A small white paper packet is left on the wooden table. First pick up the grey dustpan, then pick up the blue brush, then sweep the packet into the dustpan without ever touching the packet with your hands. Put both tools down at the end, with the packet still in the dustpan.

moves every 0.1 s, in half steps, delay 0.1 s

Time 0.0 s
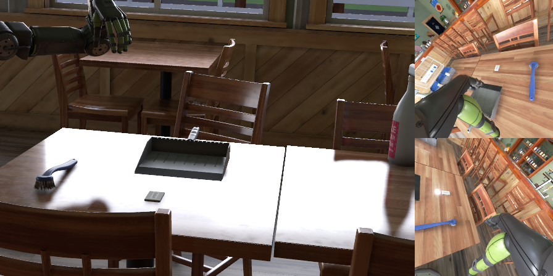C515 R364546634500600500561500420096t515488623i521606624m504606625r487607622l472604602e296509600 L432552696500600500438500579096t515512623i521394624m504394625r487393622l472396602e411556768

R497498499 L497498499
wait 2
Re503500503 Le502508495
hold
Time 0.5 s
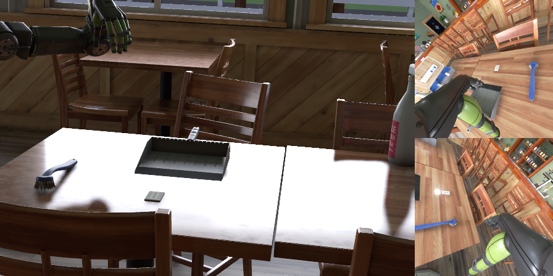C515 R364546634500600500560500420096t515488623i521606624m504606625r487607622l472604602e296509600 L432552696500600500438500579096t515512623i521394624m504394625r487393622l472396602e412557767

hold
Re503500501 Le505510491
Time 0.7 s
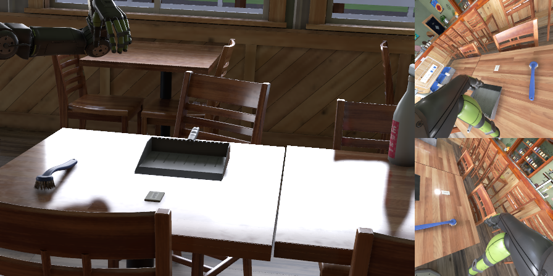C515 R364545634500600500560500420096t515488623i521606624m504606625r487607622l472604602e296509600 L432552696500600500438500579096t515512623i521394624m504394625r487393622l472396602e412557767

hold
Le507514491
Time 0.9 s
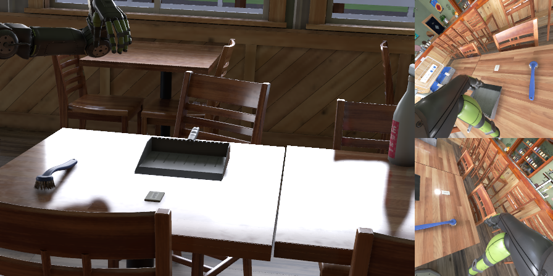C515 R364545634500600500561500420096t515488623i521606624m504606625r487607622l472604602e296509599 L432552696500600500438500579096t515512623i521394624m504394625r487393622l472396602e413558766

hold
L498496501e508514488
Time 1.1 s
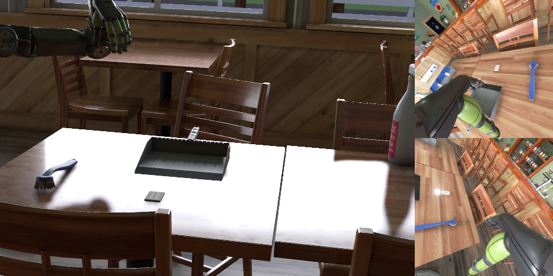C515 R364546634500600500561500420096t515488623i521606624m504606625r487607622l472604602e296509599 L432552696500600500438500579096t515512623i521394624m504394625r487393622l472396602e413559765

Le509516485
Le510516483
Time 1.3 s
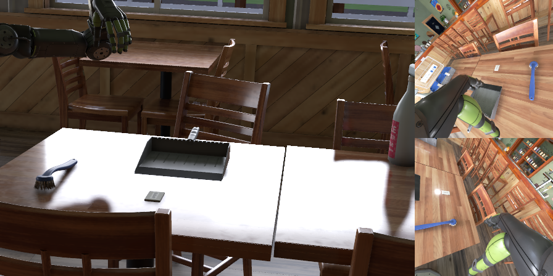C515 R364546634500600500561500420096t515488623i521606624m504606625r487607622l472604602e296509600 L432552696500600500438500579096t515512623i521394624m504394625r487393622l472396602e414560764

Le511518480
Le511520480
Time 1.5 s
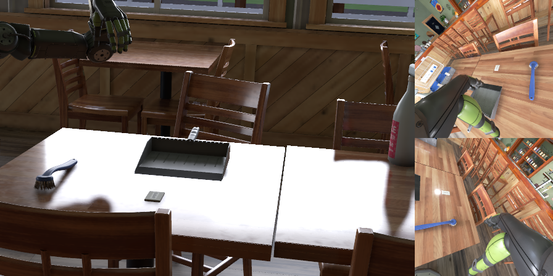C515 R364545634500600500561500420096t515488623i521606624m504606625r487607622l472604602e296509599 L432552696500600500438500579096t515512623i521394624m504394625r487393622l472396602e415562762

hold
hold
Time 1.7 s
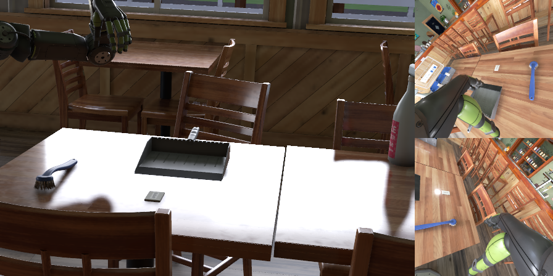C515 R364546634500600500561500420096t515488623i521606624m504606625r487607622l472604602e296509600 L432552696500600500439500579096t515512623i521394624m504394625r487393622l472396602e416563760

hold
hold
Li501500500r500516501l500505502
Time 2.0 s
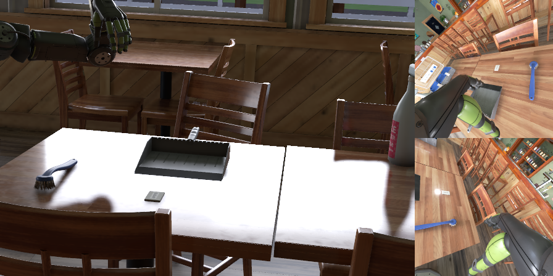C515 R364545634500600500561500420096t515488623i521606624m504606625r487607622l472604602e296509600 L432552696500600500439500579096t515512623i521394624m504394625r487393622l472396602e416563760

Li502500500m501500500r500543492l502529507
Li502500500m502500500r502561465l506557491
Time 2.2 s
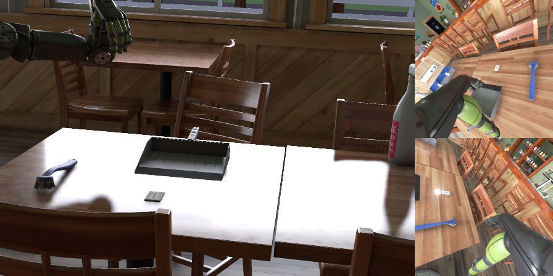C515 R364545634500600500561500420096t515488623i521606624m504606625r487607622l472604602e296509600 L432552696500600500439500579096t515512623i522395624m504394625r487405623l472400604e416563760

Lr503546448l507557463
Ll504530455
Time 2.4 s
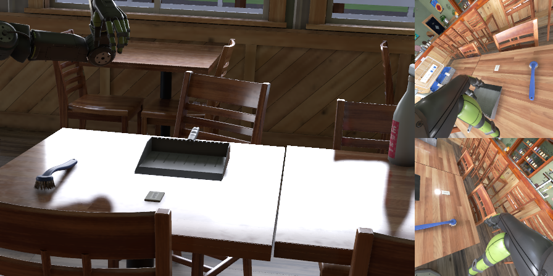C515 R364546634500600500561500420096t515488623i521606624m504606625r487607622l472604602e296509600 L432552696500600500438500579096t515512623i523395624m505394625r489452599l476445602e416563760

Lr501503482l500506469
Ll500500491
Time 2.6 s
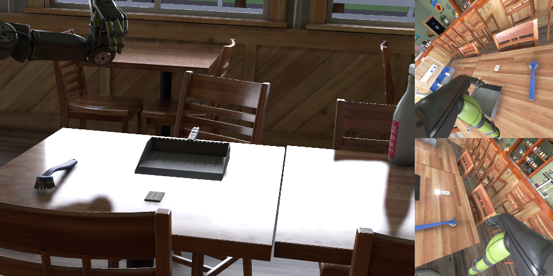C515 R364546634500600500561500420096t515488623i521606624m504606625r487607622l472604602e296509600 L432552696500600500438500579096t515512623i523394624m506394625r490461571l478462567e416563760

L499498498t500497501i500504501m500504500r500499496l501500496
L510508502500496500500t500488501i500515501m500512500
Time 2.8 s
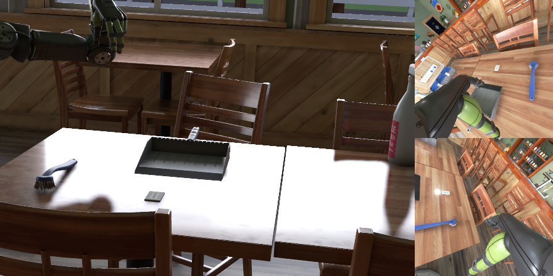C515 R364546634500600500561500420096t515488623i521606624m504606625r487607622l472604602e296509600 L432552696500600500439500579096t515512623i523395624m506394625r490461569l478462562e416563760

L523520507500488500500m500512500e498532496
L543538509498480501500t500488500i501511500m500512500e492542501
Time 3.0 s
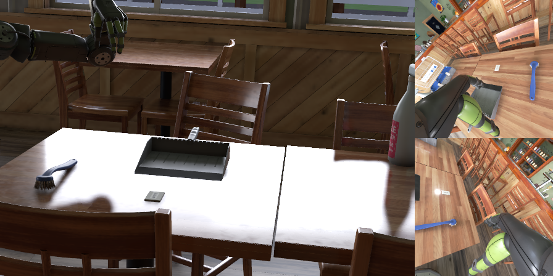C515 R364545634500600500561500420096t515488623i521606624m504606625r487607622l472604602e296509600 L434554696500600500437500577085t515504625i523406626m506402625r490460567l479461560e416566760

L561554515498474501500t500489500i501509500m500512500e484548509
L572562519496470502500t500494500i500504500m500506500e478544519
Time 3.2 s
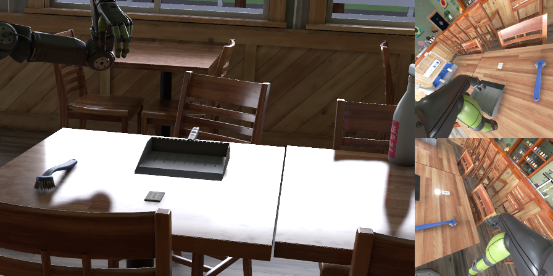C515 R364545634500600500561500420096t515488623i521606624m504606625r487607622l472604602e296509599 L440559697499600499430500572072t515498624i524411626m506409625r490460566l479461560e414571760

L572562521496470502500t500494500i500504500m500505500e475532524
L572562521497468499500t500497500i500501500m500501500e479528518
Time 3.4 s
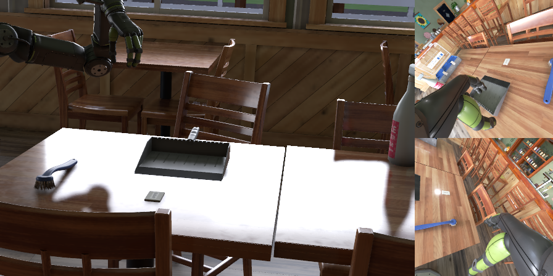C515 R364546634500600500561500420096t515488623i521606624m504606625r487607622l472604602e296509599 L448566700498600497422500563063t515493624i524415626m506414625r490460566l479461560e412575763

L574562520497468499500t500489500i500505500m500505500r500500498l500499498
L573564518498468501500t500498500i500501500m500501500r500500499l500500499
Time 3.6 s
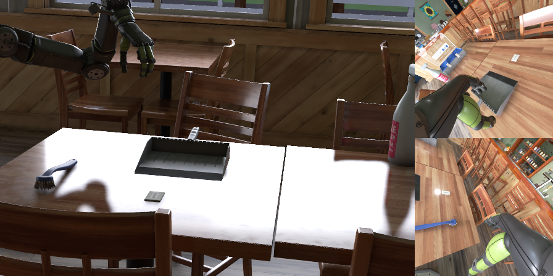C515 R364546634500600500561500420096t515488623i521606624m504606625r487607622l472604602e296509599 L456573702498600496415501553059t515490624i524416626m506415625r490460566l479461560e410578764

L573564518498468501500m500501500
L568558516496468500500r500500501l500500501
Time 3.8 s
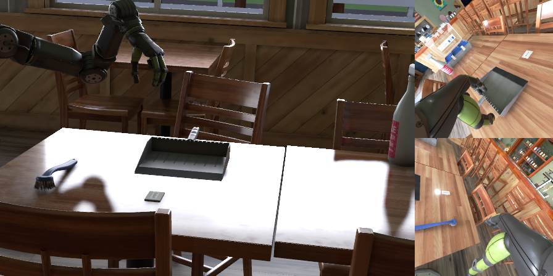C515 R364545634500600500561500420096t515488623i521606624m504606625r487607622l472604602e296509599 L465581704498600495410500543054t515487624i524418626m506417625r490460565l479461559e409581764

L558550514496468500500
L549542512497466499500
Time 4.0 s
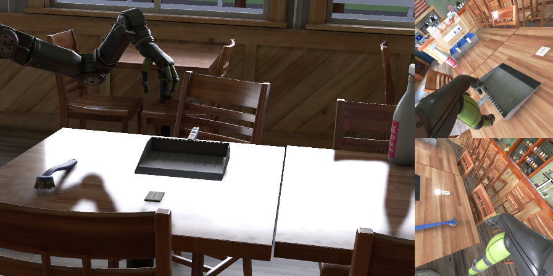C515 R364546634500600500561500420096t515488623i521606624m504606625r487607622l472604602e296509599 L472587706498600493405500531056t515489624i524417626m506417625r490460566l479461559e408582764

L542536510497468499500
L549544512497480499500e502512488
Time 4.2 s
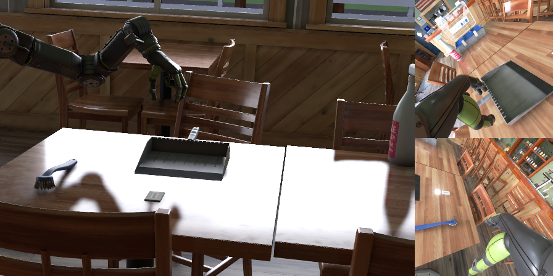C515 R364545634500600500561500420096t515488623i521606624m504606625r487607622l472604602e296509599 L477592707499600492402500519057t515489624i524417626m506417625r490460566l479461560e409583763

L562558517e503514486
L562562517500498500500
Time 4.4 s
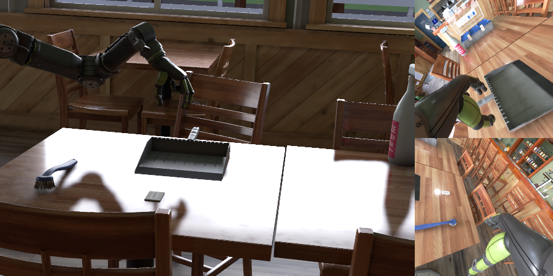C515 R364545634500600500561500420096t515488623i521606624m504606625r487607622l472604602e296509599 L483598709499600491401500513057t515489624i524417626m506417625r490460566l479461560e409584762

L557560515
L542544510
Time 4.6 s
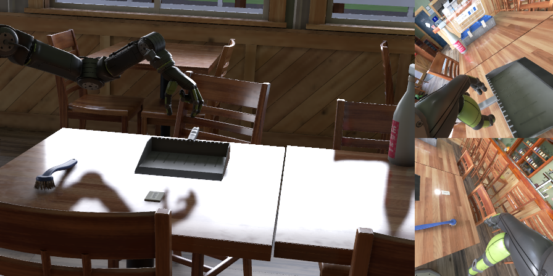C515 R364546634500600500561500420096t515488623i521606624m504606625r487607622l472604602e296509599 L490605711498600492401499513057t515489624i524417626m506417625r490460566l479461560e410584760

L527528506
L512512503
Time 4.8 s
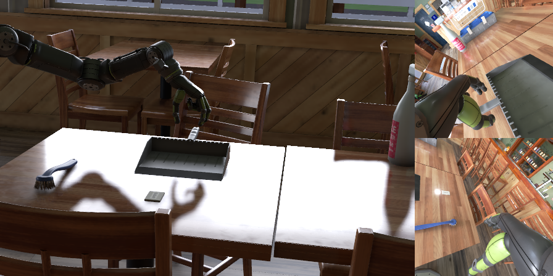C515 R364546634500600500561500420096t515488623i521606624m504606625r487607622l472604602e296509599 L495610712498600492401499513057t515489624i524417626m506417625r490460566l479461560e410585759

hold
hold
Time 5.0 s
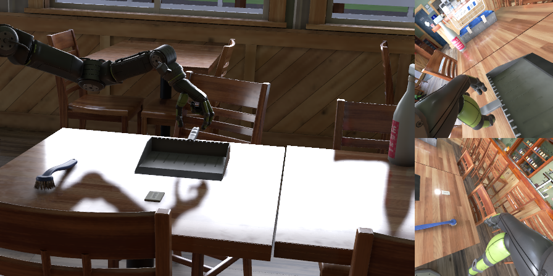C515 R364546634500600500561500420096t515488623i521606624m504606625r487607622l472604602e295509599 L496611712498600492401500513057t515489624i524417626m506417625r490460566l479461560e410585759

hold
hold
hold
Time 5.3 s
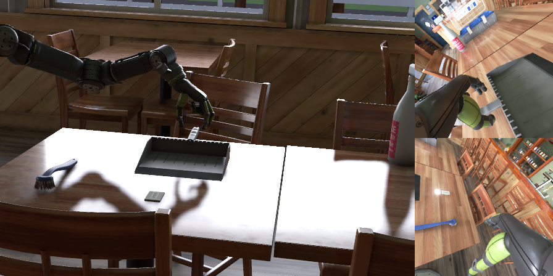C515 R364546634500600500561500420096t515488623i521606624m504606625r487607622l472604602e295509599 L496611712499600492401500513057t515489624i524417626m506417625r490460566l479461560e410585759

L496494500
hold
hold
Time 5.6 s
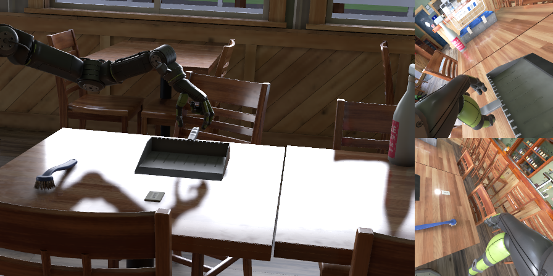C515 R364546634500600500561500420096t515488623i521606624m504606625r487607622l472604602e296509599 L495611712499600492401500513057t515489624i524417626m506417625r490460566l479461560e410585759

hold
L498510501
L498526501
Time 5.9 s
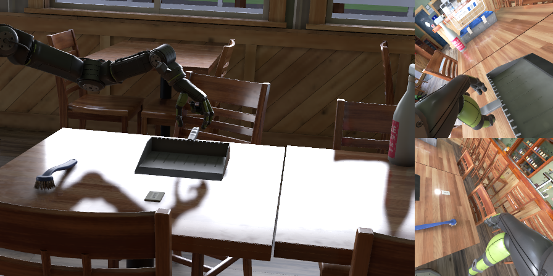C515 R364546634500600500561500420096t515488623i521606624m504606625r487607622l472604602e296509599 L496611712499600492401500513057t515489624i524417626m506417625r490460566l479461560e410585759

L496538502499498498500
L496540502
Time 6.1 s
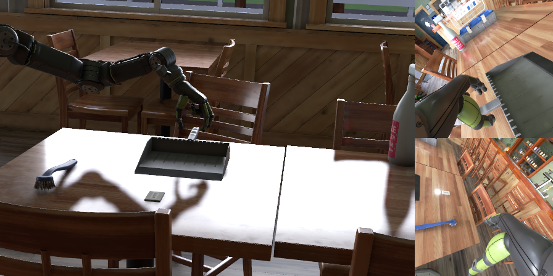C515 R364546634500600500561500420096t515488623i521606624m504606625r487607622l472604602e296509599 L496615712499600492401500513057t515489624i524417626m506417625r490460566l479461560e409588759

L498534501
L497524499
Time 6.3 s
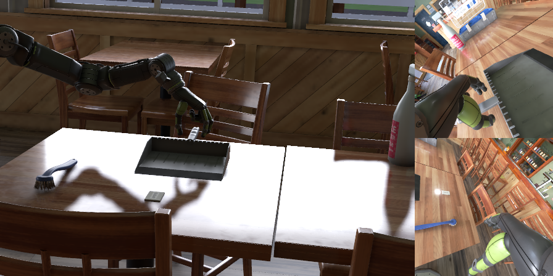C515 R364546634500600500561500420096t515488623i521606624m504606625r487607622l472604602e296509599 L495619713500600491401501512057t515489624i524417626m506417625r490460566l479461560e408590759

L497510499
hold
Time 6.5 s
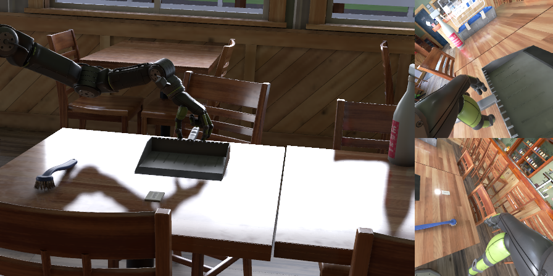C515 R364546634500600500561500420096t515488623i521606624m504606625r487607622l472604602e296509599 L495622712499600491401500512057t515489624i524417626m506417625r490460566l479461560e408591759

hold
Lt501492500i497506500m498506500r500503501l501502501
Lt502483501i498506501m498506502r500503502l501499505
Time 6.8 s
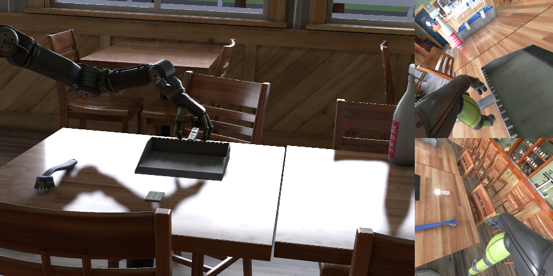C515 R364546634500600500561500420096t515488623i521606624m504606625r487607622l472604602e296509599 L495622712500600491401501512056t515489624i524417626m506417625r490460566l479461560e408591759

Lt501482500i500512498m498512497r500502502l500499506
Lt501482499i501512498m499512497r500502503l500499505
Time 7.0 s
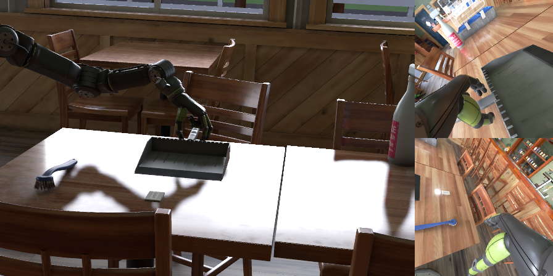C515 R364546634500600500561500420096t515488623i521606624m504606625r487607622l472604602e296509599 L495622712500600491401501512040t516478625i522423626m504423626r490463568l479461563e408591759

Lt502481497i500512497m500512496r500502503l501500504
Lt503481496i499510498m501510497r500502503l501501503
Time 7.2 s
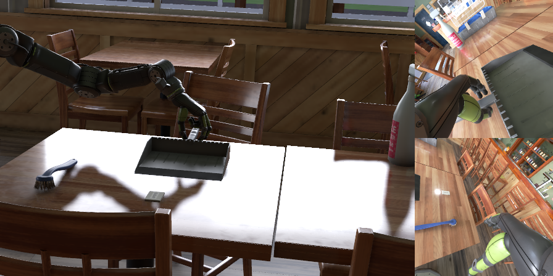C515 R364546634500600500561500420096t515488623i521606624m504606625r487607622l472604602e296509599 L495622712499600491401501512021t517468625i523432624m503432623r490464570l479461566e408591759

Lt503478494i499511497m501511496r500502503l501501503
Lt502477492m501511495r500502503l501501503
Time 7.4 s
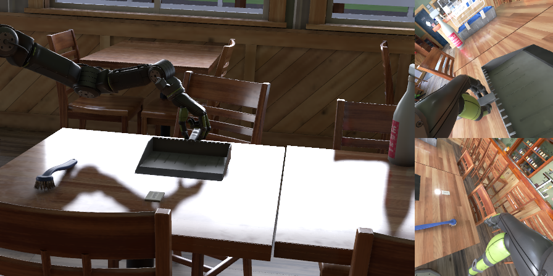C515 R364546634500600500561500420096t515488623i521606624m504606625r487607622l472604602e296509599 L495622712500600491401501512017t517465625i523433624m504433623r491465572l480461568e408591759

Lt501477492r500501503l501501503
Lt500477492i499511496r500501503l501501503
Lt499477492r500501503l501501503
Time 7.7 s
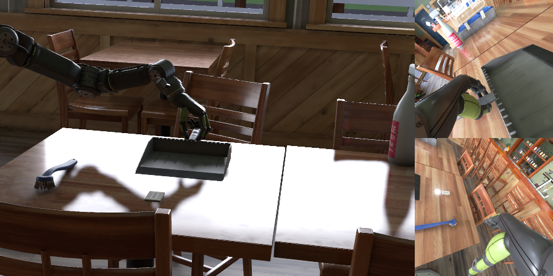C515 R364546634500600500561500420096t515488623i521606624m504606625r487607622l472604602e296509599 L495622712499600491401500512016t517464625i523433624m504433623r491467577l480463572e408590759

Lr500501503l501500503
L498494501500500500500
L498482501496500500500
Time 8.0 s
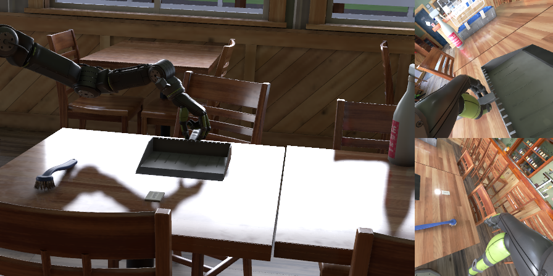C515 R364546634500600500561500420096t515488623i521606624m504606625r487607622l472604602e296509599 L495622712499600491401500512016t517464625i523433624m504433623r491468579l481463574e408590758

L498462501493500499500
L496438502489500500500
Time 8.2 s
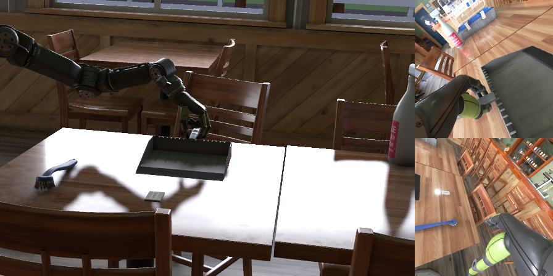C515 R364546634500600500561500420096t515488623i521606624m504606625r487607622l472604602e296509599 L495619712499599489401500512016t516464625i523433624m504433623r491468579l481463574e408590759

L496422502484500503500
L493422488481500502500
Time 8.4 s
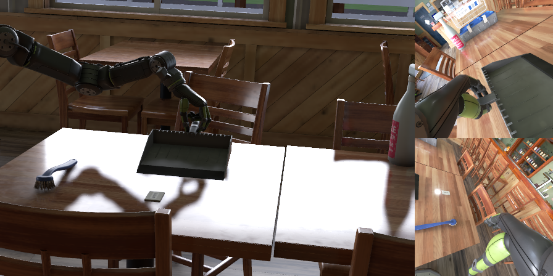C515 R364546634500600500561500420096t515488623i521606624m504606625r487607622l472604602e295509599 L495611712498598483401500512016t516465626i523433623m504433622r491468579l481463574e409587759

L484432472481500502500
L472456447487502501500r500501503l500501503
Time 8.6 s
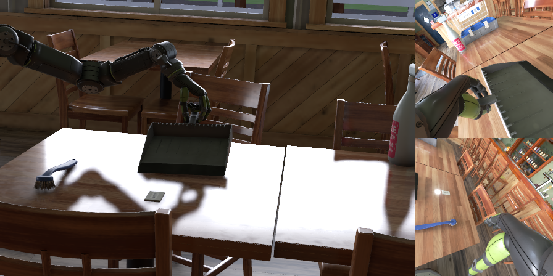C515 R364546634500600500561500420096t515488623i521606624m504606625r487607622l472604602e295509599 L494603709497597476401500512016t514465626i523434623m504433622r491468579l481463574e410586759

L464480426t503476492
L465498424r500501504
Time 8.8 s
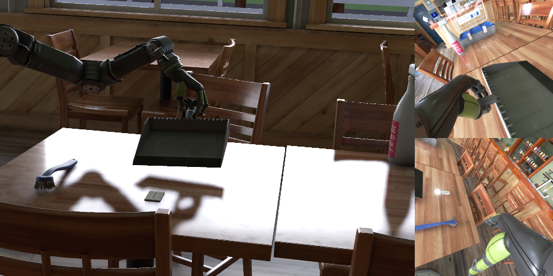C515 R364546634500600500561500420096t515488623i521606624m504606625r487607622l472604602e295509599 L490602701497597475401500513016t514465626i523434623m504433622r491469580l480464576e411586757

L469504435498500501500t504476491r500500504l500500503
L475504452r500499505l501499504
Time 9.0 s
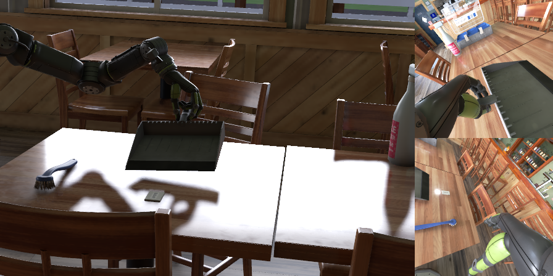C515 R364546634500600500561500420096t515488623i521606624m504606625r487607622l472604602e295509599 L487602694497597475401500513016t514465626i523434623m504433622r491470581l480464577e411587755

L483500470r500498507
L492498486
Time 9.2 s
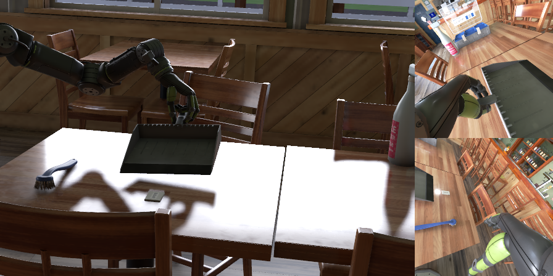C515 R364546634500600500561500420096t515488623i521606624m504606625r487607622l472604602e296509599 L485603690497597475401500513016t514465626i523434623m504433622r491470583l481464579e412588754

Lr499499502l501500503
Lr499498502
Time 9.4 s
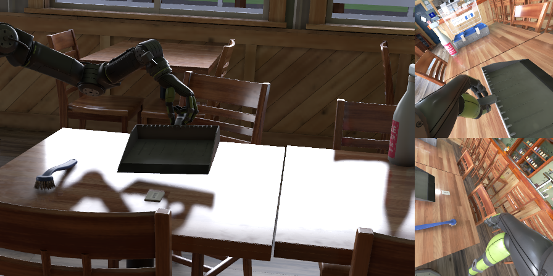C515 R364546634500600500561500420096t515488623i521606624m504606625r487607622l472604602e296509599 L485603690497597475401500513016t514465626i523434623m504433622r491470584l481464580e412588754

Ll500500503
L497498499496500502500r499497502l500500503
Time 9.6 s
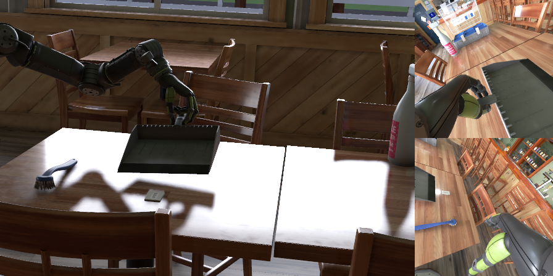C515 R364546634500600500561500420096t515488623i521606624m504606625r487607622l472604602e296509599 L485603690497597475401500513016t514465626i523434623m504433622r491470584l480464581e412588754

L496508495493500503500r499496502l500499504
L497522493490500507500l501498504
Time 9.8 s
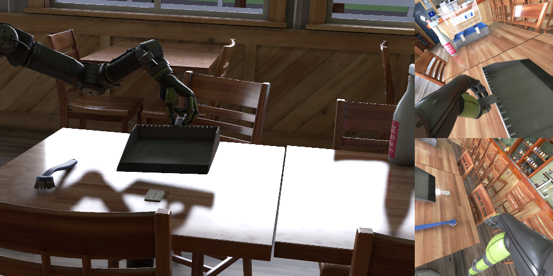C515 R364546634500600500561500420096t515488623i521606624m504606625r487607622l472604602e296509599 L485604689495596473401499513016t514465626i523434623m504433623r490469584l479464583e412589753

L499534487487498510500
L498538486485496511500e494518492
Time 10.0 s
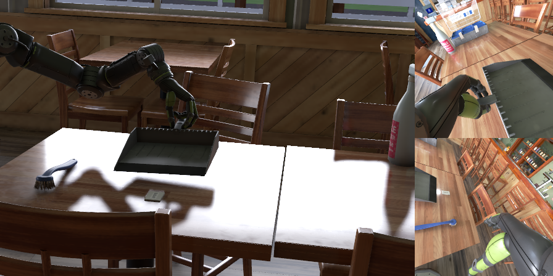C515 R364546634500600500561500420096t515488623i521606624m504606625r487607622l472604602e296509599 L485608688492595469401495512016t513465626i523434623m504433623r490468585l480464584e411591752

L498534490489498509500e494514496
L498526494493500505500e495514493
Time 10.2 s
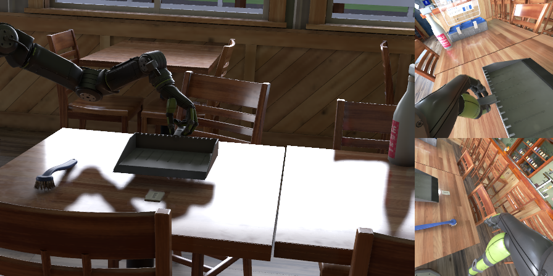C515 R364546634500600500561500420096t515488623i521606624m504606625r487607622l472604602e296509599 L485613686489593465401492512016t513465626i523434623m504433623r490467585l480464585e410592752

L496524495
L497522499
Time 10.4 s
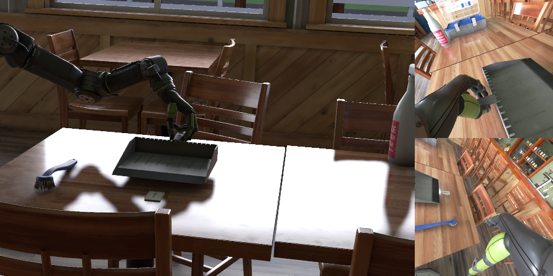C515 R364546634500600500561500420096t515488623i521606624m504606625r487607622l472604602e296509599 L485616686488593465401492512016t513465626i523434623m504433623r490467585l480463585e409594751

L497522499
L497516499
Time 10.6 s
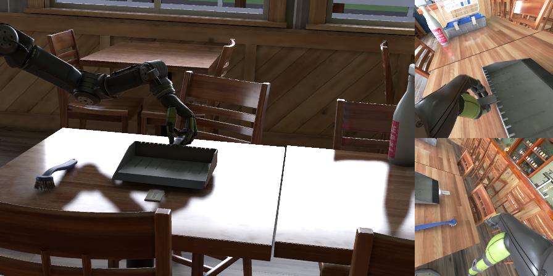C515 R364546634500600500561500420096t515488623i521606624m504606625r487607622l472604602e296509599 L485619685488593465401492512016t513465626i523434623m504433623r490467585l480463585e409595751

L498508501
L498498501
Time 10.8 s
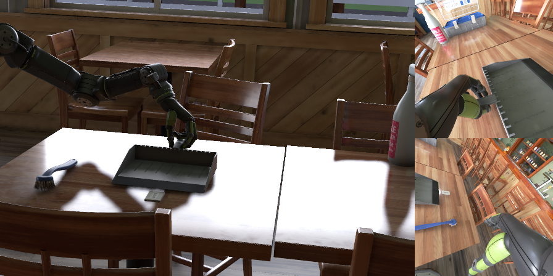C515 R364546634500600500561500420096t515488623i521606624m504606625r487607622l472604602e296509599 L485620686488593465401492512016t513465626i523434623m504433623r490467585l480463585e408596751

hold
hold
L497496499500500500500t502488497i499505499m500506498r500501500l501500501
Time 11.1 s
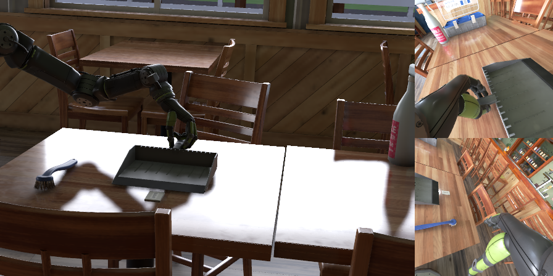C515 R364546634500600500561500420096t515488623i521606624m504606625r487607622l472604602e296509599 L485620685488593465401492512016t513465626i523434623m504433623r490467585l480463585e408596751

L497494499t499500500i500501500m500501500r500499500l500499500
L498492501t500502500i500498500m500498500r500499500l500499500
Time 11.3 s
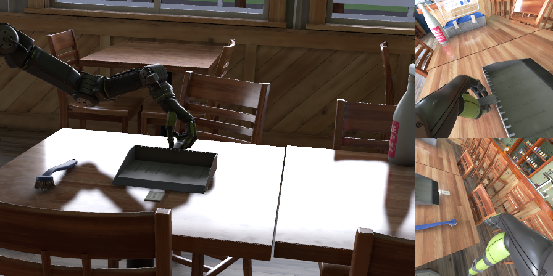C515 R364546634500600500561500420096t515488623i521606624m504606625r487607622l472604602e296509599 L485621685488593465401492512017t513466626i522434623m504432623r490468585l479464585e409596751

Lt500503499i500496500m500496500l501500500
Lt501514499i500488501m500488501r500500496l501501494
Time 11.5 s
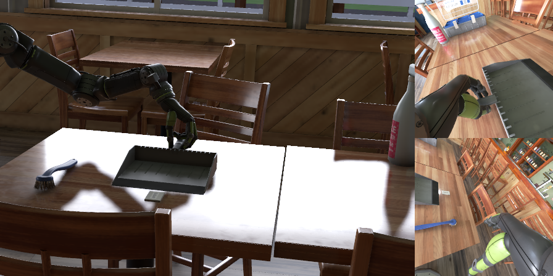C515 R364546634500600500561500420096t515488623i521606624m504606625r487607622l472604602e296509599 L485620685488593465401492512021t513468626i523432623m504431623r490467585l479463585e409596751

L498494501t502523498i501482502m501482502r500497488l501501485
L498478501t502517499i501488502m502488502r500496486l501500485
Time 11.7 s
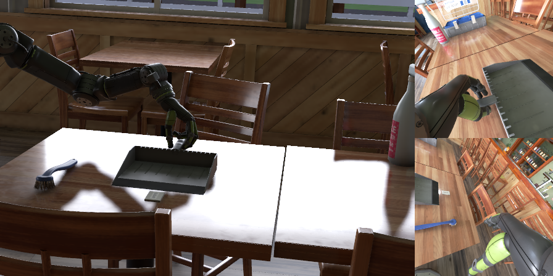C515 R364546634500600500561500420096t515488623i521606624m504606625r487607622l472604602e296509599 L485620685488593465401492512036t513475625i523425624m504423624r490467582l479464581e409596751

L496456500t501508499i501497500m502498501r500495489l500499488
L485436496t500501500i500504500m501505500l500498493
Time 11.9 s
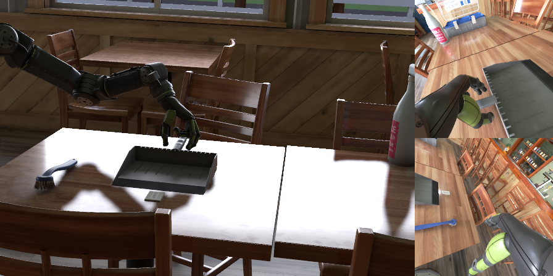C515 R364546634500600500561500420096t515488623i521606624m504606625r487607622l472604602e296509599 L485617685488593465401492512057t515487624i523416626m505415625r490463571l479464569e410594751

L471430489502500499500r500499499l500497493
L448450477510500498500t500499500m500502500r500499499l500498495
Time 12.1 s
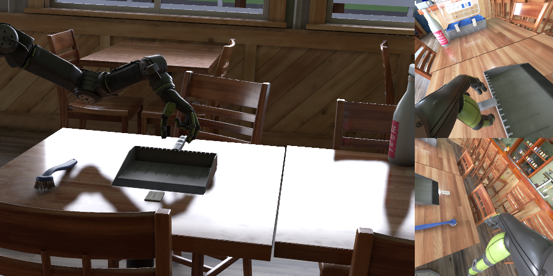C515 R364546634500600500561500420096t515488623i521606624m504606625r487607622l472604602e296509599 L483610685488593465401492512054t515488624i524419625m506419625r490461568l479462564e411592751

L427478467517502495500r500499498
L413496460519502494500
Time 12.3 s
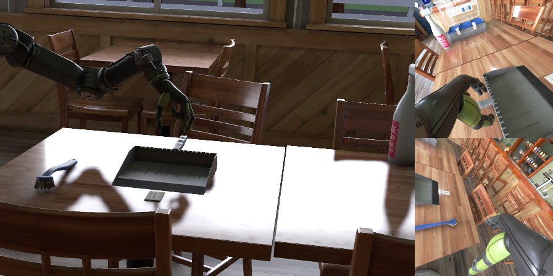C515 R364546634500600500561500420096t515488623i521606624m504606625r487607622l472604602e296509599 L477606682490595469401493511052t515487624i523420626m506420625r490461568l479461561e411591752

L405502456520502496500l500500499
L402504455520502496500
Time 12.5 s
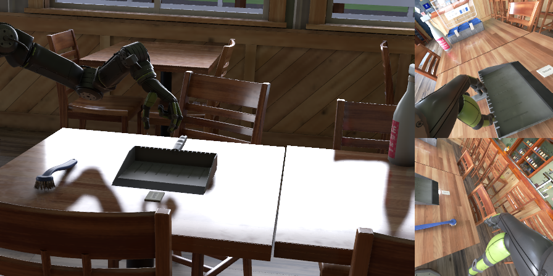C515 R364546634500600500561500420096t515488623i521606624m504606625r487607622l472604602e296509599 L467606678492597477401495511052t515487624i523420626m506420625r490460566l479461560e411591751

L402504455522504495500
L402506455524504494500r500499500
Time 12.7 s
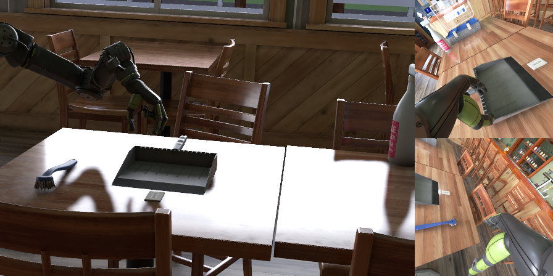C515 R364546634500600500561500420096t515488623i521606624m504606625r487607622l472604602e296509599 L457607673494599484401496512052t515487624i523420626m506420625r490460566l479461560e412592748

L402508455522502495500
L404512455518502496500e518500446
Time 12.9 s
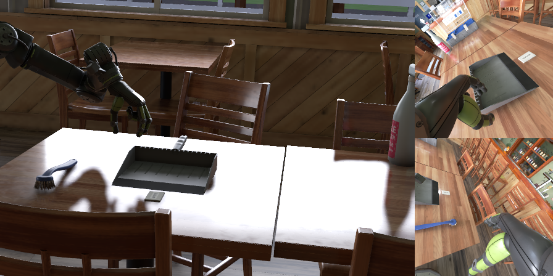C515 R364546634500600500561500420096t515488623i521606624m504606625r487607622l472604602e296509600 L446607669497600493401498512052t515487624i523420626m506420625r490460566l479461560e414594741

L407514458512502497500e519488454
L417516464510502498500e522474460
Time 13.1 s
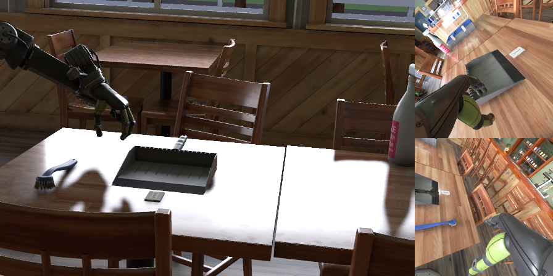C515 R364546634500600500560500420096t515488623i521606624m504606625r487607622l472604602e296509600 L436609664499600499401499513052t515487624i523420626m506420625r490460566l479461560e416592736

L425516467509502500500e532450462
L430516469509500500500e539428459
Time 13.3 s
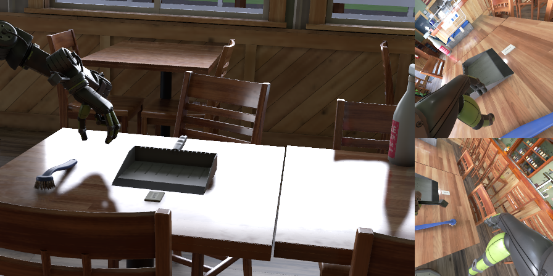C515 R364545634500600500561500420096t515488623i521606624m504606625r487607622l472604602e296509600 L428611660500600502401499513052t515487624i523420626m506420625r490460566l479461560e419587731

L432518473509500500500e533428451
L434518474508500499500e525434441
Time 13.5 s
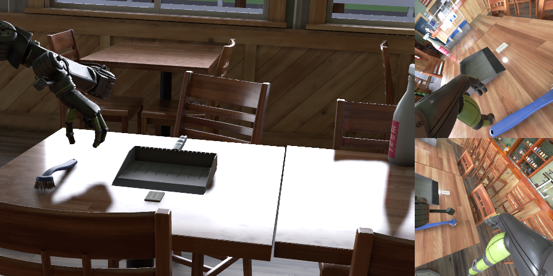C515 R364546634500600500561500420096t515488623i521606624m504606625r487607622l472604602e296509600 L420613657501600505401500513052t515487624i523420626m506420625r490460566l479461560e423579725

L447514479506502499500e515444445
L464508487504502500500e507464460
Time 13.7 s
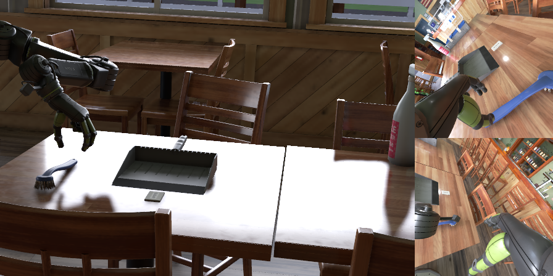C515 R364546634500600500561500420096t515488623i521606624m504606625r487607622l472604602e296509600 L414615654502600508401501514052t515487624i523420626m506420625r490460566l479461560e425573719

L480504494503500501500e504480479
Le500492491
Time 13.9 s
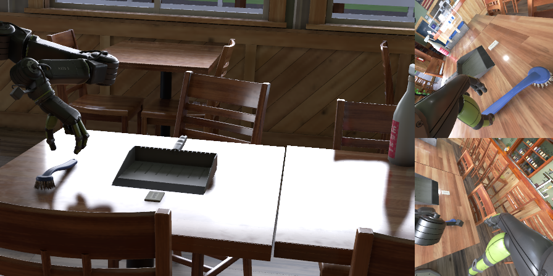C515 R364546634500600500561500420096t515488623i521606624m504606625r487607622l472604602e296509600 L411616653502600510401500514052t515487624i523420626m506420625r490460566l479461560e425571716

hold
L496498502
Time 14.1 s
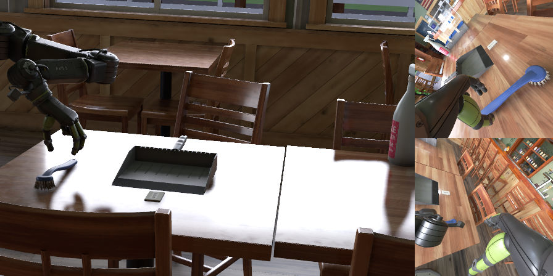C515 R364545634500600500561500420096t515488623i521606624m504606625r487607622l472604602e296509600 L411616652501600510401500514052t515487624i523420626m506420625r490460566l479461560e425571716

Lt500495500i500505500m500505500
L498510501e500496500
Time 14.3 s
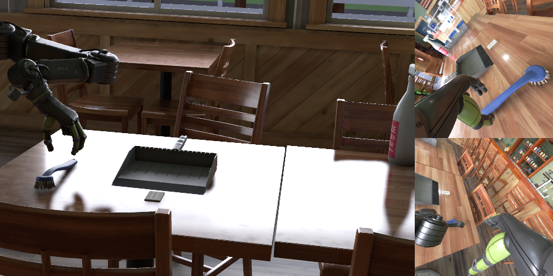C515 R364546634500600500561500420096t515488623i521606624m504606625r487607622l472604602e296509600 L410616653501600510401500514049t515486624i523421626m506421625r490460566l479461560e425571716

L500522500502500499500t500495500i500505500m500505500e501492497
L500532500t500496500i500505500m500505500e501492497
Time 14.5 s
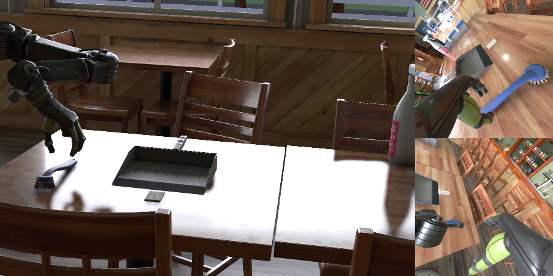C515 R364546634500600500561500420096t515488623i521606624m504606625r487607622l472604602e296509600 L411619653501599510401500514042t515482624i523425626m506425625r490460566l479461560e425570716

L500536500500498500500t500496500i500505500m500505500e501492497
L498530501t500496500i500506500m500505500e499500498
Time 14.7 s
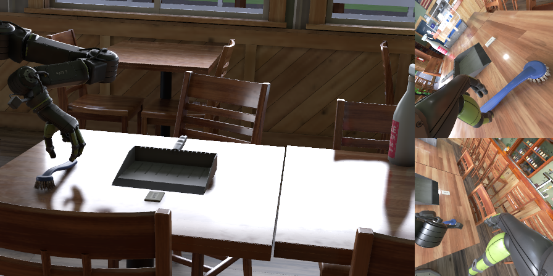C515 R364545634500600500561500420096t515488623i521606624m504606625r487607622l472604602e296509600 L411623653501599511401500513036t515480624i523428626m506428625r490460566l479461560e425569715

L497522499t500496500i500506500m500505500e499506498
L496512500t500496500i500506500m500505500
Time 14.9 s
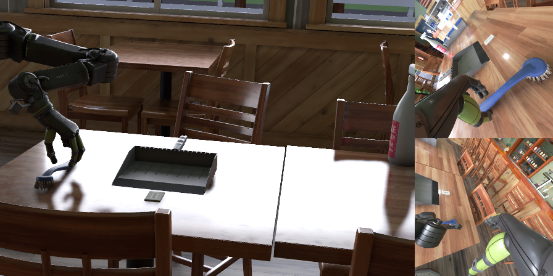C515 R364546634500600500561500420096t515488623i521606624m504606625r487607622l472604602e296509600 L411626652501599511401500513031t515477624i523432626m506431625r490460566l479461560e425570715

Lt500496500i500506500m500505500
L498498501t500496500i500506500m500505500
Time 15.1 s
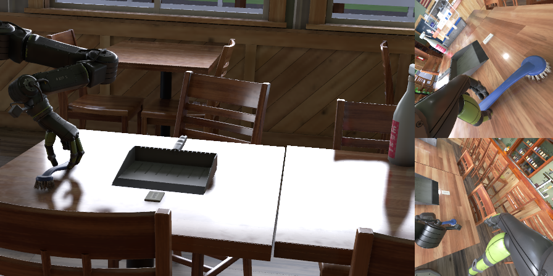C515 R364546634500600500561500420096t515488623i521606624m504606625r487607622l472604602e296509600 L411626652501599510401500513025t515475624i523436626m506434625r490460566l479461560e425570715

Lt500496500i500506500m500505500
Lt500498500i500506500m500505500
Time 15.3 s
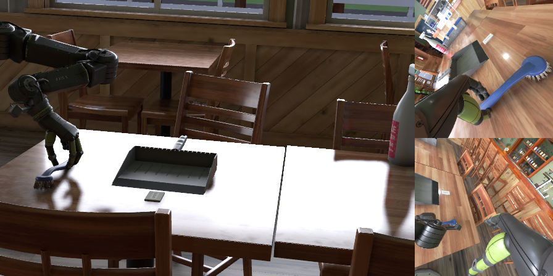C515 R364546634500600500561500420096t515488623i521606624m504606625r487607622l472604602e296509600 L411626652501599510401500513020t515474625i524439626m506437625r490460566l479461560e425570715

Lt500501500i500501499m500505500
Lm500505500
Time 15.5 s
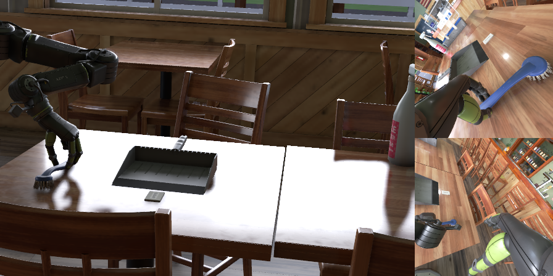C515 R364546634500600500561500420096t515488623i521606624m504606625r487607622l472604602e296509600 L411626652501599510401500513019t515475625i524440626m506440625r490460566l479461560e425570715

Lt500497499i500503499m500500499
Lt501488498i499507499m500502499r500500499l500500499
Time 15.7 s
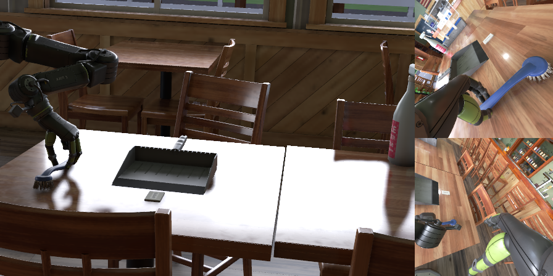C515 R364546634500600500561500420096t515488623i521606624m504606625r487607622l472604602e296509600 L411626652501599510401500513019t515475625i524440625m506441626r490460566l479461560e425570715

Lt501489498r500500497l500500498
Lm500502499
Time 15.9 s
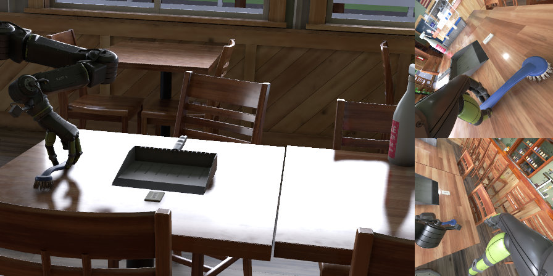C515 R364546634500600500561500420096t515488623i521606624m504606625r487607622l472604602e296509600 L411626652501599510401500513017t515473625i524441626m506441625r490460565l478461559e425570715

Lm500502499l501500498
Lr499500499
hold
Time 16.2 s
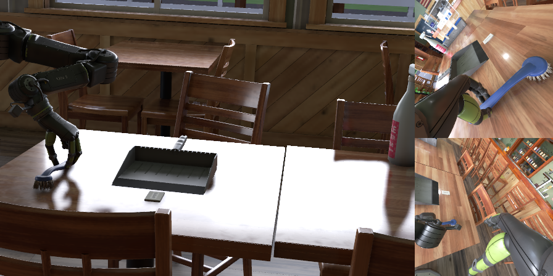C515 R364546634500600500561500420096t515488623i521606624m504606625r487607622l472604602e296509600 L411626652501599510401500513017t515473625i524441626m506442625r490460563l479461557e425570715

hold
L506480498
L513458494
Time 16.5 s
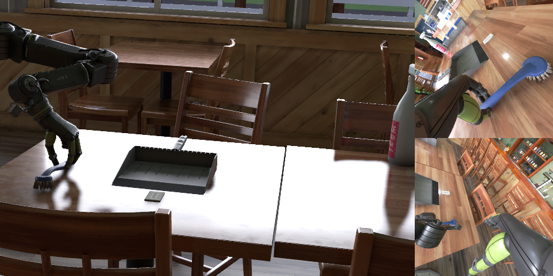C515 R364546634500600500561500420096t515488623i521606624m504606625r487607622l472604602e296509600 L411625652501599510401500513012t515470624i523442626m506443624r490460563l479461557e425569715

L526440489t500494499i500505499m500502500r500499499
L539430483t500496499i500503499m500502499l500499499
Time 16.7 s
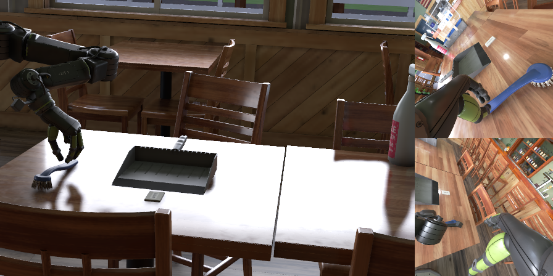C515 R364546634500600500561500420096t515488623i521606624m504606625r487607622l472604602e296509600 L414619651501599510401500513005t516465623i523446625m506444624r490459563l479461557e426567716

L553438477502500499500t499501502i501502501m500503501r500500503l500500503
L551458478504500498500t499500502i501502501m500503501
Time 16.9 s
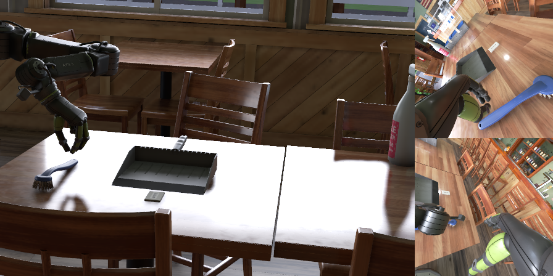C515 R364546634500600500561500420096t515488623i521606624m504606625r487607622l472604602e296509600 L420612649501599511401500513002t515464623i523448625m506445624r490459563l479460557e426563716

L528482488t500499501m500503501
Lt500495500i500502500m500504500
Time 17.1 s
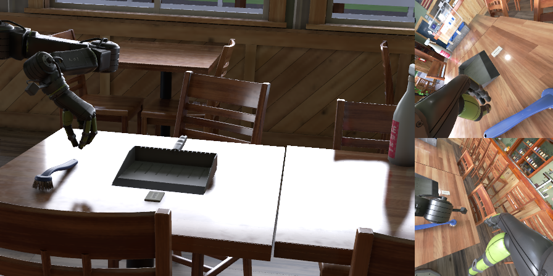C515 R364546634500600500561500420096t515488623i521606624m504606625r487607622l472604602e296509600 L424610647501599512401500513001t515464624i524449626m506447625r490459566l479461560e426562716

Lt500494500
Lt500499500i500498500m500497500
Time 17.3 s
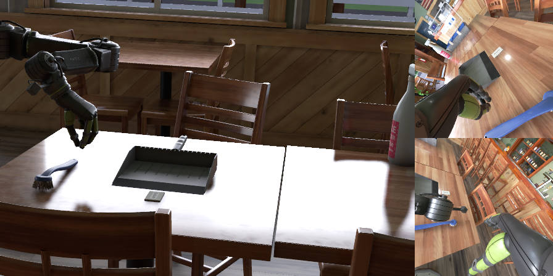C515 R364546634500600500561500420096t515488623i521606624m504606625r487607622l472604602e296509600 L424610647501599512401500513000t515461624i524449626m506449625r490459566l479461560e426562716

L491502504t500514500i500483500m500482500
L483506505t500524500i500474501m500476501
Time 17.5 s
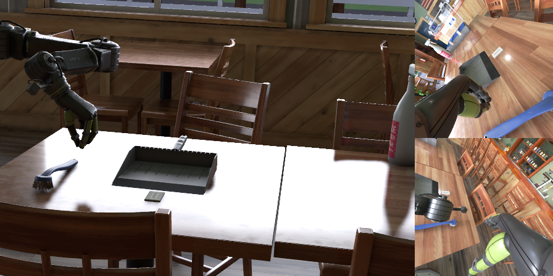C515 R364546634500600500561500420096t515488623i521606624m504606625r487607622l472604602e296509600 L423610648502599512401500513005t515464625i524445626m506443625r490459566l479461560e426563716

L477510508t500523500i501476500m500477500
L474512509498502501500i499485499
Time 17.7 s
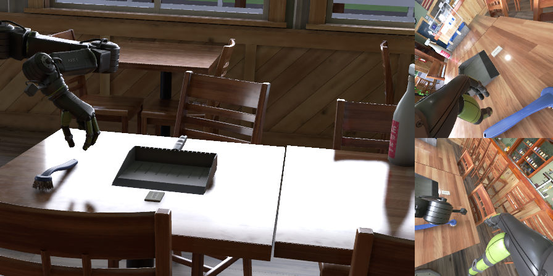C515 R364546634500600500561500420096t515488623i521606624m504606625r487607622l472604602e296509600 L421611648502599512401500513040t515481625i524426626m506426626r490459566l479461560e426563716

L472514510i499494499
L474514509m500498500
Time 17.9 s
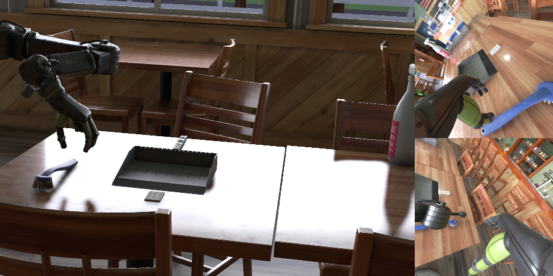C515 R364546634500600500561500420096t515488623i521606624m504606625r487607622l472604602e296509600 L418613649501599511401500514050t515486625i524420625m506420625r490459566l479461560e426564716

L473514508500502500500
L473512508e501498497
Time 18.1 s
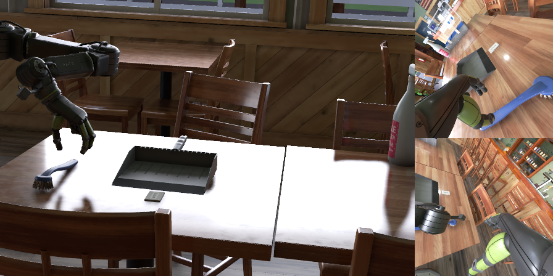C515 R364546634500600500561500420096t515488623i521606624m504606625r487607622l472604602e296509600 L416615650501599511401500515052t515487625i523420625m506420625r490459566l479461560e426566716

L474512509e500494496
L477510508e500496496
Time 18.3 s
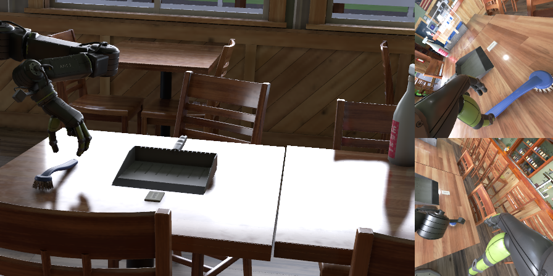C515 R364546634500600500561500420096t515488623i521606624m504606625r487607622l472604602e296509600 L413616651502599511401500515052t515487625i523420625m506420625r490459566l479461560e426565715

L485506506498500501500e500496500
L493500503
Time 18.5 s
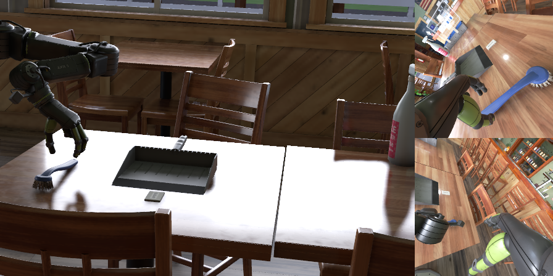C515 R364546634500600500561500420096t515488623i521606624m504606625r487607622l472604602e296509600 L411618652501599510401500515052t515487625i523420625m506420625r490459566l479461560e426564715

hold
hold
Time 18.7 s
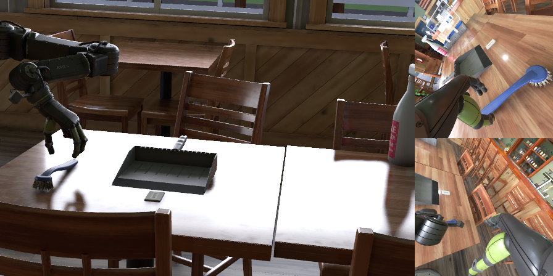C515 R364546634500600500561500420096t515488623i521606624m504606625r487607622l472604602e296509600 L411618652501599510401500515052t515487625i523420625m506420625r490459566l479461560e426564715

hold
L499510498t500494500i500505500m500505500
L499524498501502497500
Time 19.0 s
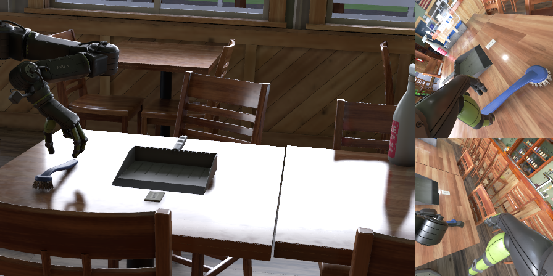C515 R364546634500600500561500420096t515488623i521606624m504606625r487607622l472604602e296509600 L411618652501599510401500515051t515487625i523420625m506420625r490459566l479461560e426565715

L497534499t500495500i500505500m500505500
L497534499t500496500i500505500m500505500
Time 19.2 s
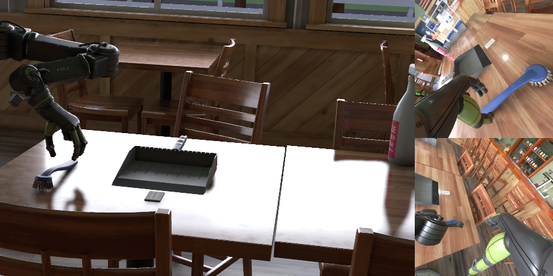C515 R364546634500600500561500420096t515488623i521606624m504606625r487607622l472604602e296509600 L412621652502599511401500516043t515482625i523424625m506424625r490459566l479461560e426567715

L498530501t500496500i500505500m500505500
L498520501t500496500i500505500m500505500
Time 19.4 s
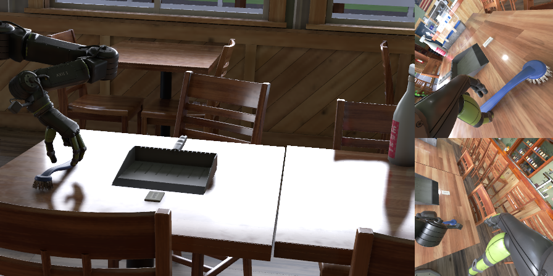C515 R364546634500600500561500420096t515488623i521606624m504606625r487607622l472604602e296509600 L412625651502599511401501516037t515480625i523427625m506427625r490459566l479461560e426568715

L498510501t500495500i500505500m500505500
Lt500495500i500505500m500505500
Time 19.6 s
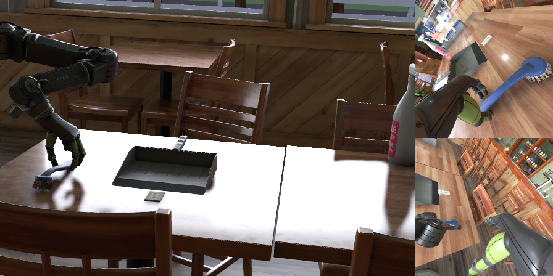C515 R364546634500600500561500420096t515488623i521606624m504606625r487607622l472604602e296509600 L412628652502599511401500516032t515477625i523430626m506430625r490459566l479461560e425569715

Lt500495500i500505500m500505500
Lt500495500i500505500m500505500
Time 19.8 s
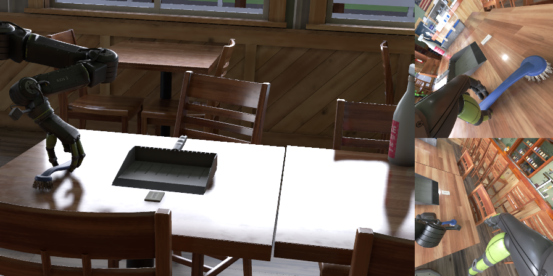C515 R364546634500600500561500420096t515488623i521606624m504606625r487607622l472604602e296509600 L412628651502599510401501516025t515474625i523434626m506434625r490459566l479461560e425569715

Lt500495500i500505500m500505500
Lt500500499i500506500m500501500
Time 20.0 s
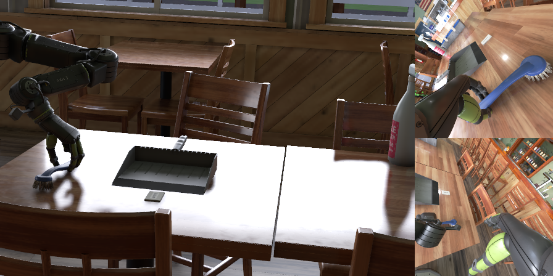C515 R364546634500600500561500420096t515488623i521606624m504606625r487607622l472604602e296509600 L412628652502599510401501516021t515473625i524437626m506436626r490459566l479461560e425569715

Lt500494498i500503499m500503498
Lt501483495i499506497m500507496r500500498l500500498
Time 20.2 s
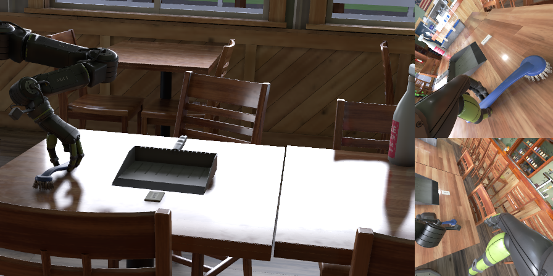C515 R364546634500600500561500420096t515488623i521606624m504606625r487607622l472604602e296509600 L412628652502599510401501516021t515474625i524439626m506437626r490459566l479461560e425569715

Lt502474491i498509496m500511495r500500497l501500497
Lt503472490i498511496m499512495r500500497
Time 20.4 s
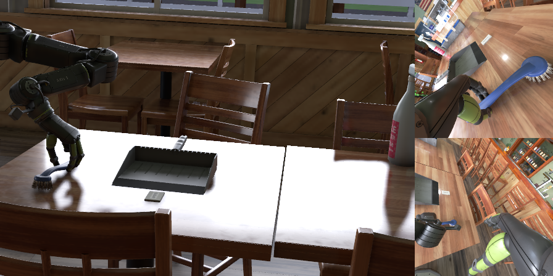C515 R364546634500600500561500420096t515488623i521606624m504606625r487607622l472604602e296509600 L412628652502599510401501516019t515472624i524439625m506437625r490459565l478461559e425569715

Lt503474491i498512496r500500497l501499497
Lr500500497
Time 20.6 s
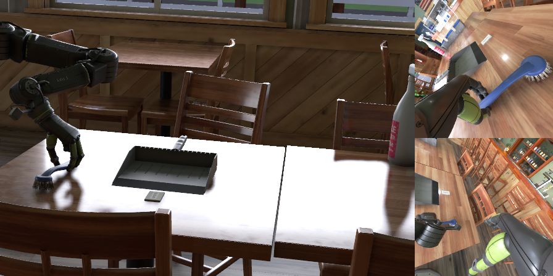C515 R364546634500600500561500420096t515488623i521606624m504606625r487607622l472604602e296509600 L412628652502599510401501516018t515471624i523438625m506437625r490460563l479461557e425569715

Ll500500498
Lr500499497l500500498
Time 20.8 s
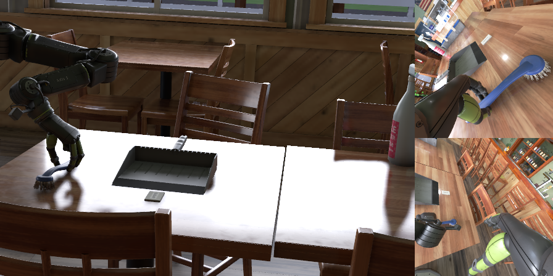C515 R364546634500600500561500420096t515488623i521606624m504606625r487607622l472604602e296509600 L412628652502599511401501516018t515471624i523438625m506437625r490459561l479460555e425569715

hold
Lt502475491r500499497l500499498
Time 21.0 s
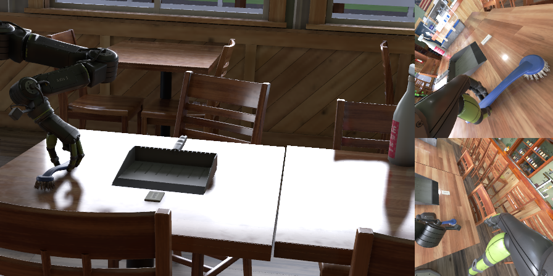C515 R364546634500600500561500420096t515488623i521606624m504606625r487607622l472604602e296509600 L412628652502599511401501516018t516471624i523438625m506437625r490459559l479460554e425569715

L497494499
L503478497
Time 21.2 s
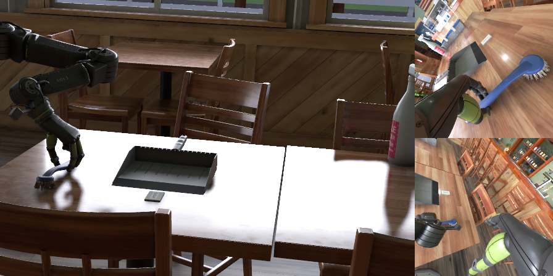C515 R364546634500600500561500420096t515488623i521606624m504606625r487607622l472604602e296509600 L412628652502599511401501516018t516471624i523438625m506437625r490459558l478459553e425569715

L512458493r500499499l500499499
L524440490e505468507
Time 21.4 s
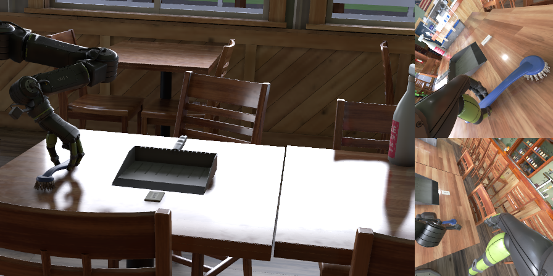C515 R364546634500600500561500420096t515488623i521606624m504606625r487607622l472604602e296509600 L413625651502599511401501516018t515471624i523438625m506437625r490458557l478459552e426567715

L536430487e506458508
L554436479501498502500
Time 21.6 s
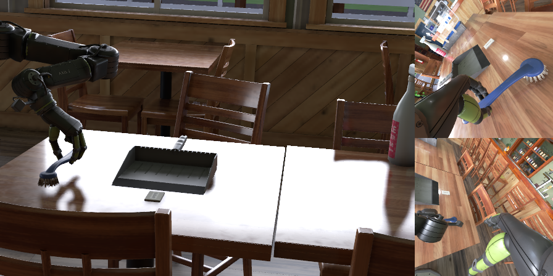C515 R364545634500600500561500420096t515488623i521606624m504606625r487607622l472604602e296509600 L416618650502599511401501516017t516470624i523438625m505437625r490458557l478458552e426563716

L569452472503496501500
L583470466506496498500
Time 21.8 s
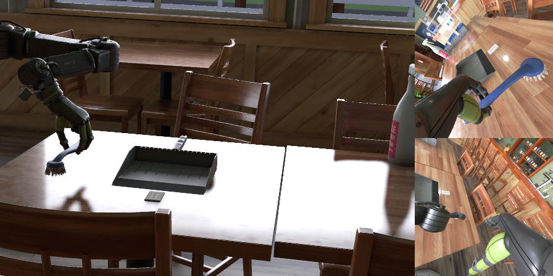C515 R364546634500600500561500420096t515488623i521606624m504606625r487607622l472604602e296509600 L423612647501599511401499515017t516470624i523438625m505437625r490458557l478458551e427560716

L591482463506496498500
L594488461506494499500
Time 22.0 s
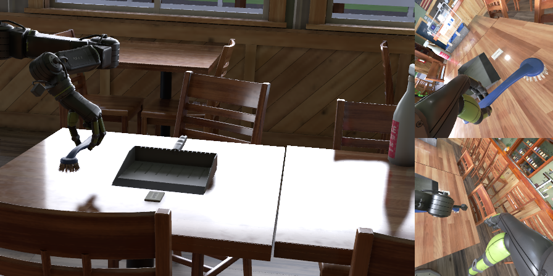C515 R364546634500600500561500420096t515488623i521606624m504606625r487607622l472604602e296509600 L432609643501599514401500513017t516470624i523438625m505437625r490458557l478458551e426559714

L596490460506494498500
L594494461507496497500e493490455
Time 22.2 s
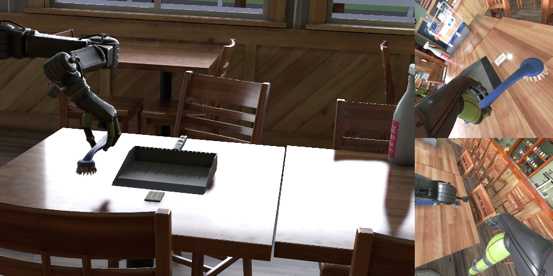C515 R364546634500600500561500420096t515488623i521606624m504606625r487607622l472604602e296509600 L443608639500599517401499511017t516470624i523438625m505437625r490458557l478458551e426559709

L591498465507496497500e491490449
L584508468
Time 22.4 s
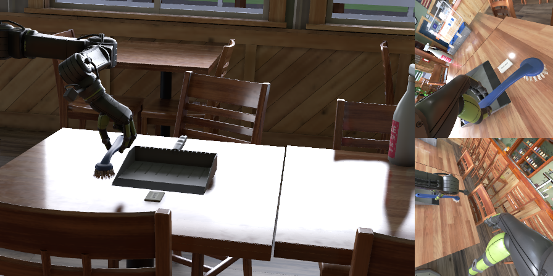C515 R364546634500600500561500420096t515488623i521606624m504606625r487607622l472604602e296509600 L453608635500598520400498509017t516470624i523438625m505437625r490458557l478458551e425557704

L578520468
L573528472498500496500
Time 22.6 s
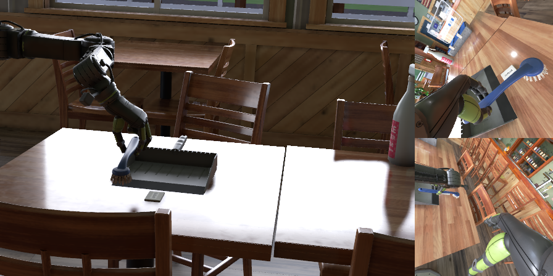C515 R364546634500600500561500420096t515488623i521606624m504606625r487607622l472604602e296509600 L463610632500598521400498508017t516470624i523438625m505437625r490458557l478458551e424559698

L566532476
L547528482
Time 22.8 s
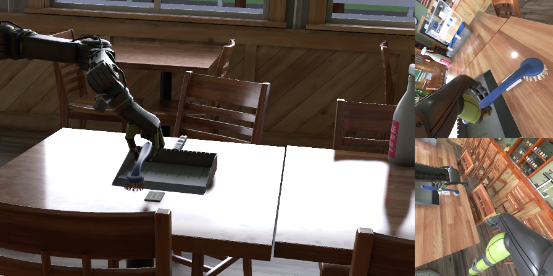C515 R364546634500600500561500420096t515488623i521606624m504606625r487607622l472604602e296509600 L471613629501598521400499508017t516470624i523438625m505437625r490458557l478458551e422560693

L529520487
L512508493
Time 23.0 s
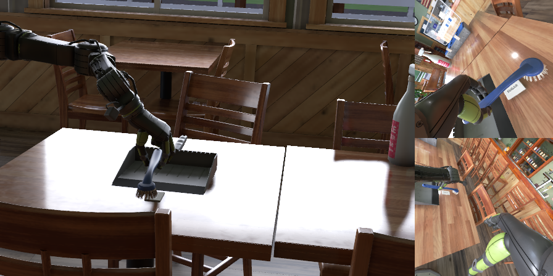C515 R364546634500600500561500420096t515488623i521606624m504606625r487607622l472604602e296509600 L476616627501598521400499508017t516470624i523438625m505437625r490458557l478458551e420562690

hold
hold
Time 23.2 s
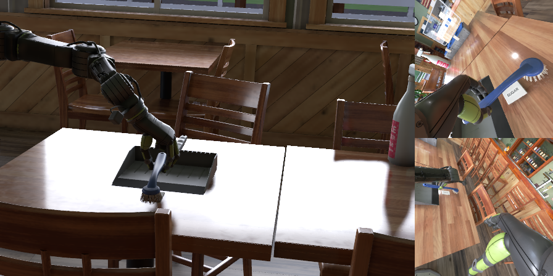C515 R364546634500600500561500420096t515488623i521606624m504606625r487607622l472604602e296509600 L477617626501598521400499508017t516470624i523438625m505437625r490458557l478458551e420562689

L498498501t501475491m500511496r500499499l500500499
L498498501
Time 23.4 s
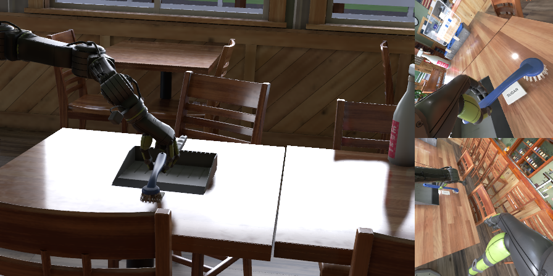C515 R364546634500600500561500420096t515488623i521606624m504606625r487607622l472604602e296509600 L477617626501598521400500508017t516470624i523438625m505437625r490458557l478458551e420562689

hold
hold
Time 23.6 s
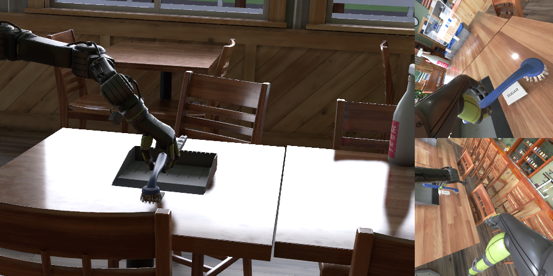C515 R364546634500600500561500420096t515488623i521606624m504606625r487607622l472604602e296509600 L477617626501598521400500508017t515470624i523438625m506437625r490457556l478458551e420562689

L497514503496500500500
L496532506491500500500
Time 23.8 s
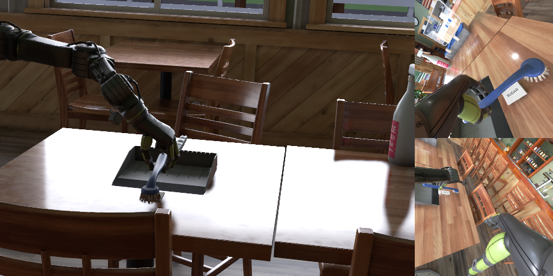C515 R364546634500600500561500420096t515488623i521606624m504606625r487607622l472604602e296509600 L477617626502598521400500508017t515470624i523438625m506437625r490457556l478458551e420563690

L498536516489502500500
L499530529489502500500e515512544
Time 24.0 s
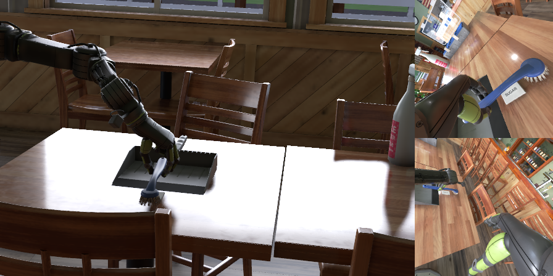C515 R364546634500600500561500420096t515488623i521606624m504606625r487607622l472604602e296509600 L477622627502599517400500509017t515470624i523438625m506437625r490457556l478458551e421565693

L502516540e516502546
L504504549
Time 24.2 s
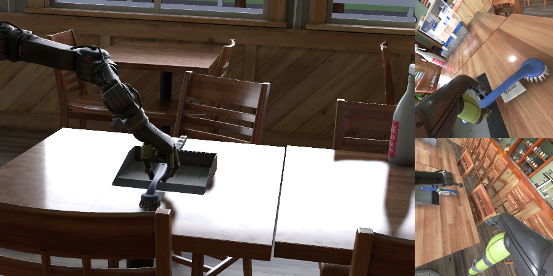C515 R364545634500600500561500420096t515488623i521606624m504606625r487607622l472604602e296509600 L477625631502599514400500509017t515470624i523438625m506437625r490457556l478458551e423565699

L504498544
L503494536
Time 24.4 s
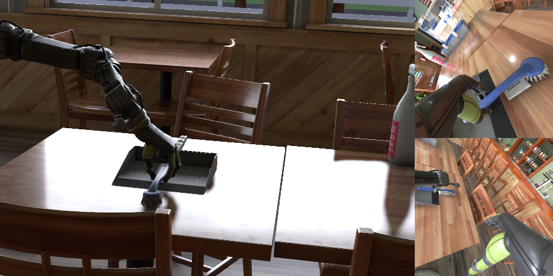C515 R364546634500600500561500420096t515488623i521606624m504606625r487607622l472604602e296509600 L478626636502599513400500509017t515470624i523438625m506437625r490457556l478458551e424565704

L501482522
L500468515
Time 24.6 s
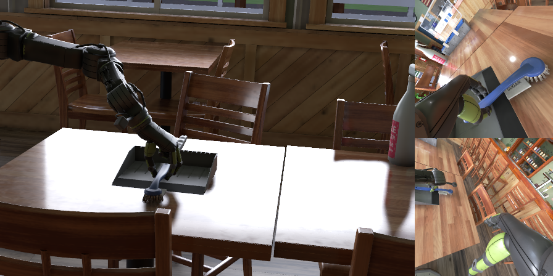C515 R364546634500600500561500420096t515488623i521606624m504606625r487607622l472604602e296509600 L478625639502599513400500509017t515470624i523438625m506437625r490457556l478458551e425565707

L499460513502500499500
L501458517504500500500
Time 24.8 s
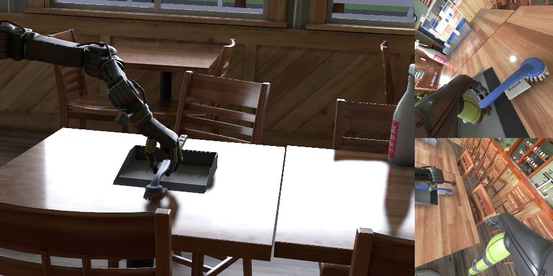C515 R364546634500600500561500420096t515488623i521606624m504606625r487607622l472604602e296509600 L479623640502599513400500509017t515470624i523438625m506437625r490457556l478458551e425564708

L500460520506500499500
L501462523508500499500
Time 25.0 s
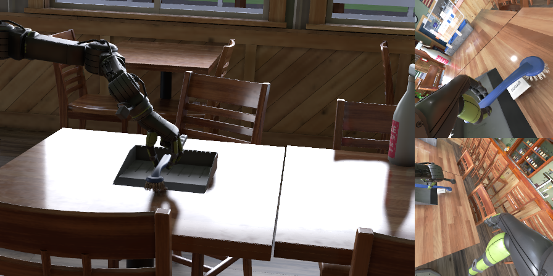C515 R364546634500600500561500420096t515488623i521606624m504606625r487607622l472604602e296509600 L479617642502599516400500509017t515470624i523438625m506437625r490457556l478458551e426561710

L503466527509500500500
L503468531509500500500
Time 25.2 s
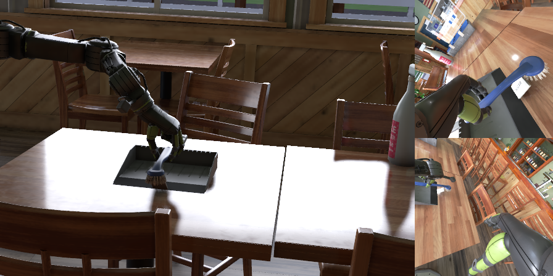C515 R364546634500600500561500420096t515488623i521606624m504606625r487607622l472604602e296509600 L479614645502598519400500509017t515470624i523438625m506437625r490457556l478458551e426560712

L504474535508500499500
L504482540508500499500
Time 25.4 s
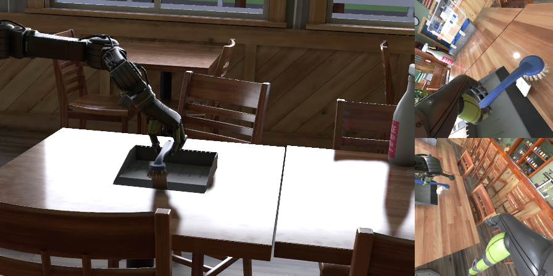C515 R364546634500600500561500420096t515488623i521606624m504606625r487607622l472604602e296509600 L480611649502598522400500509017t515470624i523438625m506437625r490457556l478458551e427559714

L504486544508500499500e502488530
L506488548508500499500
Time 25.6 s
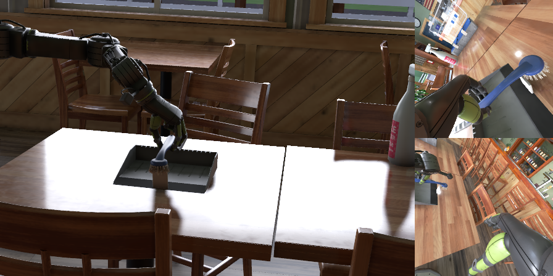C515 R364546634500600500561500420096t515488623i521606624m504606625r487607622l472604602e296509600 L481609654502597525400500509017t515470624i523439625m506437625r490457556l478458551e427558717

L506490543508500499500
L502490525506500499500
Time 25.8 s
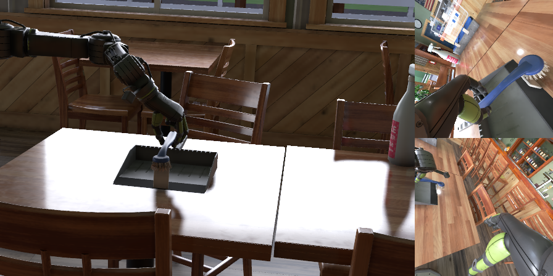C515 R364546634500600500561500420096t515488623i521606624m504606625r487607622l472604602e296509600 L482608659503596528400500509017t515470624i523439625m506437625r490457556l478458551e427557721

L494492481500500500500
L486496438496500500500
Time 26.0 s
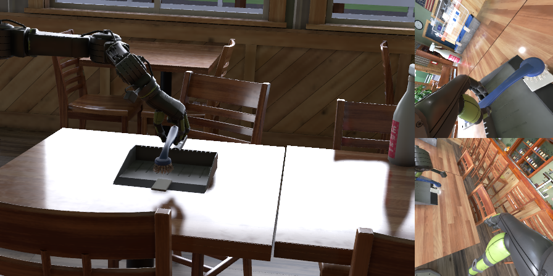C515 R364545634500600500561500420096t515488623i521606624m504606625r487607622l472604602e296509600 L482608661503596529400500509017t515470624i523438625m506437625r490457556l478458551e427557719

L486516428494500501500
L489534439494500501500
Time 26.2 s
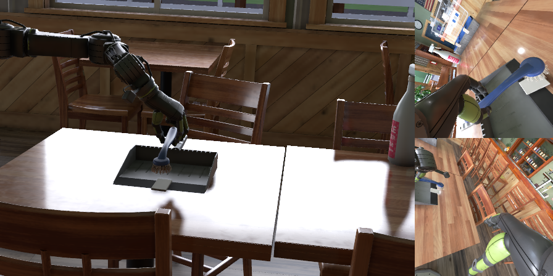C515 R364546634500600500561500420096t515488623i521606624m504606625r487607622l472604602e296509600 L481608653503596527400500509017t515470624i523438625m506437625r490457556l478458551e426558712

L491536460494500501500
L491526475
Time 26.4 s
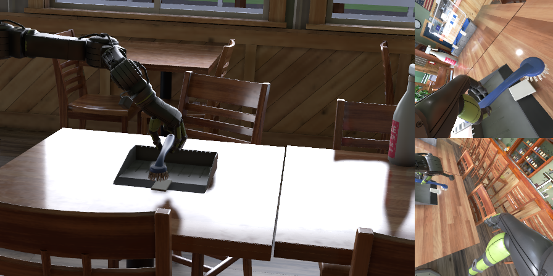C515 R364546634500600500561500420096t515488623i521606624m504606625r487607622l472604602e296509600 L480613646502597525400500509017t515470624i523438625m506437625r490457556l478458551e426560708

hold
L497500497
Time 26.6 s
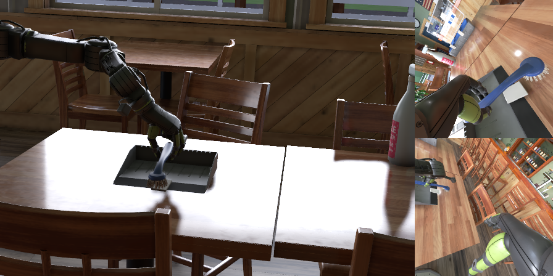C515 R364546634500600500561500420096t515488623i521606624m504606625r487607622l472604602e296509600 L479616644502597524400500509017t515470624i523438625m506437625r490457556l478458551e426561707

hold
hold
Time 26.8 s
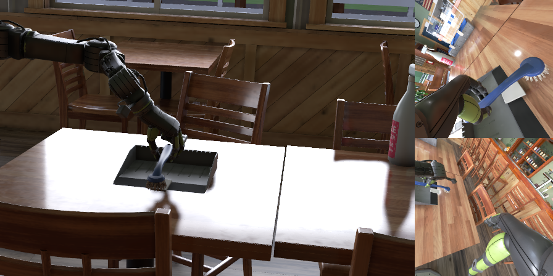C515 R364546634500600500561500420096t515488623i521606624m504606625r487607622l472604602e296509600 L479616644502597524400500509017t515470624i523438625m506437625r490457556l478458551e426561707

L499510503502498499500
L500524509504498500500
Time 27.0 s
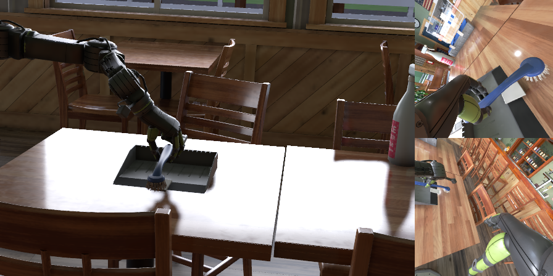C515 R364546634500600500561500420096t515488623i521606624m504606625r487607622l472604602e296509600 L479616644502597524400500509017t515470624i523438625m506437625r490457556l478458551e425561707

L500524520504498500500
L501518528504498500500
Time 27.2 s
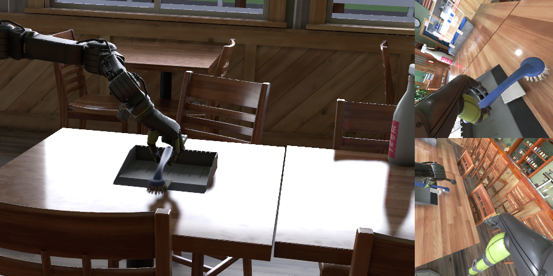C515 R364546634500600500561500420096t515488623i521606624m504606625r487607622l472604602e296509600 L480620646502596526400499508017t515470624i523438625m506437625r490457556l478458551e425563707

L503506536e505496522
L504496540504500500500
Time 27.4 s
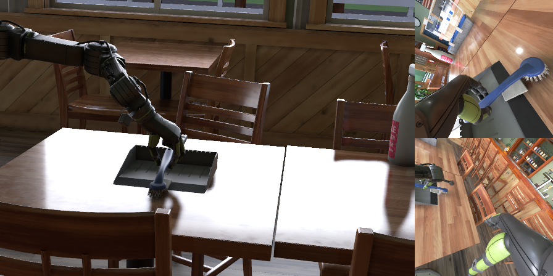C515 R364546634500600500561500420096t515488623i521606624m504606625r487607622l472604602e296509600 L480622649501596528400499508017t515470624i523438625m506437625r490457556l478458551e426563710

L503484538508500499500
L502478534514500498500i498513495
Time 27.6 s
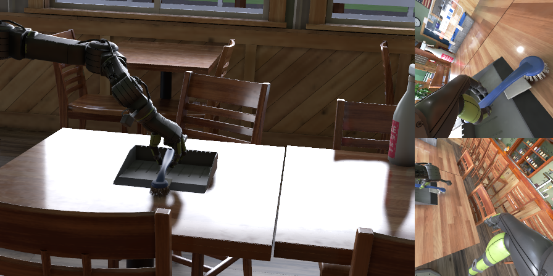C515 R364546634500600500561500420096t515488623i521606624m504606625r487607622l472604602e296509600 L481621654502595530400499508017t515470624i523438625m506437625r490457556l478458551e426562712

L504476533517500499500
L504478535515500500500
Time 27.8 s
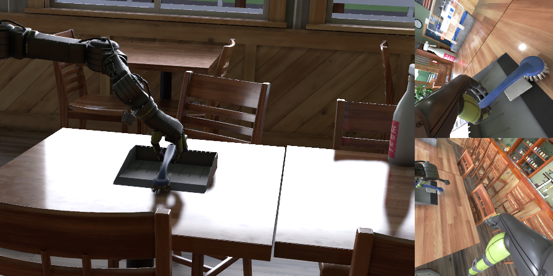C515 R364546634500600500561500420096t515488623i521606624m504606625r487607622l472604602e296509600 L481619658502593535400499507017t515470624i523439625m506437625r490457556l478458551e426561713

L504480540509500500500
L503478542504500500500
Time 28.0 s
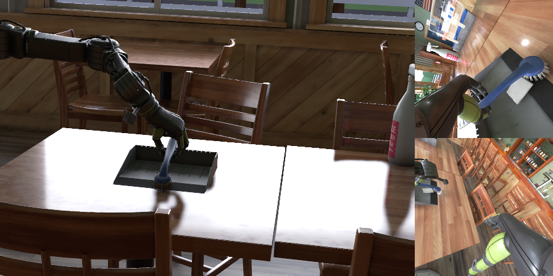C515 R364546634500600500561500420096t515488623i521606624m504606625r487607622l472604602e296509600 L482617661502592540400499508017t515470624i523439625m506437625r490457556l478458551e427560716

L503464538500500500500
L502448530496500500500
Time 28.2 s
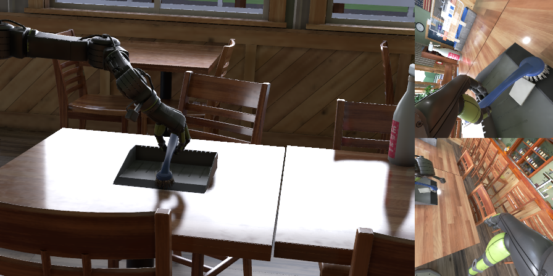C515 R364546634500600500561500420096t515488623i521606624m504606625r487607622l472604602e296509600 L483614666502591541400499507017t515470624i523439625m506437625r490457556l478458551e427558720

L500450520
L499464513496500500500
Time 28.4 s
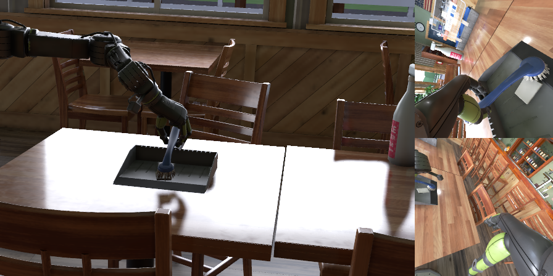C515 R364546634500600500561500420096t515488623i521606624m504606625r487607622l472604602e296509600 L483609669502592539400499507017t515470624i523439625m506437625r490457556l478458551e427557723

L498480505
hold
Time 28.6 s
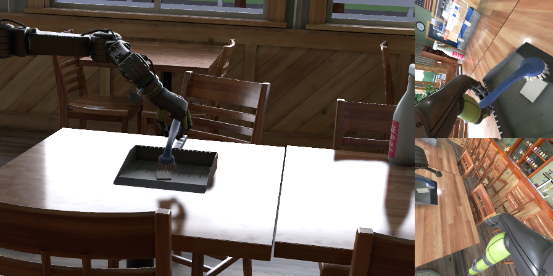C515 R364546634500600500561500420096t515488623i521606624m504606625r487607622l472604602e296509600 L483606670502592538400499508017t515470624i523439625m506437625r490457556l478458551e427556725

L498496501
hold
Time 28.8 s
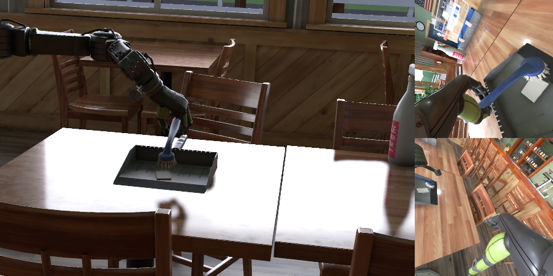C515 R364546634500600500561500420096t515488623i521606624m504606625r487607622l472604602e296509600 L483606670502593538400499508017t515470624i523439625m506437625r490457556l478458551e427556725

L496496500
L481496495497500499500
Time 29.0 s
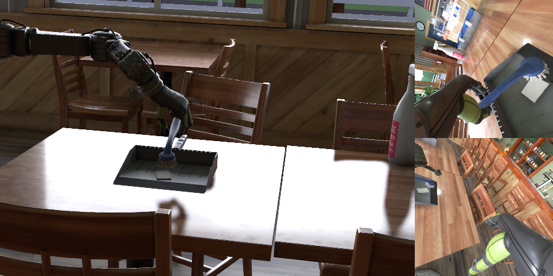C515 R364546634500600500561500420096t515488623i521606624m504606625r487607622l472604602e296509600 L483606670502592538400499508017t515470624i523439625m506437625r490457556l478458551e427556725

L461494491494502501500
L435492485490504502500e499494522
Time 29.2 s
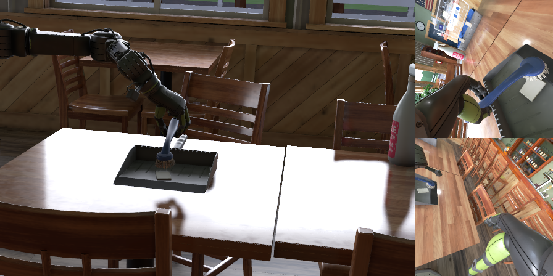C515 R364546634500600500561500420096t515488623i521606624m504606625r487607622l472604602e296509600 L480605669502593536400499508017t515470624i523439625m506437625r490457556l478458551e427556726

L415492480488504503500e500492524
L405494478486504504500
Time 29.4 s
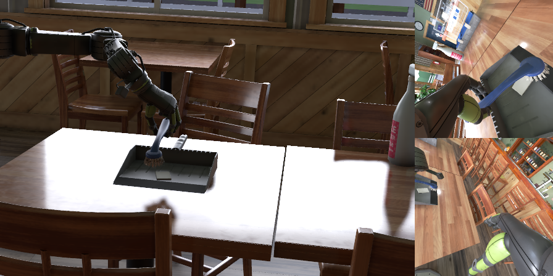C515 R364546634500600500561500420096t515488623i521606624m504606625r487607622l472604602e296509600 L471605667502595532401499510017t515470624i523439625m506437625r490457556l478458551e426555729

L403498477486502504500
L401502478486502504500
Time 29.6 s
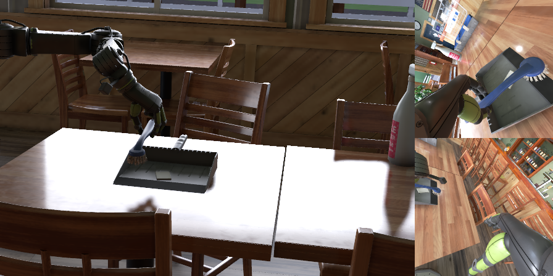C515 R364546634500600500561500420096t515488623i521606624m504606625r487607622l472604602e296509600 L460605664502596526401499511017t515470624i523439625m506437625r490457556l478458551e426556731

L403510477488504503500
L405518476488504503500
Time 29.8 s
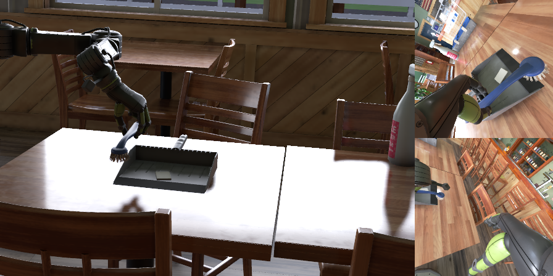C515 R364545634500600500561500420096t515488623i521606624m504606625r487607622l472604602e296509600 L450606661501598522401499513017t515470624i523439625m506437625r490457556l478458551e426557731

L405524476486504504500
L405528478486504504500e501506482
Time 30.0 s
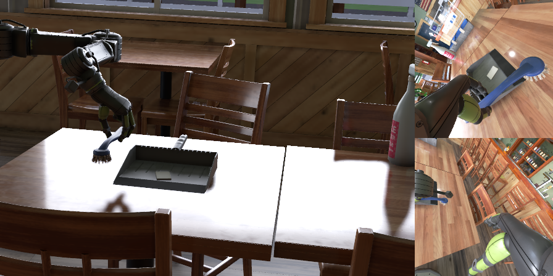C515 R364546634500600500561500420096t515488623i521606624m504606625r487607622l472604602e296509600 L440609659501599517401498515017t515470624i523439625m506437625r490457556l478458551e426558730

L410528478488502503500e502508480
L415530480491502504500
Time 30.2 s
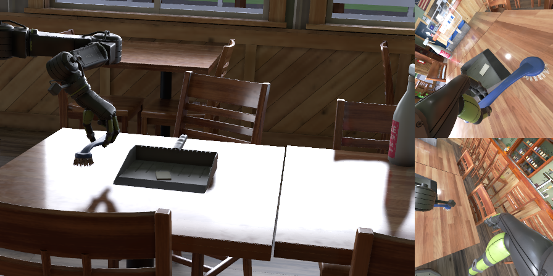C515 R364546634500600500561500420096t515488623i521606624m504606625r487607622l472604602e296509600 L430613656500599512401498516017t515470624i523439625m506437625r490457556l478458551e426559728

L422534482493502503500
L432542484
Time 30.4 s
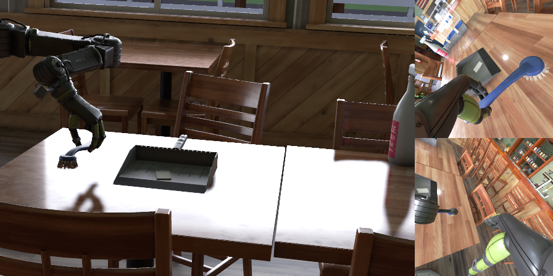C515 R364546634500600500561500420096t515488623i521606624m504606625r487607622l472604602e296508599 L421617654499600509401498517017t515470624i523439625m506437625r490457556l478458551e426562724

L443542485498500501500
L459538492
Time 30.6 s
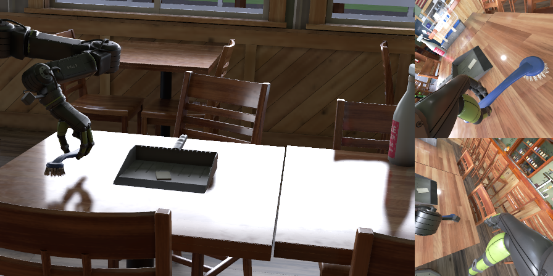C515 R364546634500600500561500420096t515488623i521606624m504606625r487607622l472604602e296508599 L415622652499600509401498517017t515470624i523439625m506437625r490457556l478458551e426565720

L473530494
L486522497
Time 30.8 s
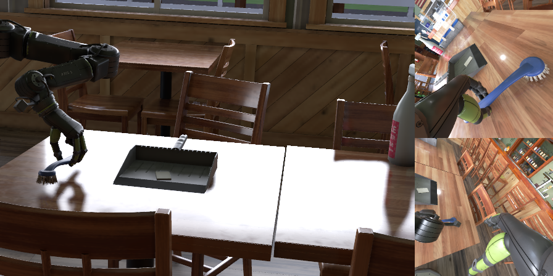C515 R364546634500600500561500420096t515488623i521606624m504606625r487607622l472604602e296508599 L412626651499600508401498517017t515470624i523439625m506437625r490457556l478458551e426567717

L494518501e500504496
L497510499
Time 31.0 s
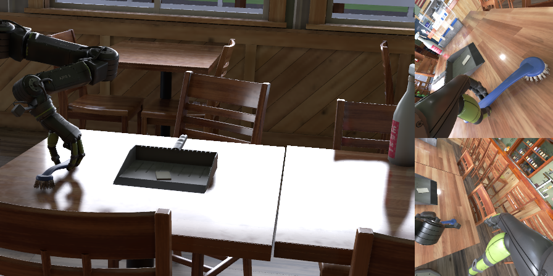C515 R364546634500600500561500420096t515488623i521606624m504606625r487607622l472604602e296509600 L412628651499600509401498517017t515470624i523439625m506437625r490457556l478458551e426568717

hold
hold
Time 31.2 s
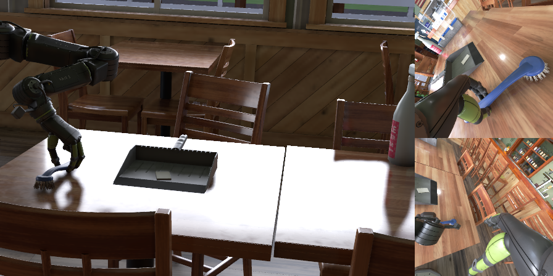C515 R364545634500600500561500420096t515488623i521606624m504606625r487607622l472604602e296509600 L412628651499600508401498517017t515470624i523439625m506437625r490457556l478458551e426568717

L498500501
Lt502481494i499509497m500509497
Lt500494498i500503499m500503499
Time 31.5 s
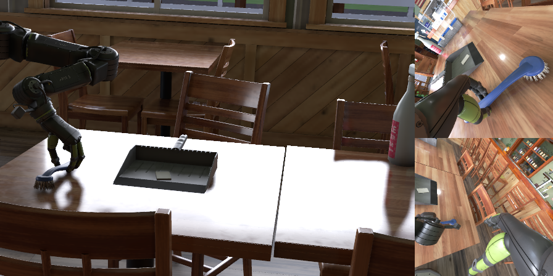C515 R364546634500600500561500420096t515488623i521606624m504606625r487607622l472604602e296509600 L412628651499600508401498517017t515470624i523439625m506437625r490457556l478458551e426568717

L498498501t500501500i500499500m500499500
Lt500503500i500497500m500497500
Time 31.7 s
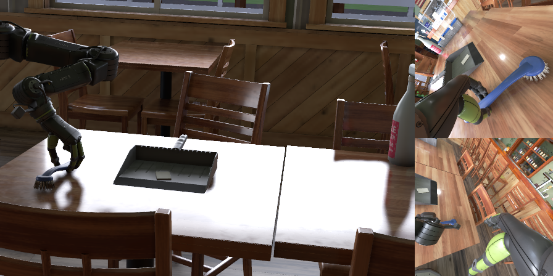C515 R364546634500600500561500420096t515488623i521606624m504606625r487607622l472604602e296509600 L412628651499600508401498517019t515472624i523438625m506436625r490457556l478458551e426568717

L498496501t500504500i500495500m500495500
Lt500516500i500483500m500485500r500502504l501501504
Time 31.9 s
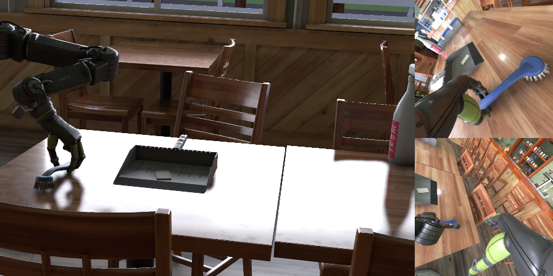C515 R364546634500600500561500420096t515488623i521606624m504606625r487607622l472604602e296509600 L412628651499600508401497517024t515474624i523436625m506434625r490457556l478458551e426568717

L498492501t500516500i500482500m500483500l500501503
L496476500r500502507l501502505
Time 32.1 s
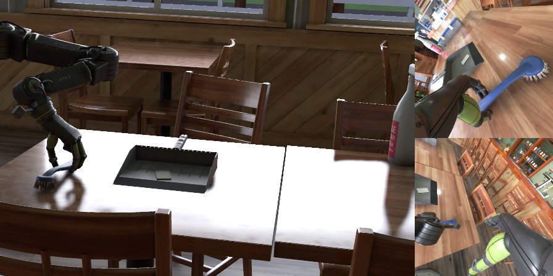C515 R364546634500600500561500420096t515488623i521606624m504606625r487607622l472604602e296509600 L412628651499600508401497517041t515482624i524426625m506425625r490458558l478459553e426568717

L497454499t500504500r500500504l500500503
L500432496r500500504l500500503
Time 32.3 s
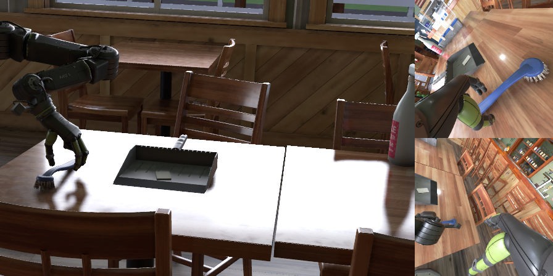C515 R364546634500600500561500420096t515488623i521606624m504606625r487607622l472604602e296509600 L412623651499600508401498517056t515489624i523418625m506417625r490459563l478460556e426566717

L506416493500502500500l500500502
L510410487r500500502e503456497
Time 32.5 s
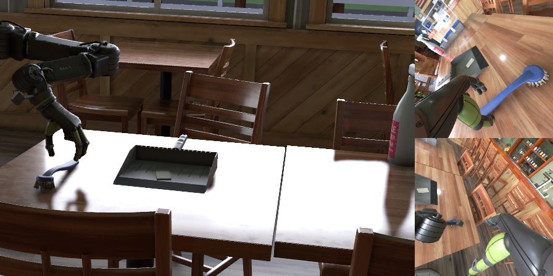C515 R364546634500600500561500420096t515488623i521606624m504606625r487607622l472604602e296509600 L413615650499600508402497517057t515489624i523418625m506417625r490459564l478460557e426563717

L513416484l501500501e503442492
Re498502501 L511436484r500501501l501500501e501448493
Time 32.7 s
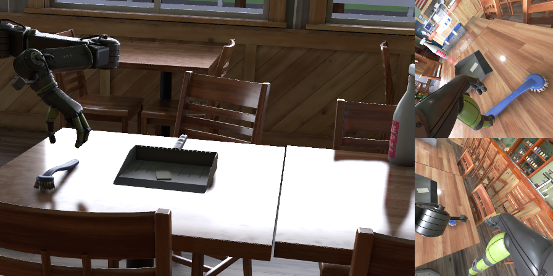C515 R364545634500600500561500420096t515488623i521606624m504606625r487607622l472604602e296508599 L414605649499600508402497518057t515489624i523418625m506417625r490459565l478460558e427556716

L505458491r500501501e500468496
Re501502502 L501476497l500501501e500480500
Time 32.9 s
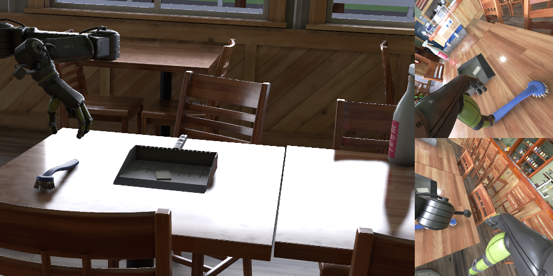C515 R364546634500600500561500420096t515488623i521606624m504606625r487607622l472604602e296508600 L415601648499600509402497517057t515489624i523418625m506417625r490460566l479460559e427553716

hold
L498500501
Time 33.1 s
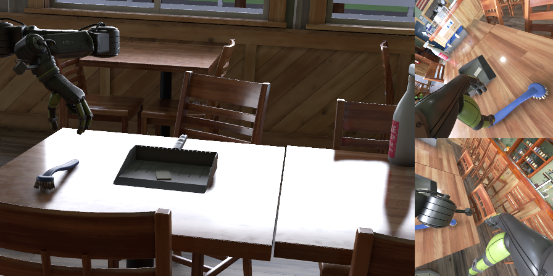C515 R364546634500600500561500420096t515488623i521606624m504606625r487607622l472604602e296509600 L415600648499600509402497518057t515489624i523418625m506417625r490460566l479461559e427552716

hold
hold
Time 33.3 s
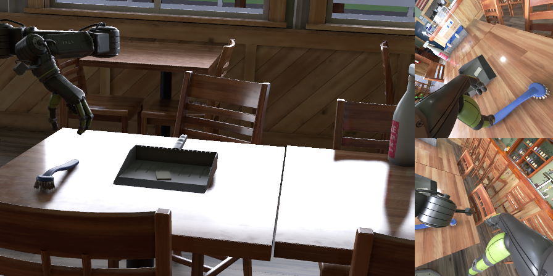C515 R364545634500600500561500420096t515488623i521606624m504606625r487607622l472604602e296509600 L415600647499600508402497517057t515489624i523418625m506417625r490460566l479461559e427551716

hold
hold
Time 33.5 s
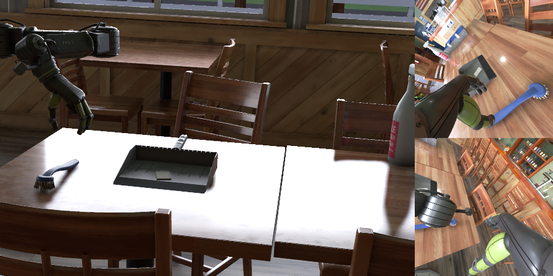C515 R364546634500600500561500420096t515488623i521606624m504606625r487607622l472604602e296509600 L415600647499600508402497517057t515489624i523418625m506417625r490460566l479461559e427552716

hold
hold
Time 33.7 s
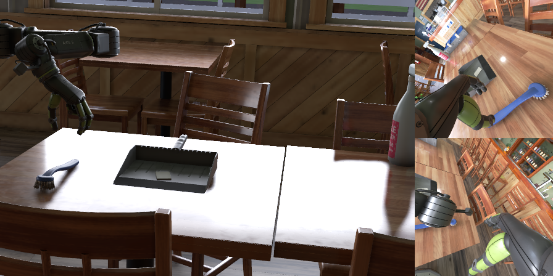C515 R364546634500600500561500420096t515488623i521606624m504606625r487607622l472604602e296509600 L415600647499600508402497517057t515489624i523418625m506417625r490460566l479461559e427552716

hold
hold
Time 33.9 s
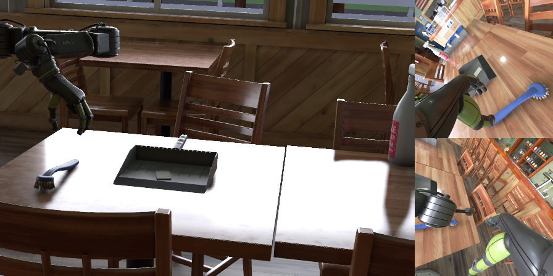C515 R364546634500600500561500420096t515488623i521606624m504606625r487607622l472604602e296509600 L415600647499600508402497517057t515489624i523418625m506417625r490460566l479461559e427552716

done
